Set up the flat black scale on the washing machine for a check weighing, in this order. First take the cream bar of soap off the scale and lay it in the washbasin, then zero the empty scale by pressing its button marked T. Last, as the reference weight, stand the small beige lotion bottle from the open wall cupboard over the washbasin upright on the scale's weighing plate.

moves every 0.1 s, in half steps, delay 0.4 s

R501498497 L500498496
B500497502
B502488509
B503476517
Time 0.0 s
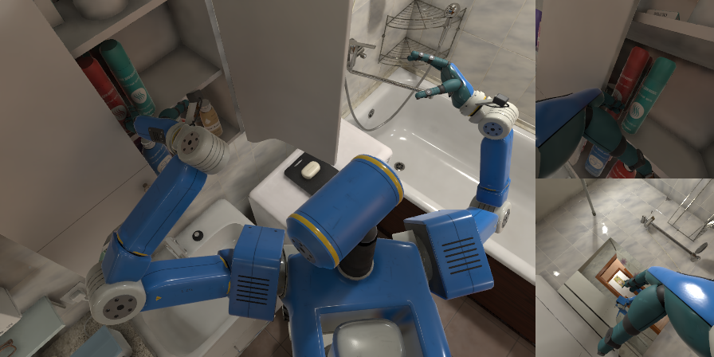C559 R572670416402483503506483598096t515488623i521606624m504606625e633759361 L421646383486540591599504514096t515512623i521394624m504394625e405670291

B505464525
Lm499497499 B506455533
B508447538
R520500499 B509441542
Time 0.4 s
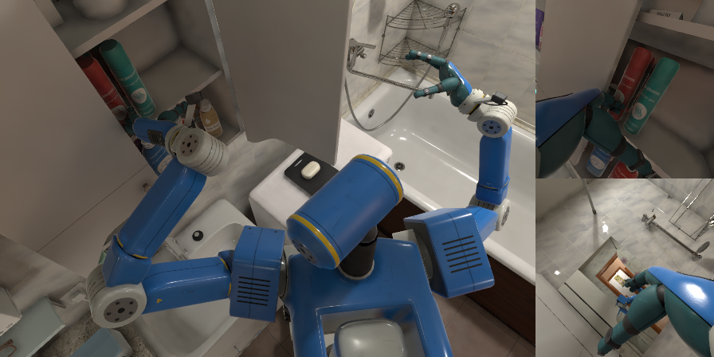C559 R570669417401483501504483598096t515488623i521606624m504606625e634760363 L421646382485540590599503515096t515512623i521394624m505396626e407670290

B510437545
B510437546
B510439545
B509443542
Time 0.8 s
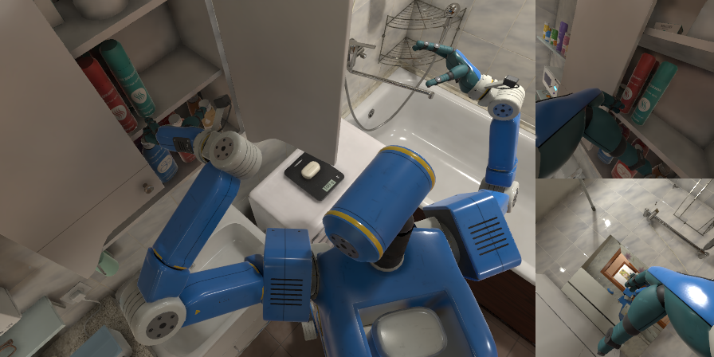C559 R580669426402483491494483598096t515488623i521606624m504606625e646760377 L434646375475540588597503525096t515512623i521394624m504393625e428669283

B508449538
L489500492 B507456532
B505465525
B503477517
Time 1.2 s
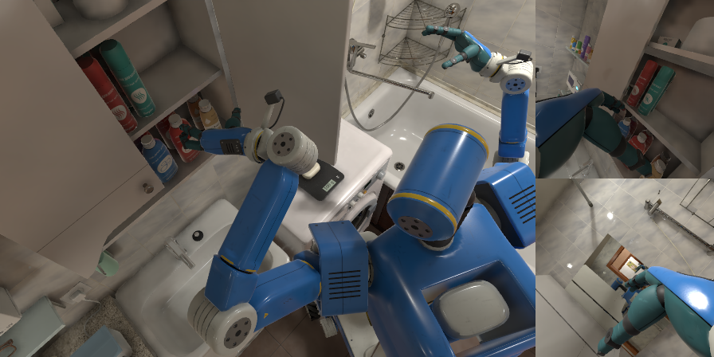C559 R590670441404482477480483597096t515488623i521606624m504606625e660760401 L453645371463540584592504539096t515512623i521394624m504393625e457670277

B501489508
hold
hold
hold
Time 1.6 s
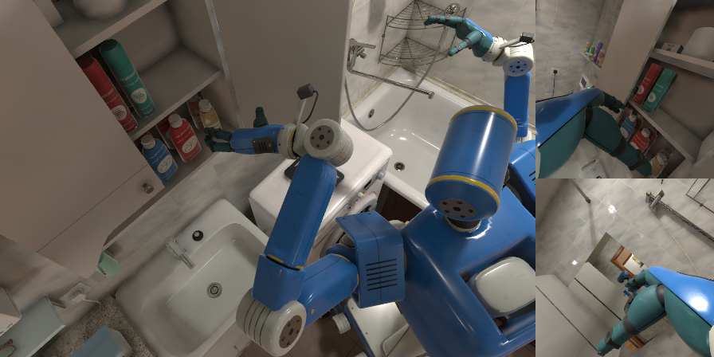C559 R595670451407482469472483594096t515488623i521606624m504606625e669759419 L465645369456540580588504547096t515512623i521394624m504393625e478670275

hold
hold
hold
hold
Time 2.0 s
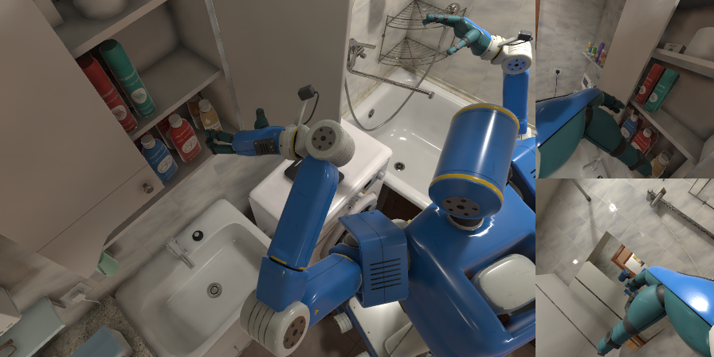C559 R593669451407483468471483594096t515488623i521606624m504606625e669759421 L464646367455540580588503548096t515512623i521394624m504393625e480671275

hold
hold
hold
hold
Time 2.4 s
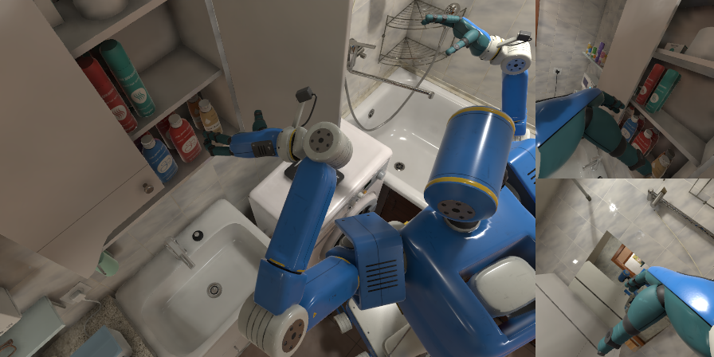C559 R593669451407483468471483594096t515488623i521606624m504606625e670759421 L464646367455540580588504548096t515512623i521394624m504393625e481669275

R498504496e500506500 L500504496e500506500
R501518497e500520500 L501518497e500520500
R504536498e499538498 L504536498e498536501
R504548498e498550496 L502548499e494548501
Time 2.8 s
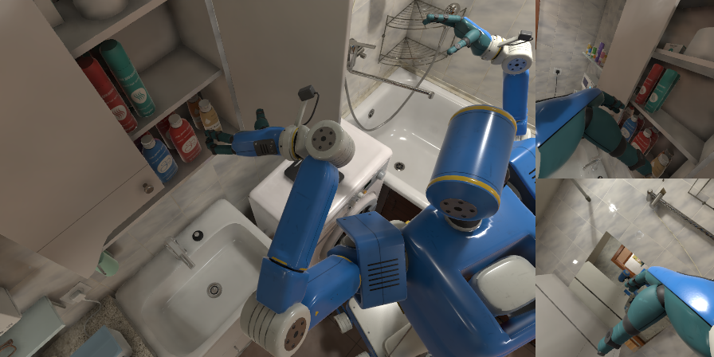C559 R594670451407483468471483594096t515488623i521606624m504606625e670759421 L464646368455540580588504548096t515512623i521394624m504393625e481670275

R502552499e499554494 L501552497e494552501
R501546497e499548498 L501546497e498548501
R500542496e500544500 L500542496e500544500
R500534496e500538504 L500536496e504540500
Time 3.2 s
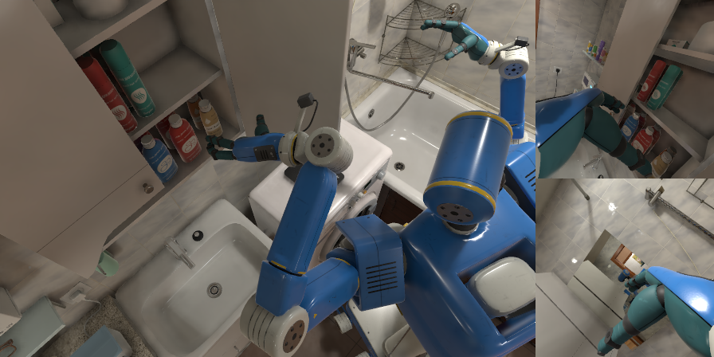C559 R593675451407483468471483594096t515488623i521606624m504606625e670763420 L464651367455540580588503548096t515512623i521394624m504393625e481673275

R501522497e500526509 L503524496e511530499
hold
hold
hold
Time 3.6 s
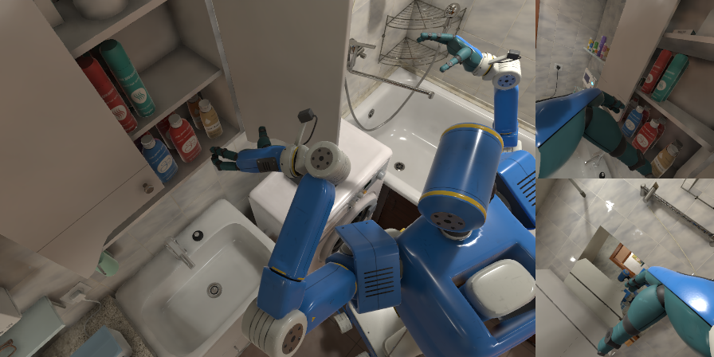C559 R593685451407483468471483594096t515488623i521606624m504606625e669774420 L464661367455540580588503548096t515512623i521394624m504393625e480683275

hold
hold
hold
Rt518509502i501507497m500503500
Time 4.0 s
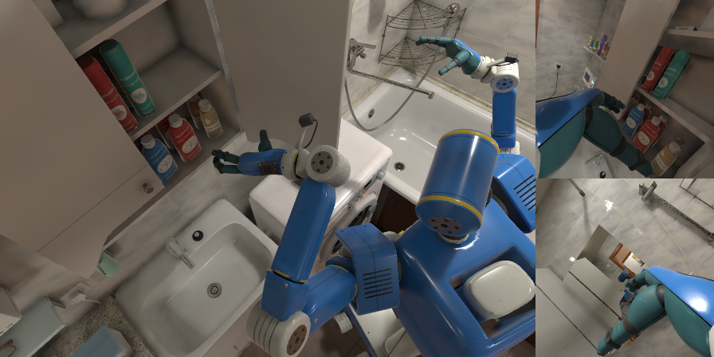C559 R593687451407483468471483594096t515488623i521606624m504606625e670777421 L464663368455540580588504548096t515512623i521394624m504393625e482687275

Rt548539497i502520490m500516497
Rt558569479i504529482m500529491
Rt536587459i505530476m500537482
Rt498578456m500529481
Rt481549471
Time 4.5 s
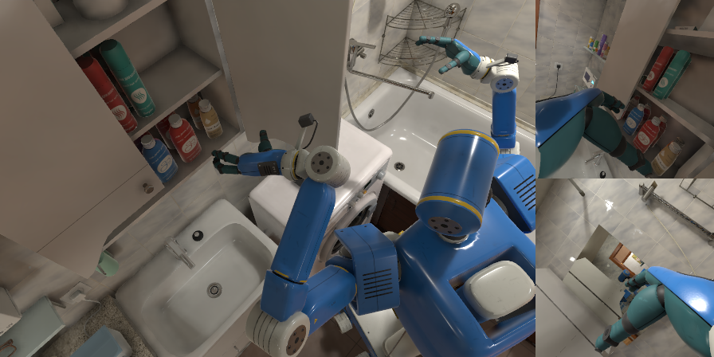C559 R593687451407483468471483594096t526493625i522609623m504609625e670777421 L464663368455540580588503548096t515512623i521394624m504393625e481687275

Rt483521488i500503496
Rt492504500i497493507m500495505
Rt494488509i491463523m500457522
Rt488473513i492431525m500410508
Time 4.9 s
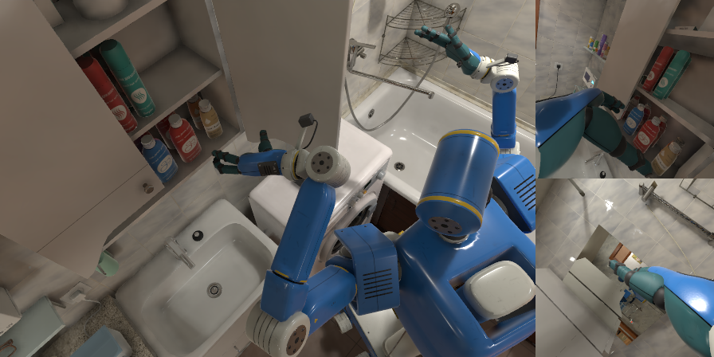C559 R593687451407483468471483594040t573590581i526639602m504649606e670777421 L464663367455540580588503548096t515512623i521394624m504393625e481687275

Rt477461507i496423513m502406469
Rt468456495i499450501m503441449
Ri499478497
Rt487483495i500495499
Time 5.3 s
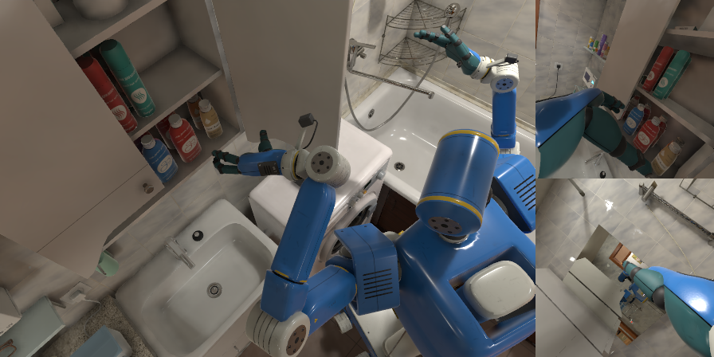C559 R593687451407483468471483594011t557594584i520617619m504623622e670777421 L464663368455540580588503548096t515512623i521394624m504393625e481687275

Rt494497497i500496499
Rt497498498i500497499m500500499
Ri500497499 L498502501501500497500
Ri500498499 L494514510502502490500
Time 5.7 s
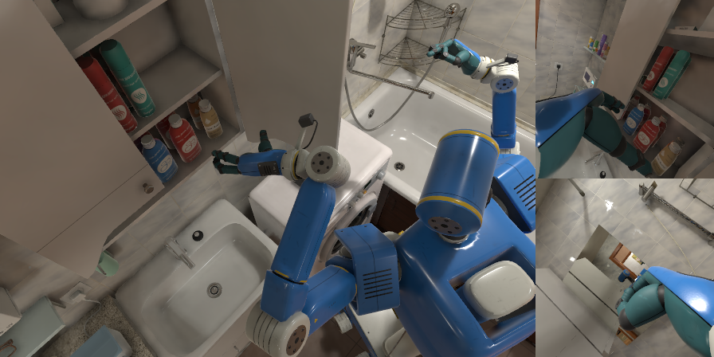C559 R593687451407483468471483594000t526548582i517553626m506544576e670777421 L464663367455540580588503548096t515512623i521394624m504393625e481687275

Rt499499500 L488534524505504479500
L479556538507504467500
Ri500498500 L473578551510504454500e453526536
L470600559512502442500e444536543
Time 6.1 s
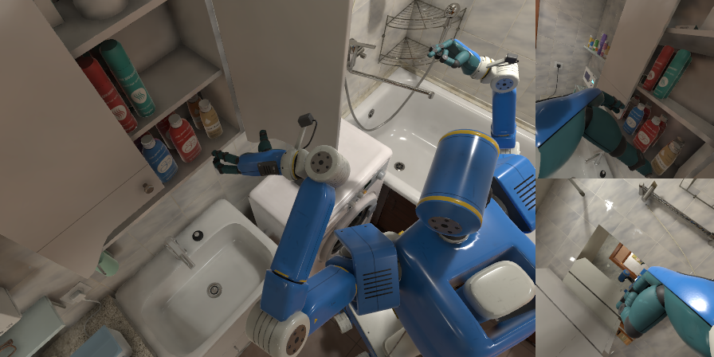C559 R593687451407483468471483594000t522545580i517549625m506544575e670777421 L464664368456540580588502547096t515512623i521394624m504393625e481687275

R499498498i500499500 L472622562513498430500e438548546
Ri500501500 L475642560512492417500
L484660556510484407500e438576546
L496676548507476397500e445590541
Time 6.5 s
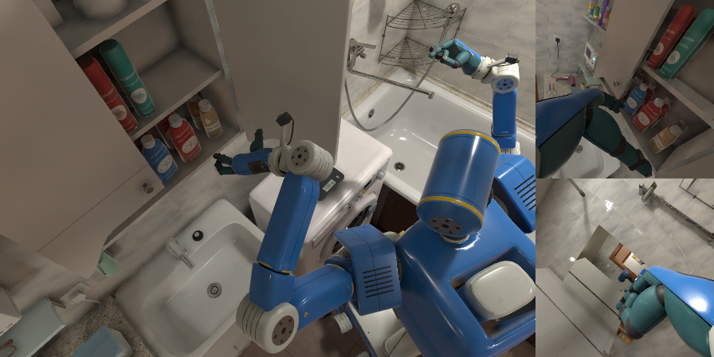C559 R594687451407483468471483594000t521544580i517547624m506544575e670777421 L460677377469546584587477544096t515512623i521394624m504393625e476690280

L507686535498466390500e452604532
Ri500502501 L519692519491456385500
L535690506484446380500
L547682491474440378500e488640504
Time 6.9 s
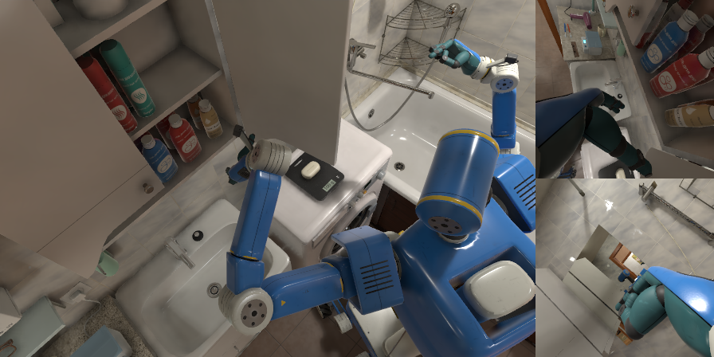C559 R593687451407483468471483594000t521544580i518546624m506544575e670777421 L457707390492550586554430546096t515512623i521394624m504393625e463702289

L559670475463438379500e503646489
L567654464454438379500e519644481
L570636456448440380500e538644469
L568614453446442384500e553632459
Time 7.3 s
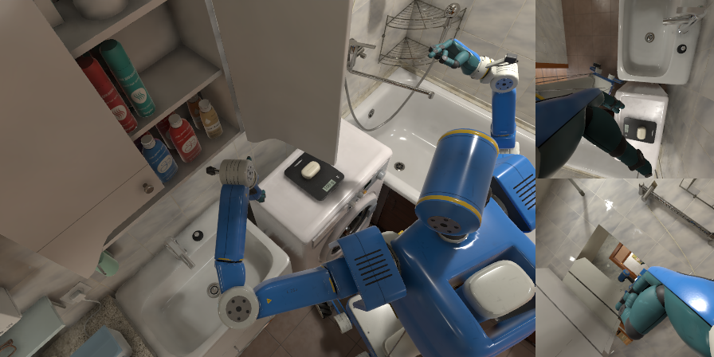C559 R593687451407483468471483594000t521544580i518547624m506544575e670777421 L462747394508556583470422556096t515512623i521394624m504393625e455726294

L562598447443446388500e566618449
L554580444444452394500e577600444
L543566444446456402500e580582442
L531552447452464414500e578562443
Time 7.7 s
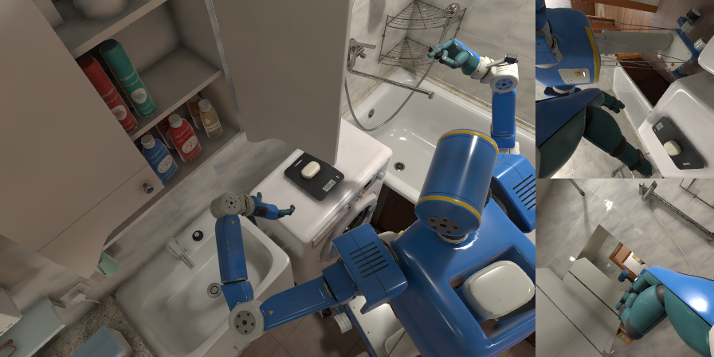C559 R593687451407483468471483594000t521544580i518547624m506544575e670777421 L475778387528566570409495541096t515512623i521394624m504393625e458755290

L519540451461468426500e572546448
L512530455469474437500e564532455
L506524460476478450500e555522462
L504518469480484463500e541514471
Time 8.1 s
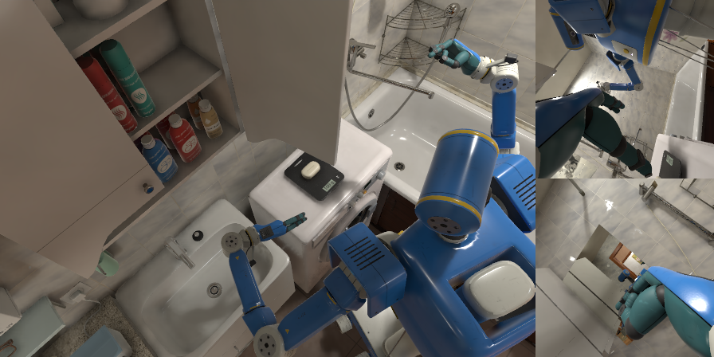C559 R593687451407483468471483594000t521544580i518547624m506544575e670777421 L486794375554561558427568498096t515512623i521394624m504393625e473776278

L502510478487490475500
L502504490493494488500
L501500497
hold
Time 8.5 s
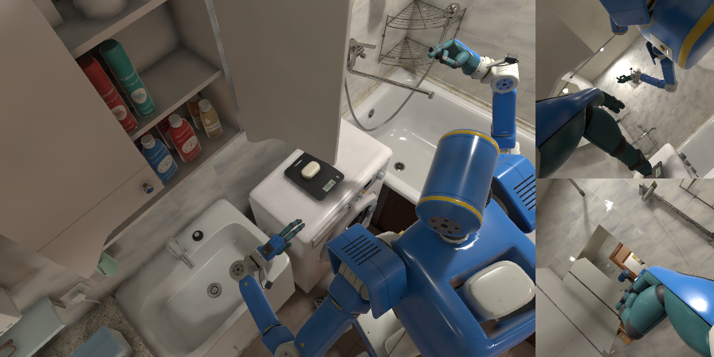C559 R593687451407483468471483594000t521544580i518547624m506544575e670777421 L489799367567547558463588471096t515512623i521394624m504393625e486783269

hold
hold
hold
hold
L503496496
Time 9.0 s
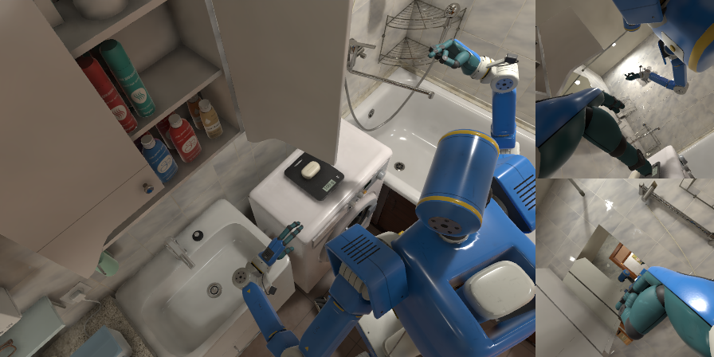C559 R593687451407483468471483594000t521544580i518547624m506544575e670777421 L489801365568544558472589466096t515512623i521394624m504393625e490784266

hold
L504496498
hold
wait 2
R489520506506500494500 L497494524500494496500t500491501i500509501m500510500
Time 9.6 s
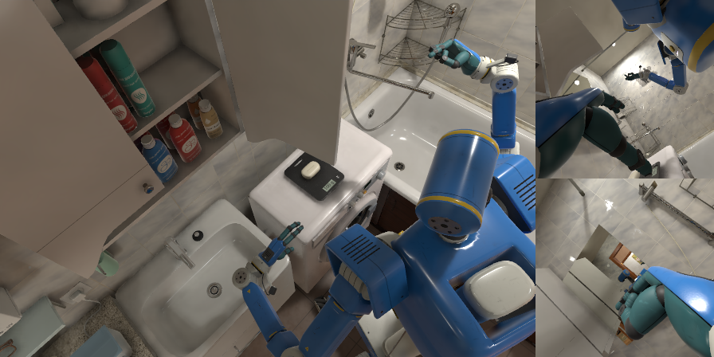C559 R593687451407483468471483594000t521544580i518547624m506544575e670777421 L489800365568544558471589466096t515512623i521394624m504393625e490784266

R474544516513502486500 L495492555497486490500t500489501i500512501m500513500
R458570527521502480500 L491492586495478487500t500493500i500506500m500512500
R450582533524504476500 L488490606493474486500t500495500i500504500m500505500
R446590535527504474500 L486490614492470484500t500495500i500503500e496536552
R447590533526504473500 L487492613488470481500t500487501i500509501m500504500e499534553
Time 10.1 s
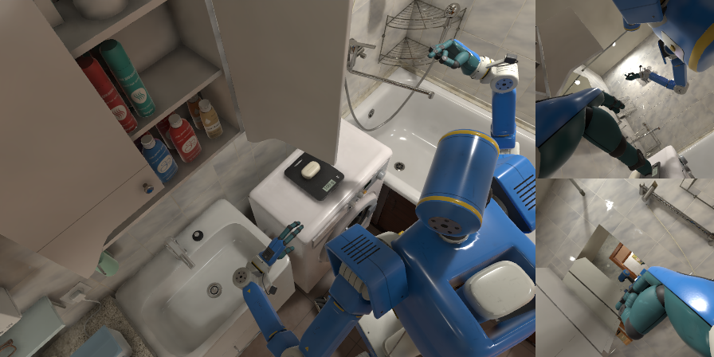C559 R593688451407484468471482594000t521544580i518547624m506544575e669777421 L489800366568544559472590465096t515510624i521397625m504396625e490784266

R448592530526504473500 L488494610487468480500t500499500i500501500m500501500
R449592527526504473500 L487496609485468481500
R449594527528504472500 L488502606481468481500
R450596524528504472500 L490506600479470482500
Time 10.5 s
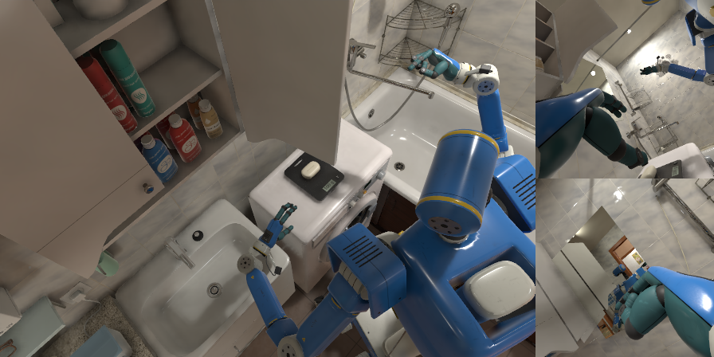C559 R583705458405504469469472591000t521544580i518547624m506544575e667782419 L486799387562540568488590458079t515500624i521407625m504407625e489790275

R454600520528504472500 L493508594477470483500
R458602515528504472500 L494510587477470483500
R461604512528504472500 L498514582475472482500
R463604508528504472500 L502516576473474483500
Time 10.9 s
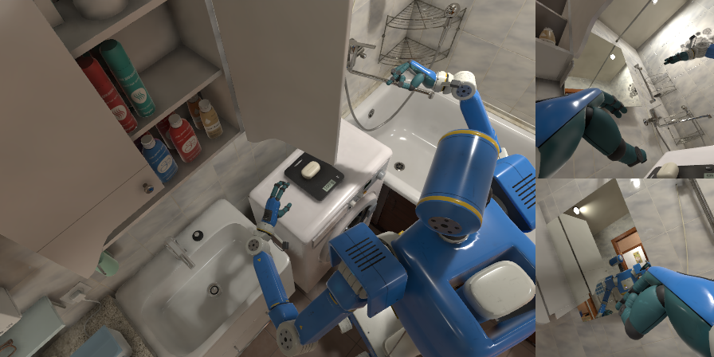C559 R572725464407527474465462586000t521544580i518547624m506544575e665784417 L483799409553540575510585448075t515498624i521408625m504408625e487795286

R466604504528504472500 L505518570473476483500
R469606501528504472500 L510520565471476484500
R473610496528504472500 L516522560469476485500
R476610492529504473500 L520522551467478486500
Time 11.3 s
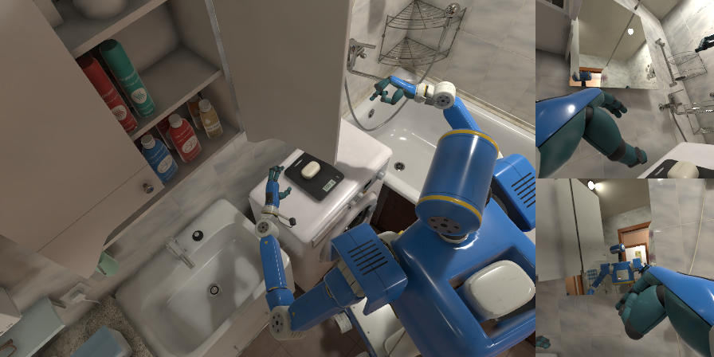C559 R563747469414549484459453578000t521544580i518547624m506544575e664787415 L482802428544546577532573439076t515499624i521408625m504408625e480794296

R480612488529504473500 L526524545467480486500
R483612484528504472500 L532524540467482488500e463440585
R486612482526504473500 L538524534465482489500
R488612481526504473500 L542520528463484490500
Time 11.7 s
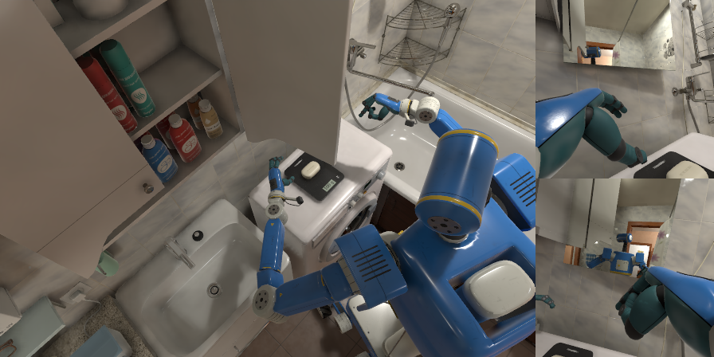C559 R556770470426567498451448570000t521544580i518547624m506544575e663791412 L483807442538556574550555433076t515499624i521408625m504408625e469784308

R491612478526504473500 L549520519460486494500
R491606475525504475500 L551518511461488495500
R495588478521502480500 L554516503460490496500
R496562484515502485500 L554512499462492497500
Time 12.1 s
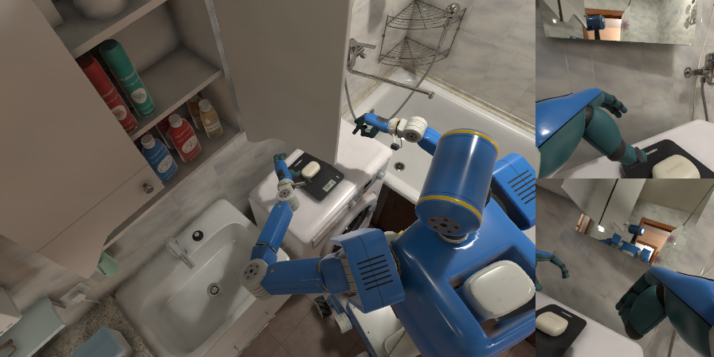C559 R553794468440579514442445561000t521544580i518547624m506544575e662797405 L489813450535568564563534430076t515499624i521408625m504408625e461773324

R498530492509502491500 L544508497469494501500
L531506495476496501500e509486543
R502498499 L518500495
hold
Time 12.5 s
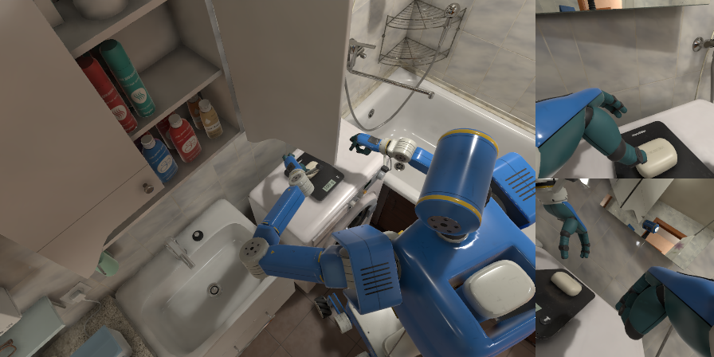C559 R551816465454584529434446553000t521544580i518547624m506544575e659804395 L499818453533582547571512430076t515499624i521408625m504408625e462768339

hold
hold
hold
hold
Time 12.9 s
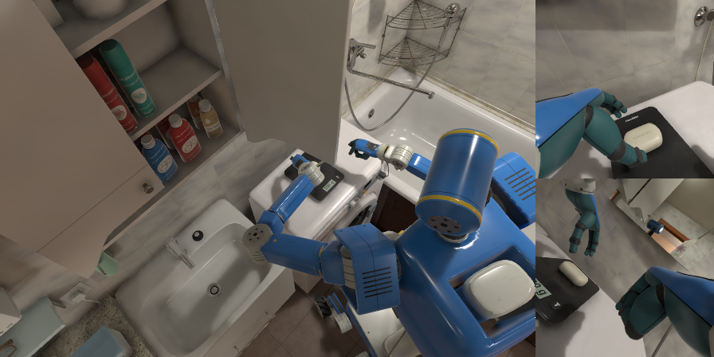C559 R551820464458585532433447551000t521544580i518547624m506544575e657805393 L505820452531589533573500432076t515499624i521408625m504408625e464766348

hold
R504496498
hold
hold
hold
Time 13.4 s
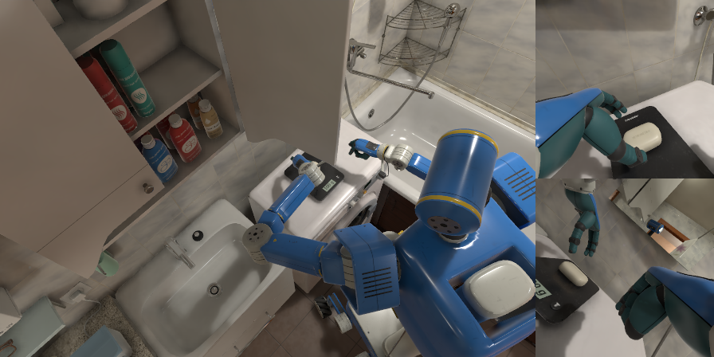C559 R551820464458585532433447552000t521544580i518547624m506544575e657805393 L506820451532589533573500431076t515499624i521408625m504408625e464766348

L504516507500502500500
L508534516498504501500
L513548520498506501500
R502496499 L513550520501506502500
L512546514
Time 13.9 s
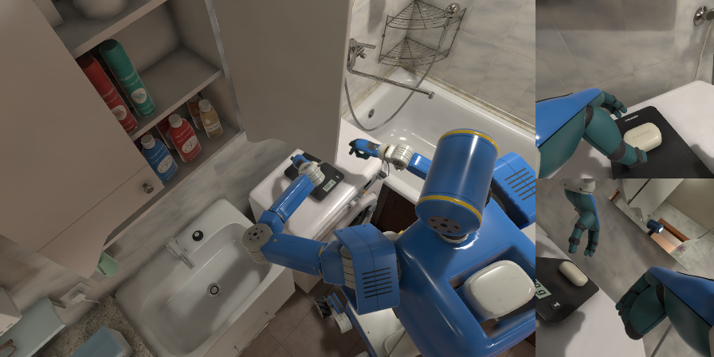C559 R552820464458585532433447551000t521544580i518547624m506544575e658805393 L505820452532589533573500431076t515499624i521408625m504408625e464766348

L508536507500502500500
L506528503e512510510
L505524502
L502514499
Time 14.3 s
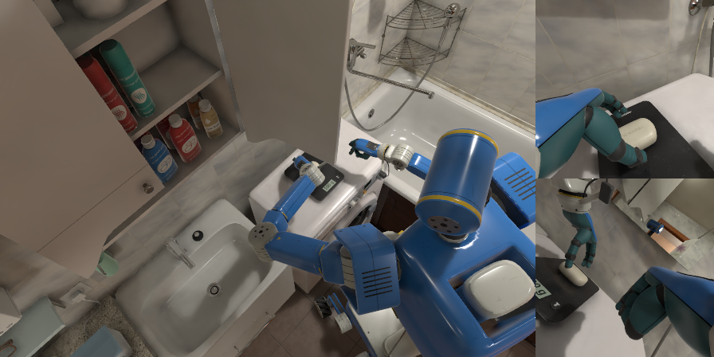C559 R552820464458585532433447552000t521544580i518547624m506544575e658805393 L508830456532589532570500429076t515499624i521408625m504408625e468770351

hold
hold
Lt500494500i500505500m500505500
hold
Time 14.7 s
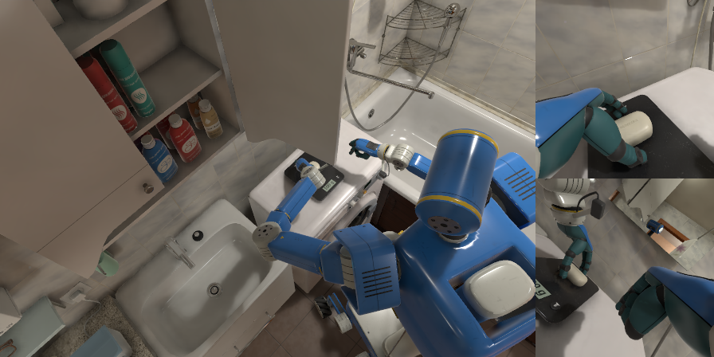C559 R552820464458585532433447551000t521544580i518547624m506544575e658805393 L509836457532589531570500428076t515499624i521408625m504408625e470773352

Lt500494500i500505500
Lt500495500i500505500m499505500
Lt500495500i500505500m499505500
Lt500495500i500505500m499505500
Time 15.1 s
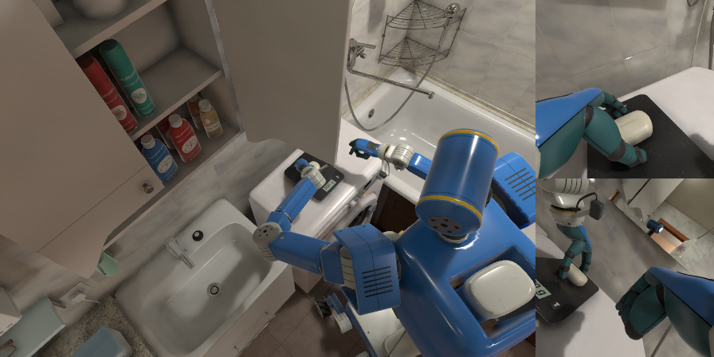C559 R552820464458585532433447552000t521544580i518547624m506544575e658805393 L509836457532589531570500428071t515496624i521410625m505409625e470774352

Lt500495500i500505500m500505500
L502500499t500496500i500505500m500505501
Lt500501500i500499500m500505501
Li500499500m500505500
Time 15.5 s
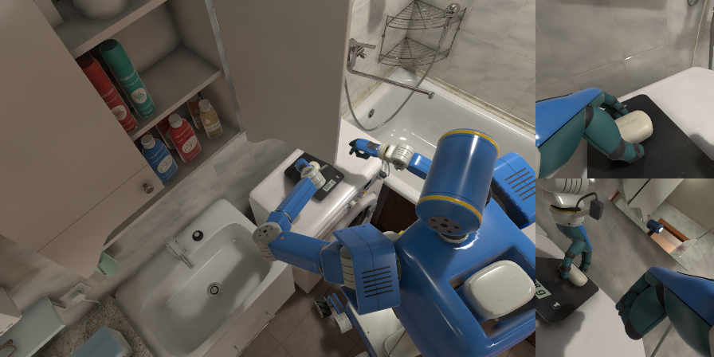C559 R552820464458585532433447552000t521544580i518547624m506544575e658805393 L509836457532589531570500428059t515490624i521417625m504414625e470774352

Lm500505500
Lm500505500
Lt500499500i500501500m499500500
Lt500491500i500506500m500502500
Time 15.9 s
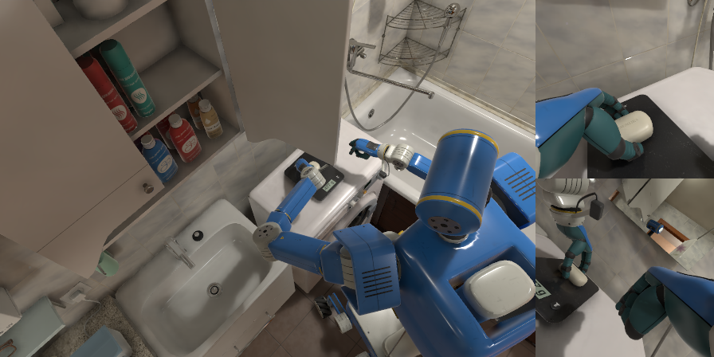C559 R552820464458585532433447551000t521544580i518547624m506544575e658805393 L508836457532589532570500428055t515488624i521418626m504418625e470774352

Lt501482498i500511499m500505499
Lt501478497i500513498m500507499
L501488497t501480497m500508499
L501470497t501479497i499515498m500510499
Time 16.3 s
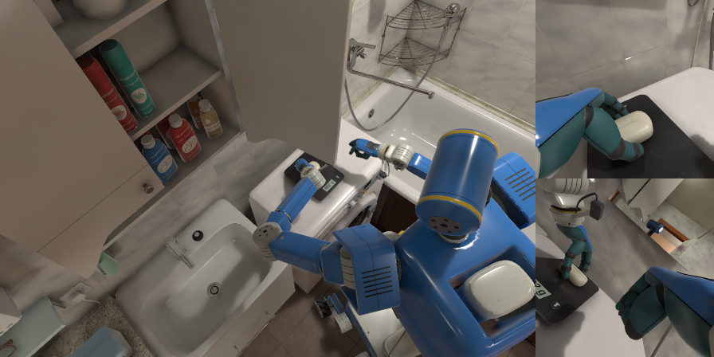C559 R552820464458585532433447551000t521544580i518547624m506544575e658805393 L508836457532589532570500428055t515489624i521419625m504420625e471774352

L494448492502502499500t502479496
L483434480
L477434474e465458478
L478446475
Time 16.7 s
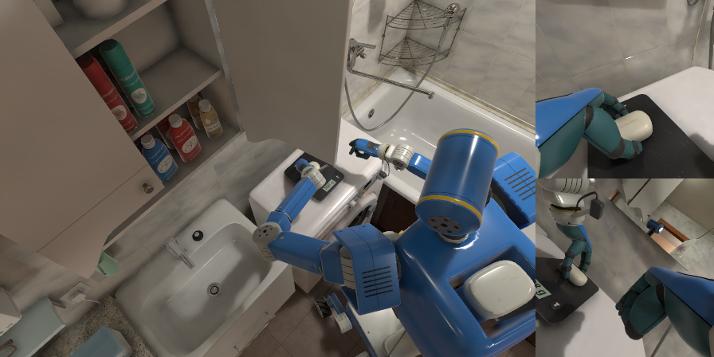C559 R552820464458585532433447552000t521544580i518547624m506544575e658805393 L509836456532589531570500428049t515485624i521421625m505421625e470774352

L486466482
hold
hold
hold
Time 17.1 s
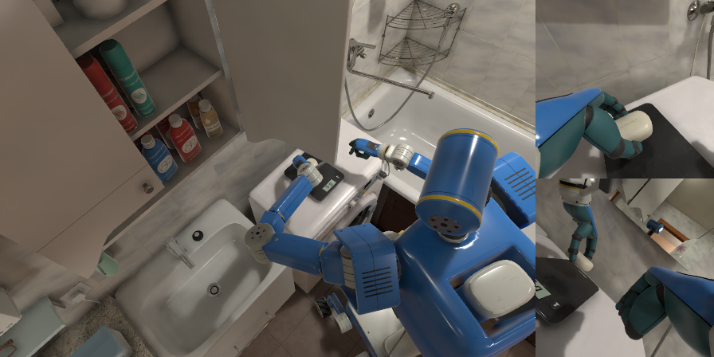C559 R552820464458585532433447551000t521544580i518547624m506544575e658805393 L505824453533589532569500428049t515485624i521421625m505422626e465768349

L484496479500490500500
L468494456500480500500
L448494432500470500500
L440494421500464500500e479494439
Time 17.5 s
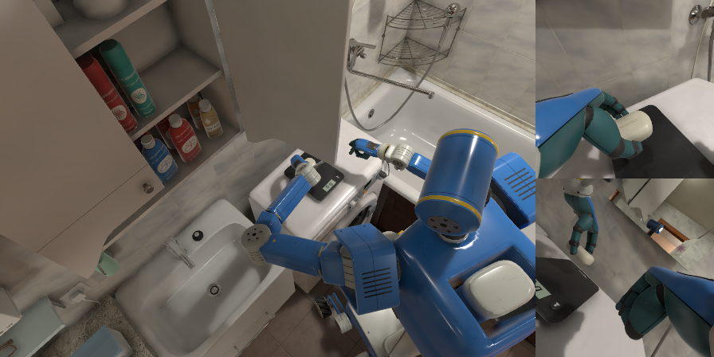C559 R552820464458585532433447552000t521544580i518547624m506544575e658805393 L504822452533589531569500428049t515485624i521421625m505422626e463765347

L435494415500460500500e479490434
L435494415500460500500e482488435
L435496415500460500500e486488435
L435494416500460500500e488486439
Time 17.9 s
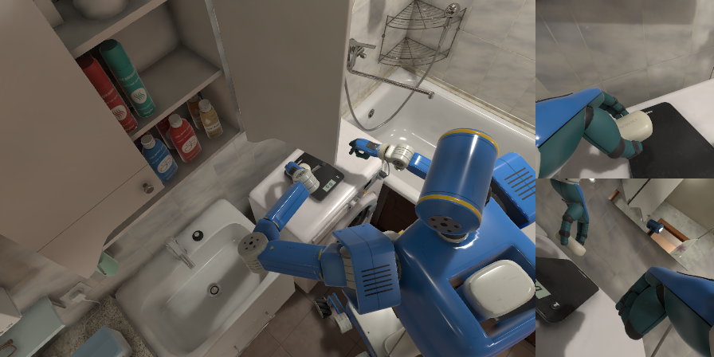C559 R552820464458585532433447552000t521544580i518547624m506544575e658805393 L496821443528589536579500439049t515485624i521421625m505422626e461765340

L435494416500460500500e490482442
R500500496 L434496417498460501500e492480446
R489506483 L434496417499460503500e493478449
R477514469 L435500419498460501500e494476451
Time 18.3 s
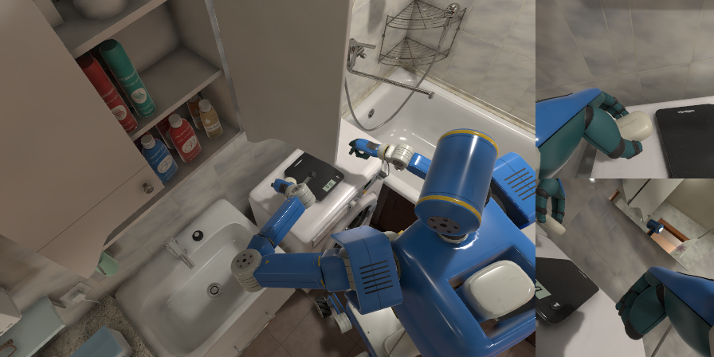C559 R552820464458585532433447551000t521544580i518547624m506544575e658805393 L482821426517589543593499464049t515485624i521421625m505422626e457763326

R468520460 L433500420500458500500e495476453
R465522455 L431502421500460500500e498474458
R463526452500498500500 L431506421500460500500e499474460
R464522453 L429508422498460501500e499472464
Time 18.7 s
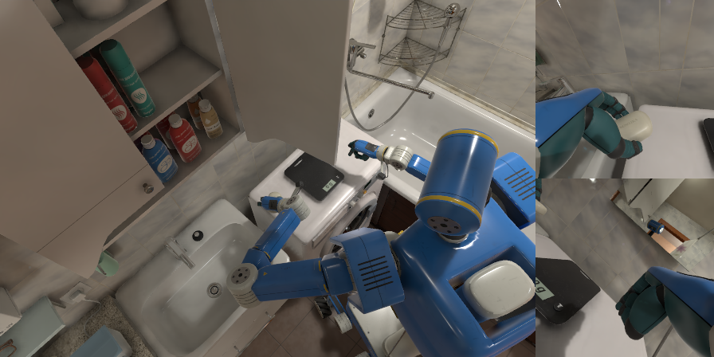C559 R550821462458585532433447551000t521544580i518547624m506544575e657806392 L468820410504589545600500491049t515485624i521421625m505422626e455759314

R469522458 L430510424498460501500
R475516466 L429510426499460503500
R487508480 L429512426500460500500
L428512427500458500500
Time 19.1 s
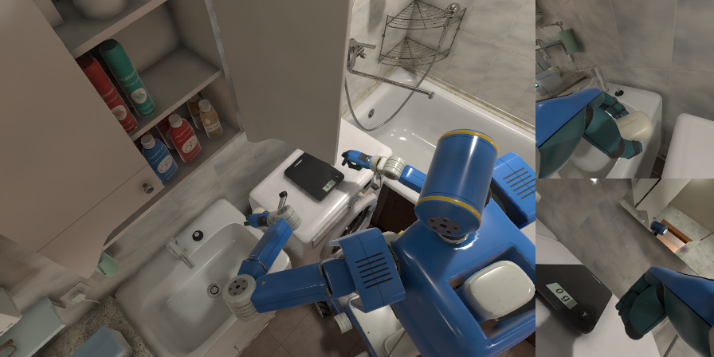C559 R542826453458585532432447551000t521544580i518547624m506544575e651810385 L453822394492589545598499519049t515485624i521421625m505422626e454753305

R502498499 L429514429500458500500
L429514429499460503500e502490487
L429520429498460501500e502492490
L430530428498460501500e502502495
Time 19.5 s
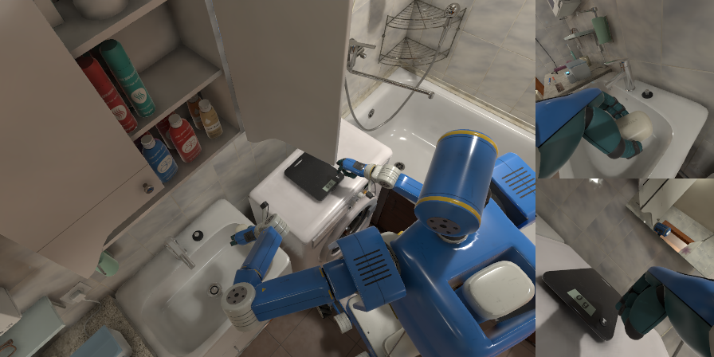C559 R538829448458585532432447551000t521544580i518547624m506544575e646813379 L438825379480589541589499546049t515485624i521421625m505422626e454749298

L436550434500464500500e505528497
L447572447500470500500e514564497
L463592465501480502500e528600497
L482604478499488503500e540620499
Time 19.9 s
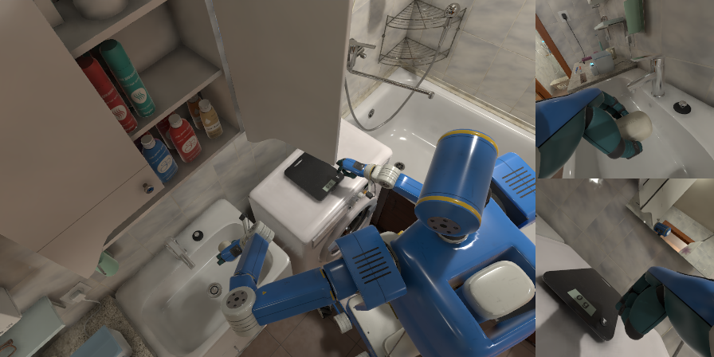C559 R538829448458585532432447551000t521544580i518547624m506544575e646812379 L422829364469589533573500569049t515485624i521421625m505422626e455746295

L494610489e552626504
L501612497e559622514
L504614500e565612524
L507608501e555588536
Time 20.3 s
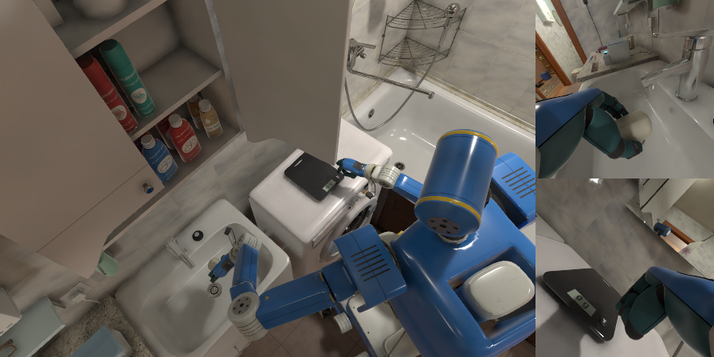C559 R538829448458585532432447551000t521544580i518547624m506544575e646812379 L412846355464589527558499581049t515485624i521421625m505422626e458757294

L507588501
L504560503
L504530503
hold
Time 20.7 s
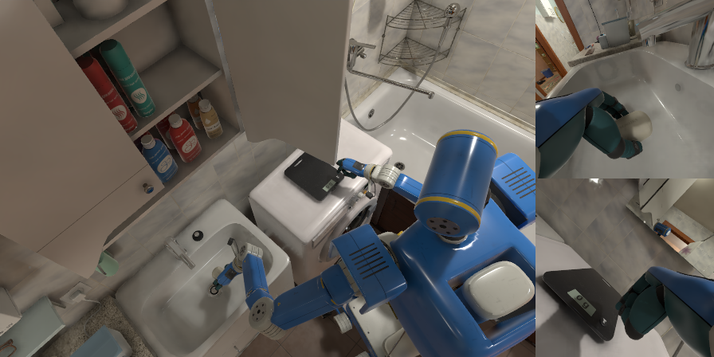C559 R538829448458585532432447551000t521544580i518547624m506544575e646813379 L411869353463589526557500582049t515485624i521421625m505422626e469781296

hold
hold
hold
hold
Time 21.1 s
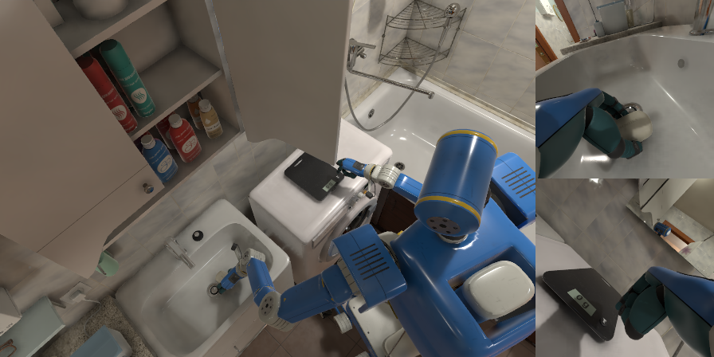C559 R538829448458585532432447551000t521544580i518547624m506544575e646812379 L411881354463589526557500582049t515485624i521421625m505422626e475790302

L503494501
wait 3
L502498499
L502502499
L502506499
L503506501
L502506499
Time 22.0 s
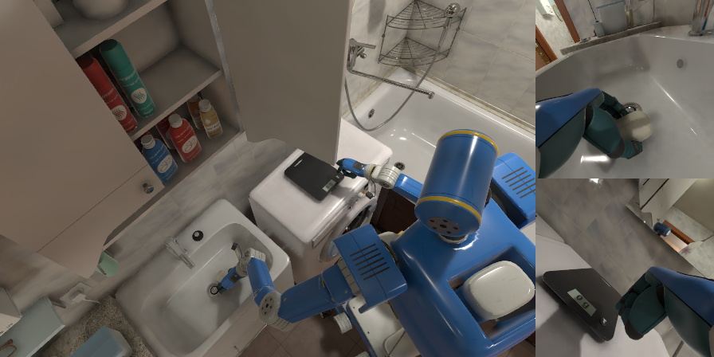C559 R538829448458585532432447551000t521544580i518547624m506544575e646812379 L411881354463589526557500582049t515485624i521421625m505422626e475790302

L502506499
L502506499
L504506498
L502496499
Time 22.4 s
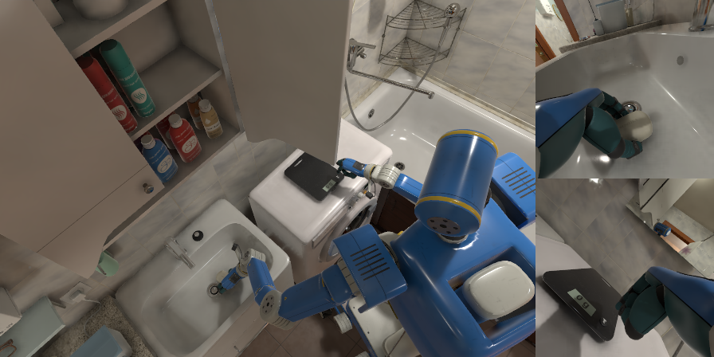C559 R538829448458585532432447551000t521544580i518547624m506544575e646812379 L411883354463589526557500582049t515485624i521421625m505422626e475791304

L504494500
hold
L502496499
hold
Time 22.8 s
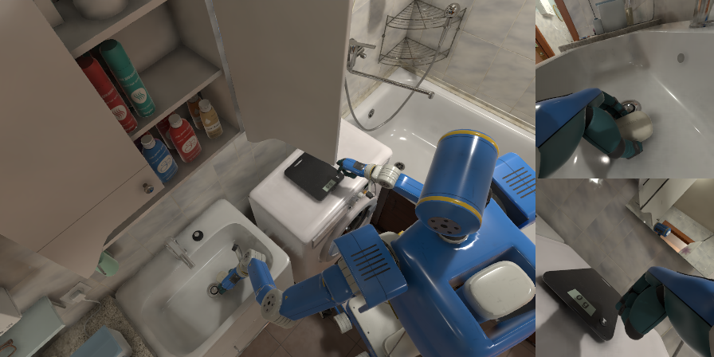C559 R538829448458585532432447551000t521544580i518547624m506544575e646812379 L411884354462589526557501582049t516486624i521422625m505422625e476792305

hold
Lt501485498i500509499m500506499
L504494498t500496500i500503500m500502500
Lt500501500i500499500m500499500
L504488498t500503500i500497500m500497500
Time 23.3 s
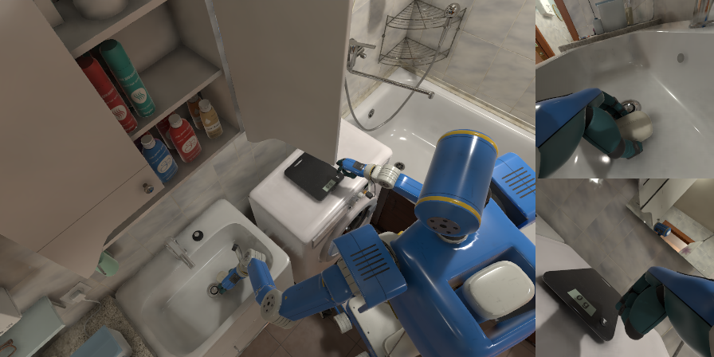C559 R538829448458585532432447551000t521544580i518547624m506544575e646813379 L411884354463589526557500582049t516485624i521422625m505422625e476791304

L505466497502502499500t500504500i500495500m500494500
L506440499504504500500t500513499i500486499m500485499e492480455
L505410497505506502500t500511500i500489500m500488500e491470437
L508390498506510503500t500506500m500494500e486456431
L512380501507512505500i500499500
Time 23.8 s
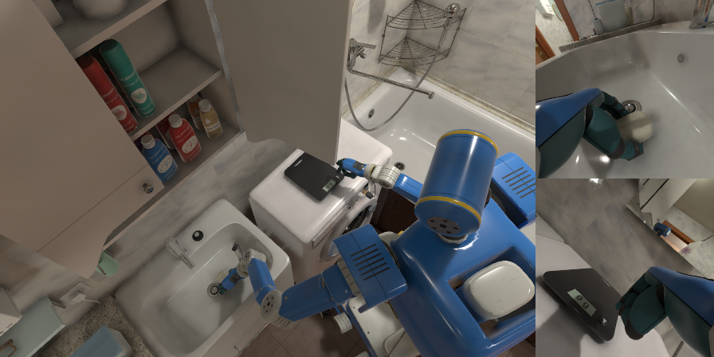C559 R538829448458585532432447551000t521544580i518547624m506544575e646812379 L411883354463589526557500582054t515488625i521420626m504420626e476791304

L517380507510514506500e492454434
L520384512512518505500e498458440
L523384517513520507500e493448445
L528386524515524508500e499454451
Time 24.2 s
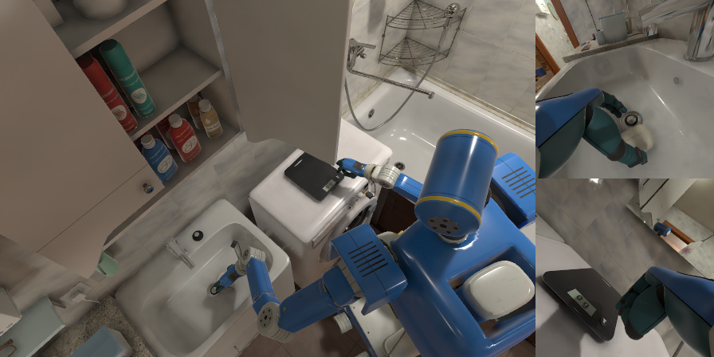C559 R538829448458585532432447551000t521544580i518547624m506544575e646812379 L412867354463588530561498579078t515500624i521407625m504407626e473785292

L532390531516526509500e509468452
L537396535519528510500e507466458
L538398539519530510500
L540402542521532509500
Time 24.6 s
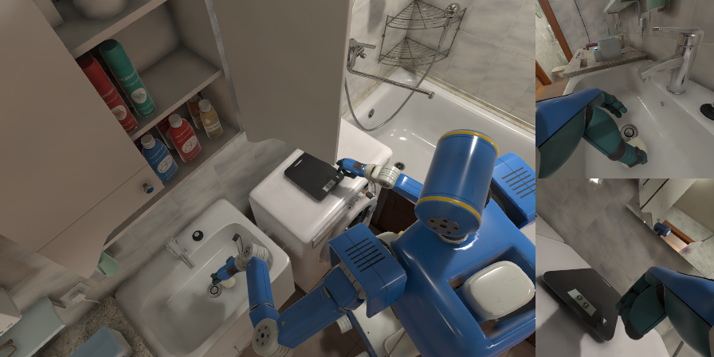C559 R538829448458585532432447551000t521544580i518547624m506544575e646812379 L416844356464584541570495571077t515499624i521408625m504408626e472775280

L541406544522534511500
L542406546522534511500e515484472
R502498499 L541404544522534511500e516490475
R504506498 L539400543522532511500e509482479
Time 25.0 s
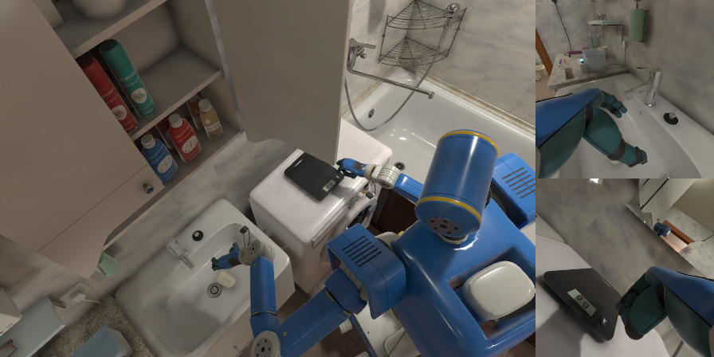C559 R538829448458585532432447551000t521544580i518547624m506544575e646813379 L423822364468575557583492556077t515499624i521408625m504408626e472767271

R504516498 L538398541521530509500e500470487
R504524500 L536396538518528509500e494464489
R503524501 L532392535516526509500e492460493
R503522501 L528390532515522508500e489458497
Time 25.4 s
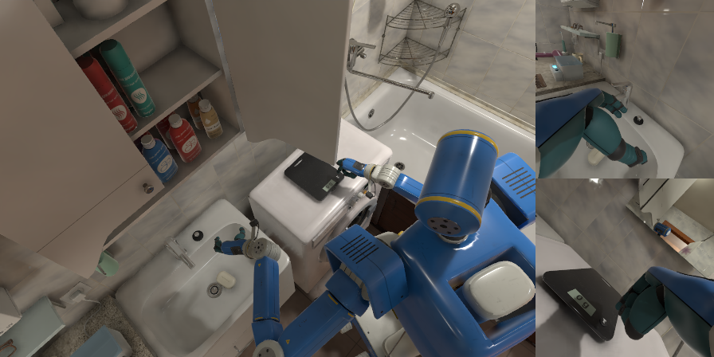C559 R538829448458585532432447551000t521544580i518547624m506544575e646812379 L431803374478564574594492534077t515499624i521407625m504408626e474762265

R504518498 L526388527513518507500e488458499
R504512498 L524384524512516505500e488458502
L519384519509514504500e487458505
L517382516506510503500e485454506
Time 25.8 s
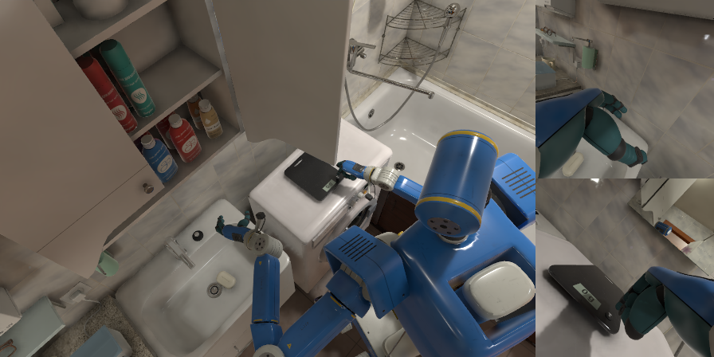C559 R538834448458585532432447551000t521544580i518547624m506544575e646813378 L438782382490553584599495514077t515499624i521407625m504408626e474755262

L513380511505508502500e486456507
L510380506504504503500e486460512
L506378503e483464516
L505378502e481458524
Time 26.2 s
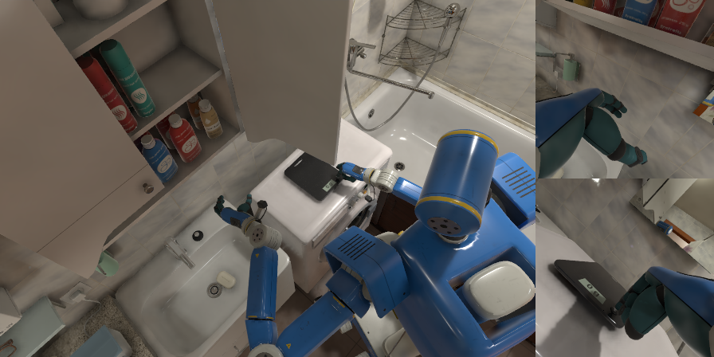C559 R538837448458585532432447551000t521544580i518547624m506544575e646813378 L442760387499546589600498502077t515499624i521407625m504408626e471746263

L505380502e483458527
L505380502e482454530
L505380502e483452532
L505378502e485448535
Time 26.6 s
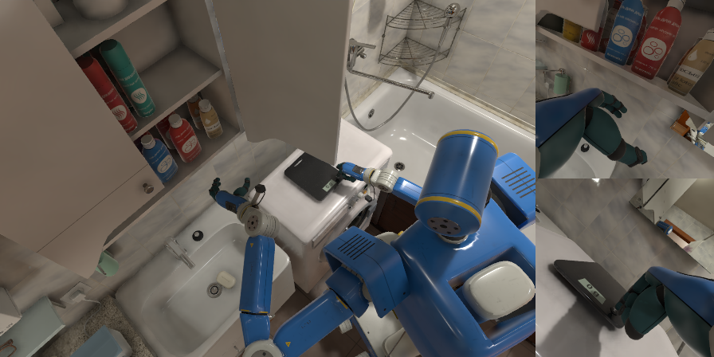C559 R538836448458585532432447551000t521544580i518547624m506544575e646813378 L444736389501544590600500499077t515499624i521407625m504408626e468737266

L505378502e487444536
L505380502e492440536
L506384499
L506406499
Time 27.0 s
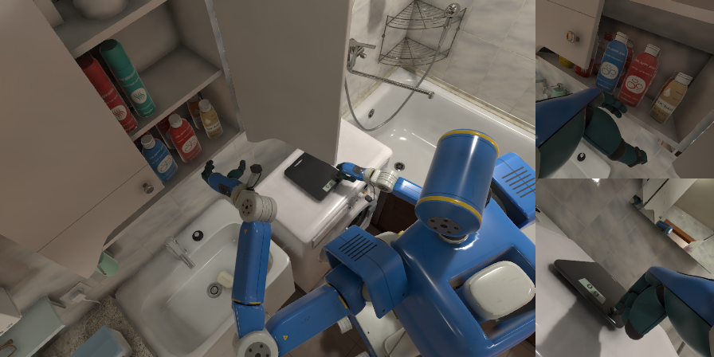C559 R538837448458585532432447551000t521544580i518547624m506544575e646812378 L444712390501544590600500499077t515499624i521407625m504408626e464728271

L506430499
L504460500
hold
hold
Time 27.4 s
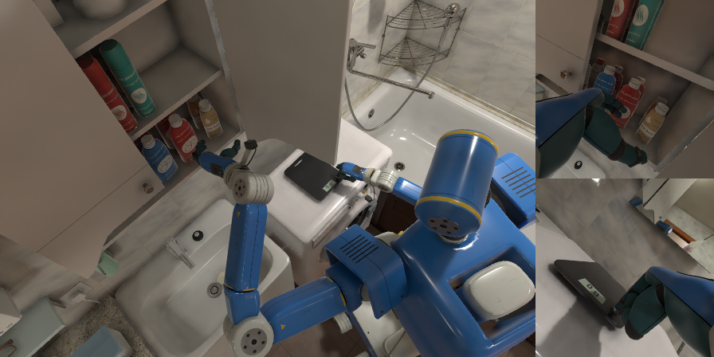C559 R538837448458585532432447551000t521544580i518547624m506544575e646813378 L445689390501544590600500499077t515499624i521407625m504408626e462716279

hold
hold
L504498498
hold
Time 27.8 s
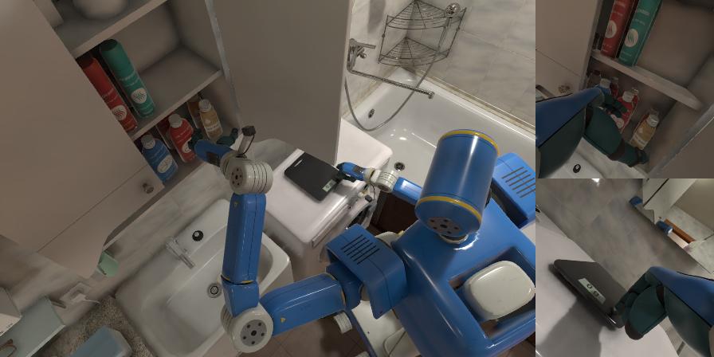C559 R538837448458585532432447551000t521544580i518547624m506544575e646813378 L445680390501544590600500499077t515499624i521407625m504408626e462711282

L504498495
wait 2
L504496500
hold
R503500501 Lt500495500i500505500m500505500
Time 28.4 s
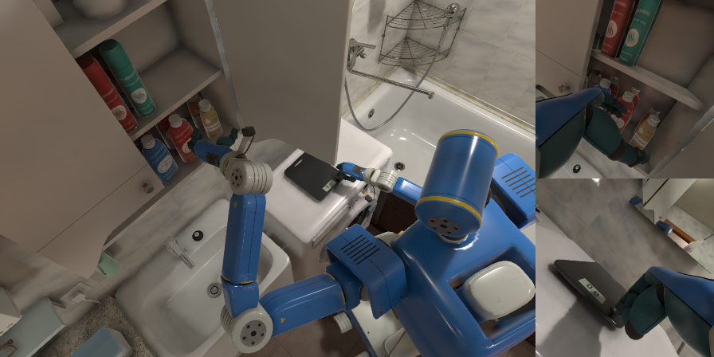C559 R538837448458585532432447551000t521544580i518547624m506544575e646813378 L445680390501544590600500499077t515499624i521407625m504408626e462712282

R503506501
R502508499 Li500505500m500505500
R504510498 Lt500496500i500505500m500505500
R504510498 Lt500496500
R504510498i499500500 Lt499500500i500501500m500500499
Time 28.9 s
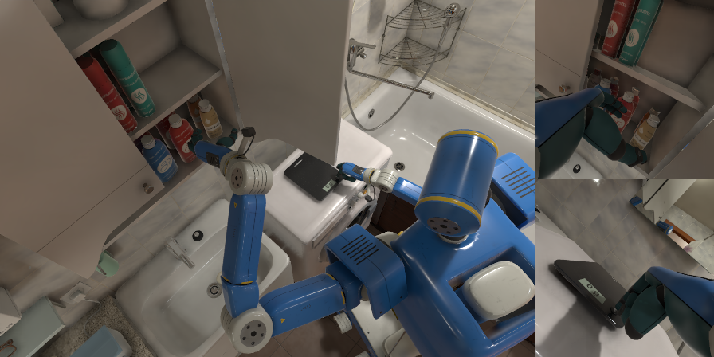C559 R538837448458585532432447551000t521544580i518547624m506544575e646813378 L445680390501544590600500499074t515498624i521409625m504409626e462712282

R502498499 Lt500494500i500504500m500502499
Lt500500499i500501500m499500500
Lt500493500i500505500m500503500
Lt501486499i500509500m500506500
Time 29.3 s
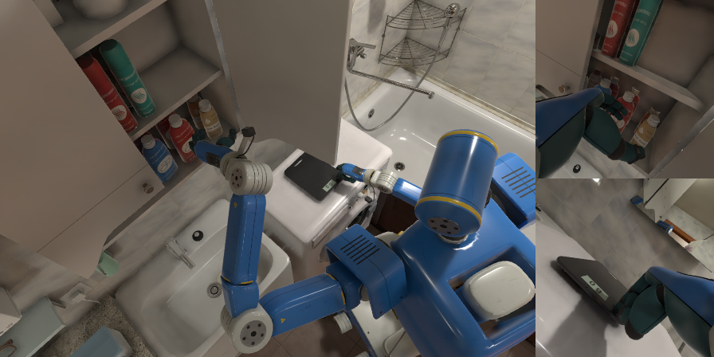C559 R538839448458585532432447551000t521544580i518548625m506544575e646813377 L445680390501544590600500499062t515492624i521415625m504415626e462712282

Lt501480498i500512499m500507499
hold
Lt499507501i500495501m500499501
R503488501 Lt499518502i500488501m500494501
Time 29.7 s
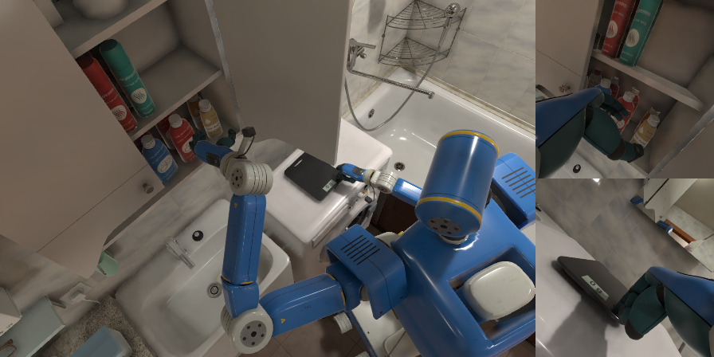C559 R538839448458585532432447551000t521544580i517548625m506544575e646813377 L445680390501544590600500499057t515489624i521418625m504416625e462712282

R503474501 Lt499516501
R502472499
R502482499 Lt500503500
hold
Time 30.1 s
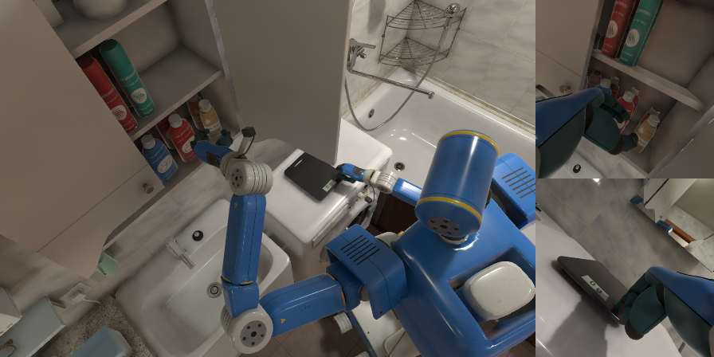C559 R538839448458585532432447551000t521544580i517548625m506544575e646813377 L445680390501544590600500499034t516473623i521427625m504422625e462712282

hold
hold
R514484513 L503500510505494502500t500495500i500505500m500505500
R526472527 L498504522510486502500t500494500i500503500m500502500
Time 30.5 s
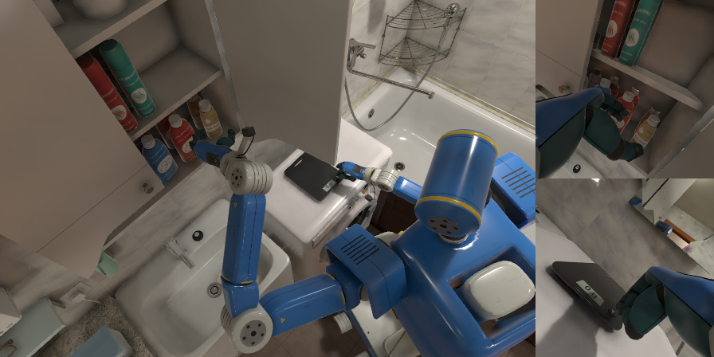C559 R538835448458585532432447551000t521544580i517548625m506544575e646813378 L445680390501544590600500499057t515489624i521417626m504417625e462712282

R536464538 L496510536515478503500t500496500i500504500m500504500
R541462544 L497512545518474504500t500493499i500505499
R543458547500502500500 L497514549521472505500t500500499i500501500m500501500
R542456546 L494514548522472504500t500501500m500501500
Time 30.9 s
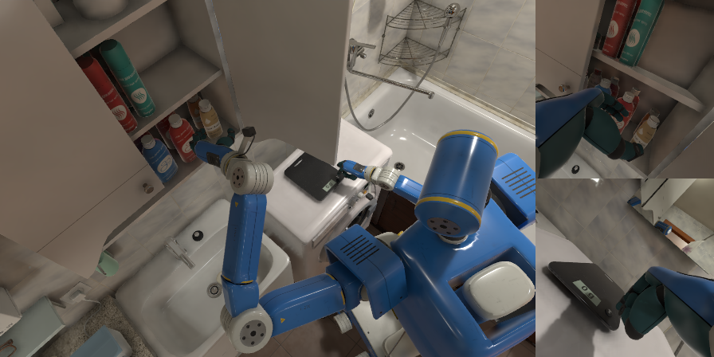C559 R539833450458585532432447551000t521544580i517548625m506544575e647812379 L444680391499542591600500501054t515488625i521419626m504419625e462711282

R535464536 L492516549521472505500
R528472528501500502500 L490514550520474503500
R516484514 L488514549515482503500
R507492505 L484514547508488503500
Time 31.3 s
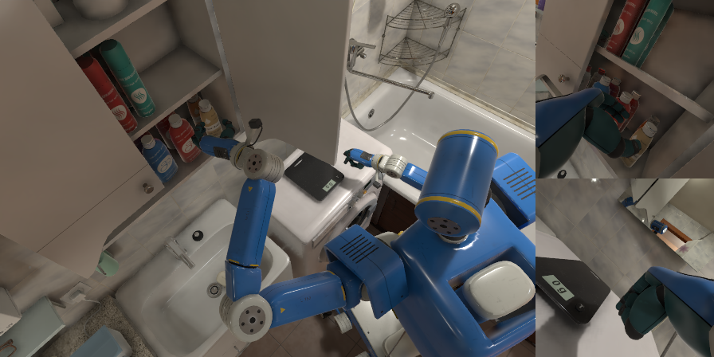C559 R547826458458585532432447551000t521544580i517548625m506544575e653809387 L442683400481530594598501520046t515483624i521423625m504421625e463706286

L483512541
L485510535
L488506529
L492504523
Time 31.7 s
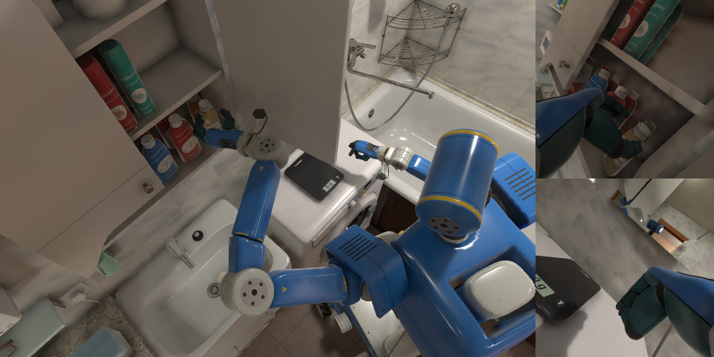C559 R551822463458585532433447551000t521544580i517548625m506544575e658805392 L439686411466518592594500534048t515485624i521422626m504422625e464697295

L498502513
hold
hold
L503496496
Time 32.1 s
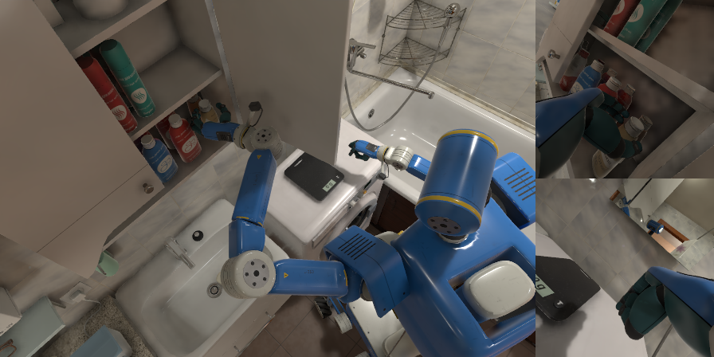C559 R551821463458585533433447551000t521544580i517548625m506544575e658805392 L435688418465518592593500536048t515485624i521422626m504422625e466692302

hold
hold
hold
L502494499
hold
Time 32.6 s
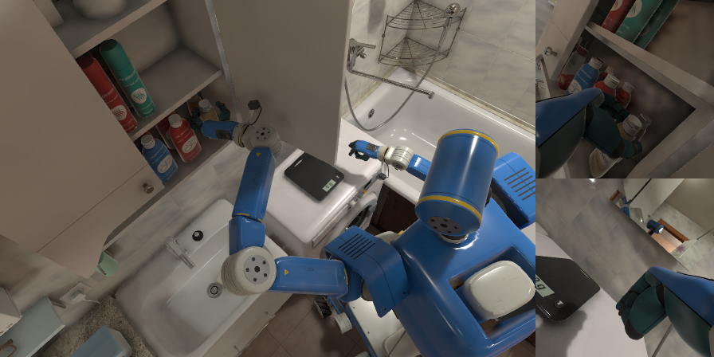C559 R551821463458584533433447551000t521544580i517548625m506544575e658805392 L435689419465518592593500536048t515485624i521422626m504422625e466691304

hold
L503496496m500499500
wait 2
Lt500495500i500505500m500505500
hold
Lt500495500i500505500m500505500
Lt500496500i500506500m500501500
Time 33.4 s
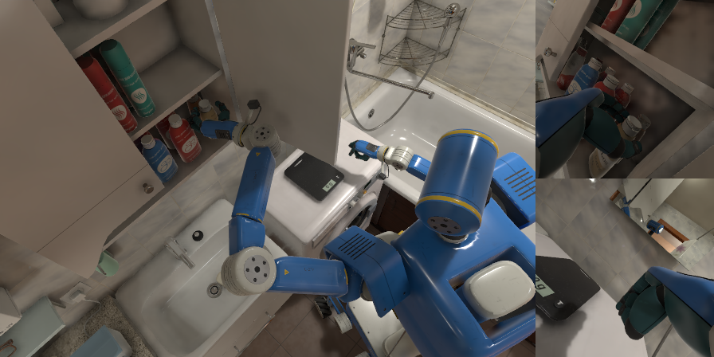C559 R551821463458585533433447551000t521544580i517548625m506544575e658805392 L434688419465518592593500536048t515485624i521422626m504422625e466691304

Lt500496500i500506500m500499500
Lt500496500i500506500
Lt500496500i500506500
Lt500496500i500506500
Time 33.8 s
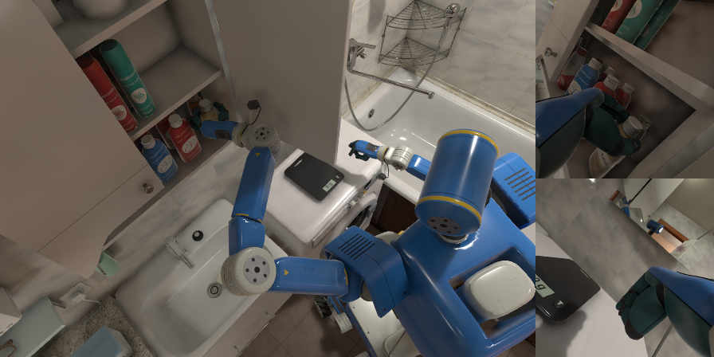C559 R551821463458585533433447551000t521544580i517548625m506544575e658805392 L434689419465518592593500536038t515480624i521427626m504427625e466691304

Lt500499500i500502500m500501500
Lt501492498i500506498m500504499
Lt501484495i499511496m500506498
Lt502479494i499514495m500507498
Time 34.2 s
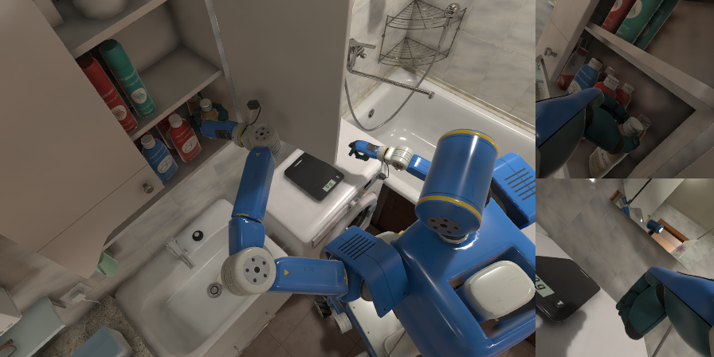C559 R551821463458585533433447551000t521544580i517548625m506544575e658805392 L434689419465518592593500536032t515476625i521433626m504425626e466691304

L507492492502500499500
L510480481i500515495
L518476466
L528480451
L535486438
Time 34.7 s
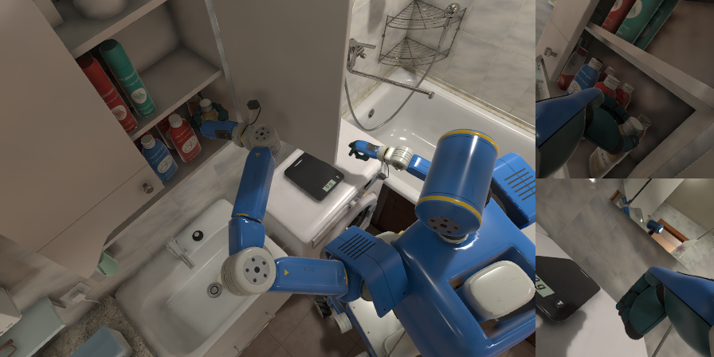C559 R551821463458585533433447551000t521544580i517548625m506544575e658805392 L434689419465518592593500536028t515474624i521434626m504428625e466691304

L538488435
L538494430
L536500427
L532504431
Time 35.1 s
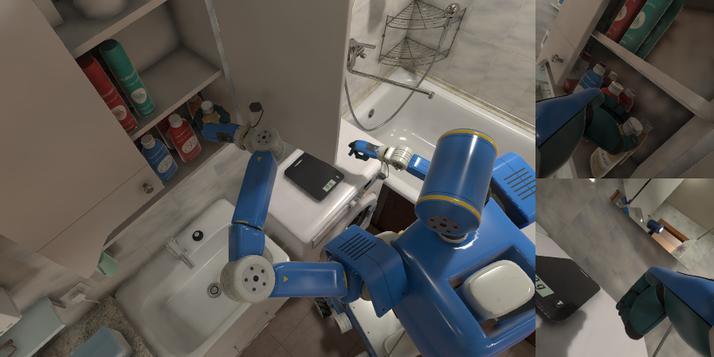C559 R551822464458585532433447551000t521544580i517548625m506544575e658805392 L437686414465517592593500536027t515474624i521435625m504429625e465694299

L524504442
L514502463
L509498484
hold
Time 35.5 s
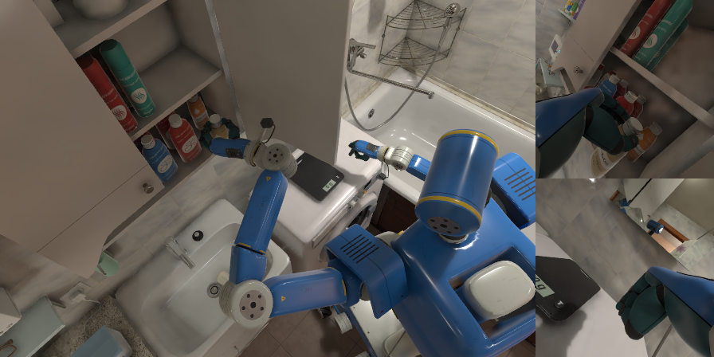C559 R551821463458585532433447551000t521544580i517548625m506544575e658805392 L444685400465517592593500536027t515474624i522435625m504429625e463702290

hold
hold
hold
hold
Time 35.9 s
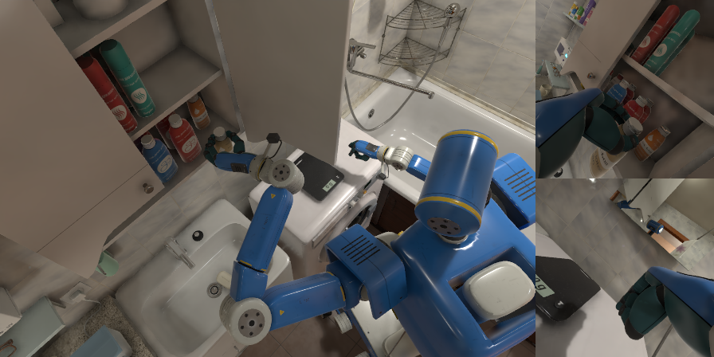C559 R551821463458585533433447551000t521544580i517548625m506544575e658805392 L446687392465517592593499536027t515474624i522435625m504429625e462709285

L503522496501506502500
L501552497500510500500e501532472
L498582496500514500500e501552459
L497598495500518500500e506562452
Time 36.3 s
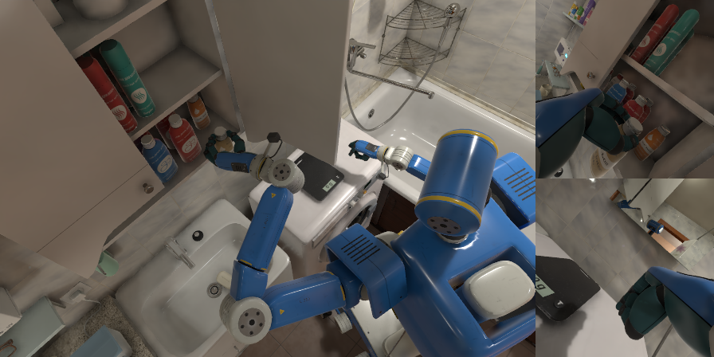C559 R551821463458585533433447551000t521544580i517548625m506544575e658805392 L447687392465517592593500536027t515474624i522435625m504429625e462709285

L497608495499520498500
L497612495499520498500t504480494
L498610496499522498500
L498608496497522499500
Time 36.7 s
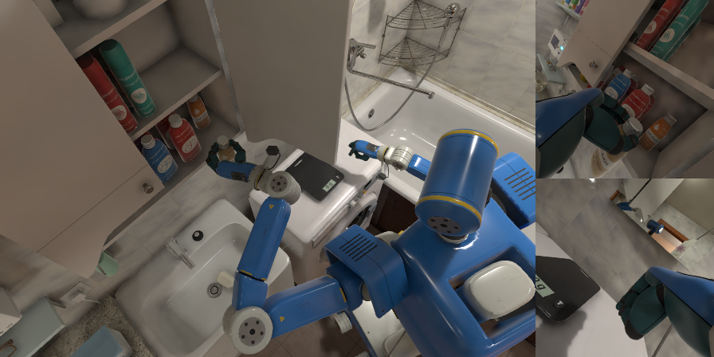C559 R551821463458585532433447551000t521544580i517548625m506544575e658805392 L446699392472517594596500529027t515474624i522435625m504429625e462715280

L497608495497520499500e525574462
L500608496500520500500e528600467
L503610501500520500500e532620479
L506610506499522498500e534608487
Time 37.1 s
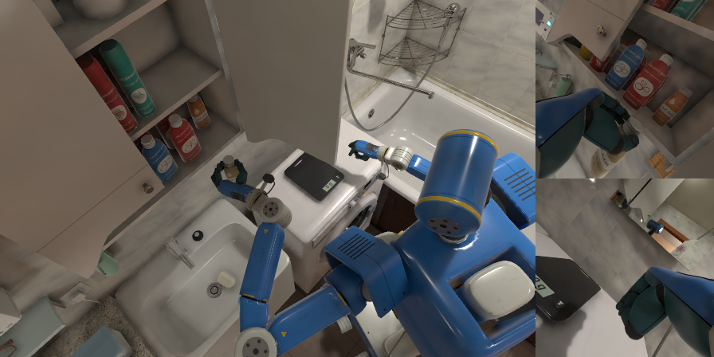C559 R551821463458585532433447551000t521544580i517548625m506544575e658805392 L445722392486518597599499515027t516474624i522435625m504429624e465729271

L515606515497522499500e533598498
L525602525497522499500e525582509
L538592537499520498500e514566522
L548586547499520498500e505556531
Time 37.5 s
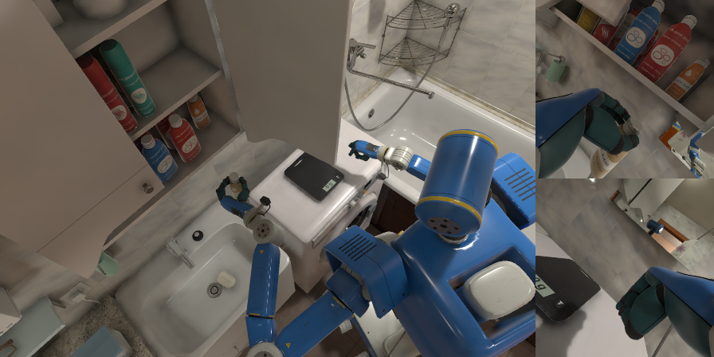C559 R551821463458585533433447551000t521544580i517548625m506544575e658805392 L445745392499519598600499501027t516474624i522435625m504429624e470748264

L558572558497518499500e498554544
L566558565498518501500e495554555
L572544573500516500500e492552565
L575536573499514498500
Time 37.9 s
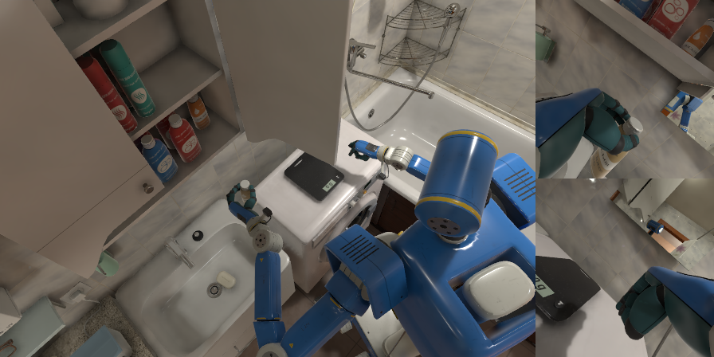C559 R551821463458585533433447551000t521544580i517548625m506544575e658805392 L451766398514520597599498486027t516474624i522435625m504429624e476765266

L578526574497512499500
L579524576498512501500
L580524578500512500500e504548584
L579524576499512498500
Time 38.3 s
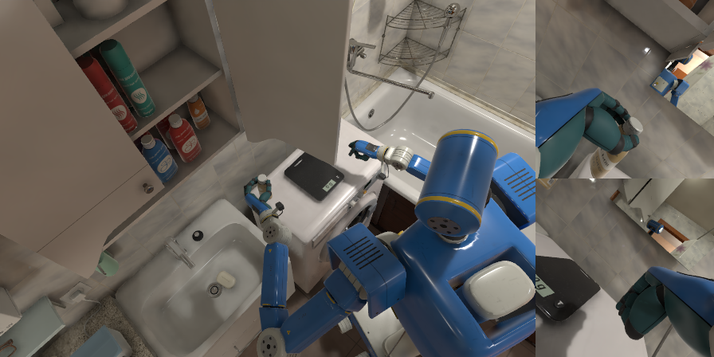C559 R551821463458585533433447551000t521544580i517548625m506544575e658805392 L464778412525520595597498475027t516474624i522435625m504429624e475777276

L579524576499512498500
L579524576498512501500e520538585
L575526573498512501500e522532581
L570530569500510500500e526528575
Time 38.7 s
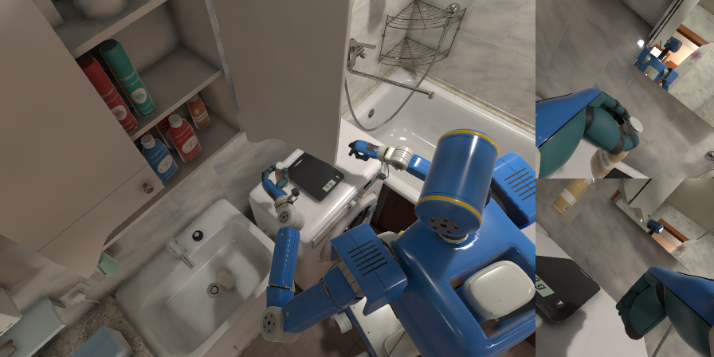C559 R551822463458585533433447551000t521544580i517548625m506544575e658805392 L480784428533521592594497467027t516474624i522435625m504429624e476788292

L563538559500508500500
L555546552500506500500
L545552542499506498500
L535554531
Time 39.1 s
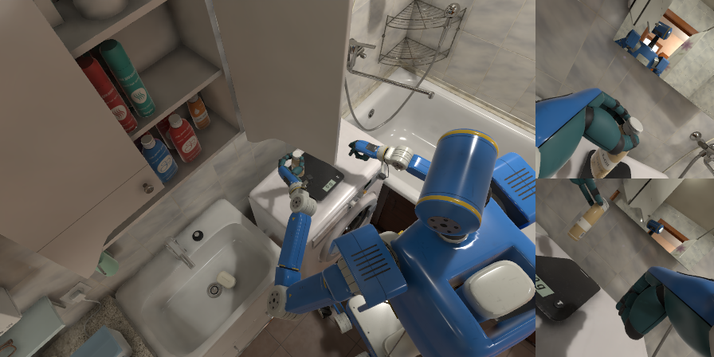C559 R551821463458585533433447551000t521544580i517548625m506544575e658805392 L495790443541522589591496459027t516474624i522435625m504429624e480796309

L524550519
L517544511e531516511
L509526504
hold
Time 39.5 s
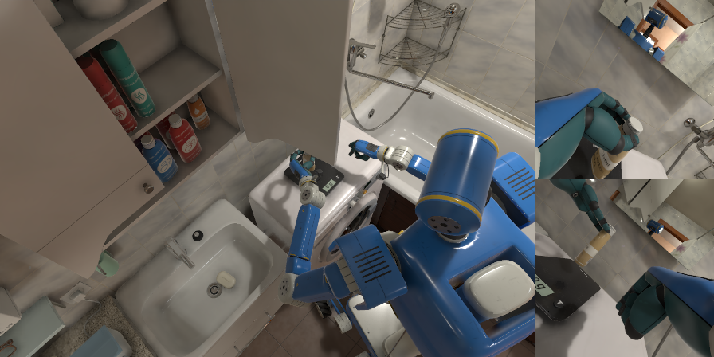C559 R551822464458585532433447551000t521544580i517548625m506544575e658805392 L506800454545521587589496455027t516474624i522435625m504429624e488802320

hold
hold
hold
hold
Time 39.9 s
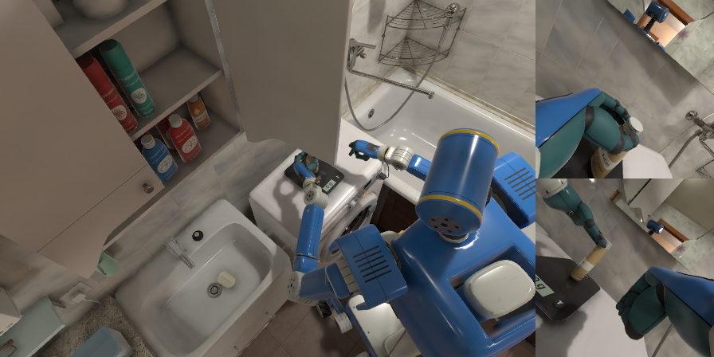C559 R552821464457584532433447551000t521544580i517548625m506544575e658805392 L509808456545521587589496455027t516474624i522435625m504429624e494806322

L497496499
hold
hold
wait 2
L501500497
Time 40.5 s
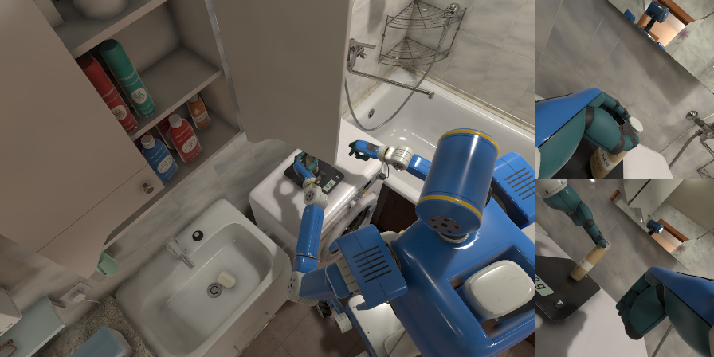C559 R552822463458585532433447551000t521544580i517548625m506544575e658805392 L508808456545522587589495455027t516474624i522435625m504429624e494806322

L501506497
L501508497
L501508497
L501508497
L501508497
L501496497t501480494
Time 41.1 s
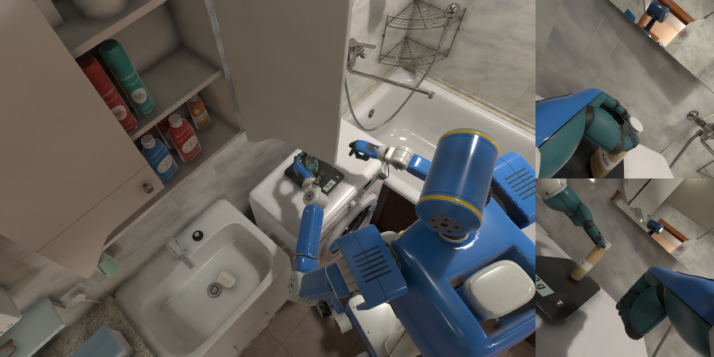C559 R552822463458584532433447551000t521544580i517548625m506544575e658805392 L508809456545522587589495455027t516474624i522435625m504429624e495806322

hold
hold
hold
hold
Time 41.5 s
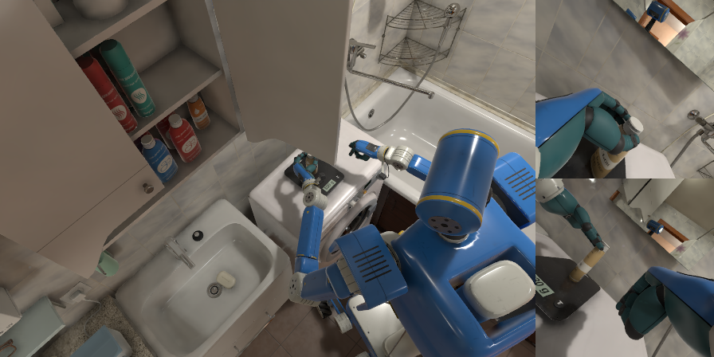C559 R552821463457584533433446551000t521544580i517548625m506544575e658805392 L508811456545521587589496455027t516474624i522435625m504429624e496806322

hold
Lt502484496i499512497m500503500
L500496496t501494499i499505499m500501500
Lt500501500i500499500m500499500
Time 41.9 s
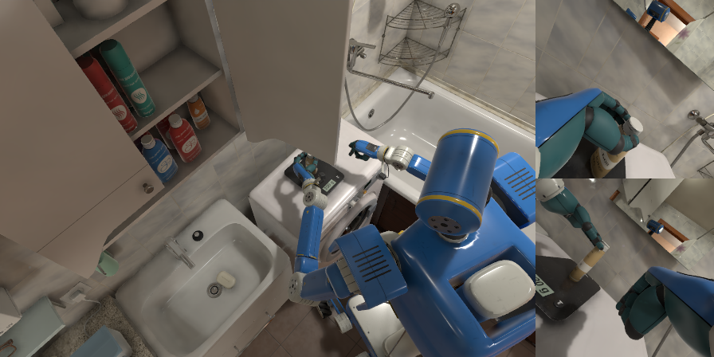C559 R551822464458585532433447551000t521544580i517548625m506544575e658805392 L508810456545521587589495455027t515474624i522435625m504429624e496806322

L500496496t500503500i500497500m500497500
L500496496t500504500i501495500m500495500
L498496492t500516500i500482499m500485500
L487492475t500526500i500472499m500475500
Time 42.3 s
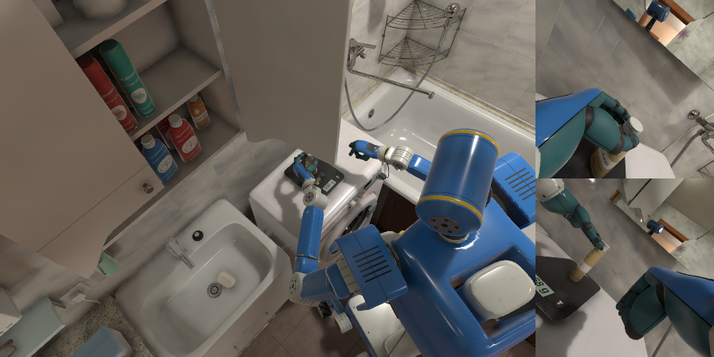C559 R552821463457584532433446551000t521544580i517548625m506544575e658805392 L508810456545522587589496455028t515474624i521434626m504429625e495806322

L477486456t501528499i499470499m500472500
L466480436t500521499
L461474426t500512498e461474430
L453466416i500496499e452462421
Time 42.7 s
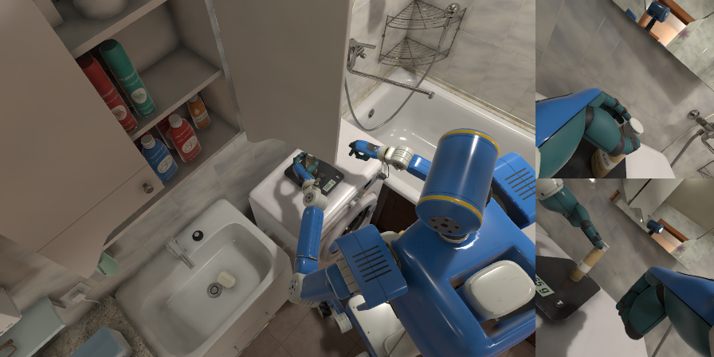C559 R552821463457584532433446551000t521544580i517548625m506544575e658805392 L508810455545521587589495455043t515481624i522426626m504421625e495806321

L451460415t500501500e452454417
L456464430i500499500e461458430
L467470447
L485482472
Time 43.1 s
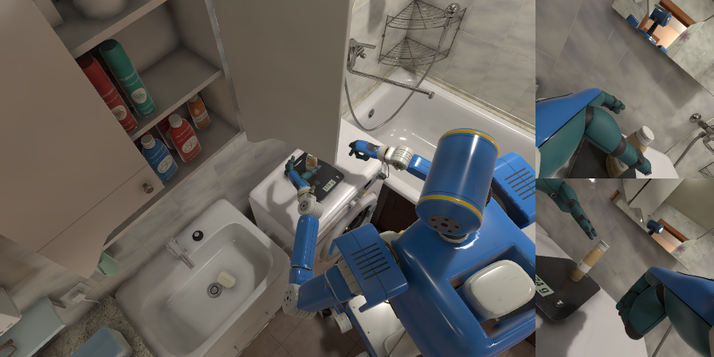C559 R552821463457584532433446551000t521544580i517548625m506544575e658805392 L501807445545522587589495455096t515512623i521396625m504394625e490803310

hold
hold
hold
L502498499
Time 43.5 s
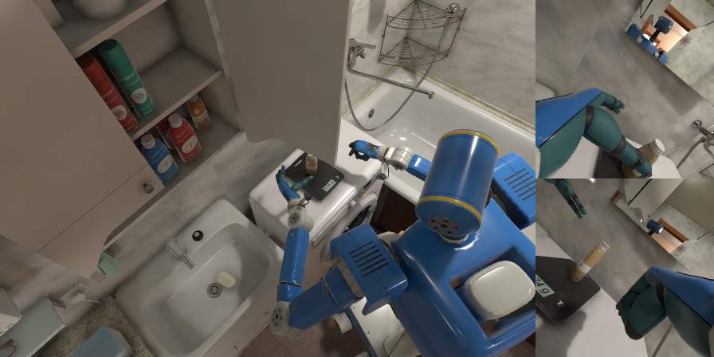C559 R551821463458584533433447551000t521544580i517548625m506544575e658805392 L492800430545522587589495455096t515512623i521394624m504394625e482795296

hold
hold
L501498497
hold
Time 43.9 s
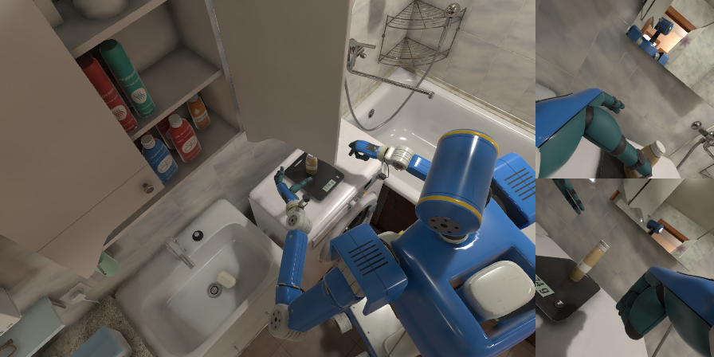C559 R551822463458585532433447551000t521544580i517548625m506544575e658805392 L492800429545521587589495455096t515512623i521394624m504394625e481794295

L502498499
L502498499
hold
hold
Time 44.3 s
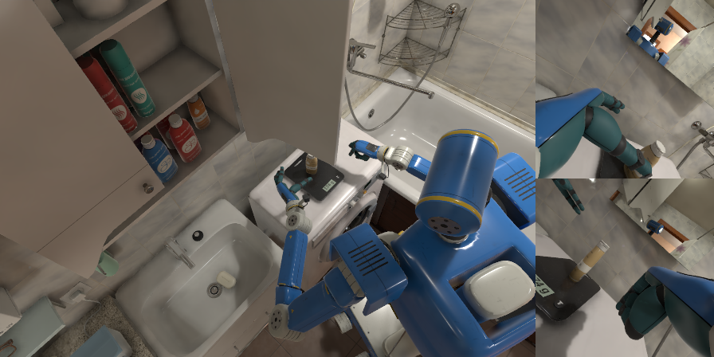C559 R551821463458584533433447551000t521544580i517548625m506544575e658805392 L492800429545521587589495455096t515512623i521394624m504394625e481794295

hold
hold
hold
hold
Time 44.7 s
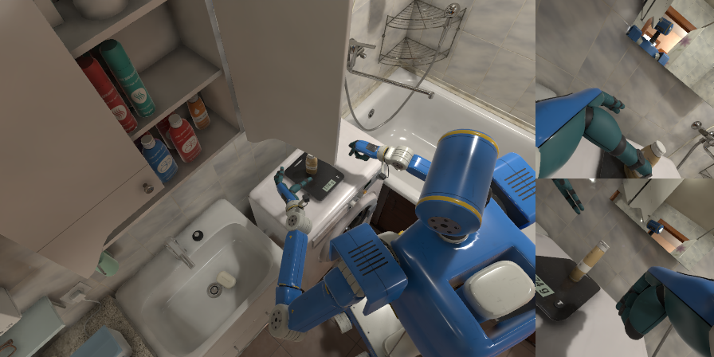C559 R551821463458584533433447551000t521544580i517548625m506544575e658805392 L492800429545521587589495455096t515512623i521394624m504394625e481794294

done
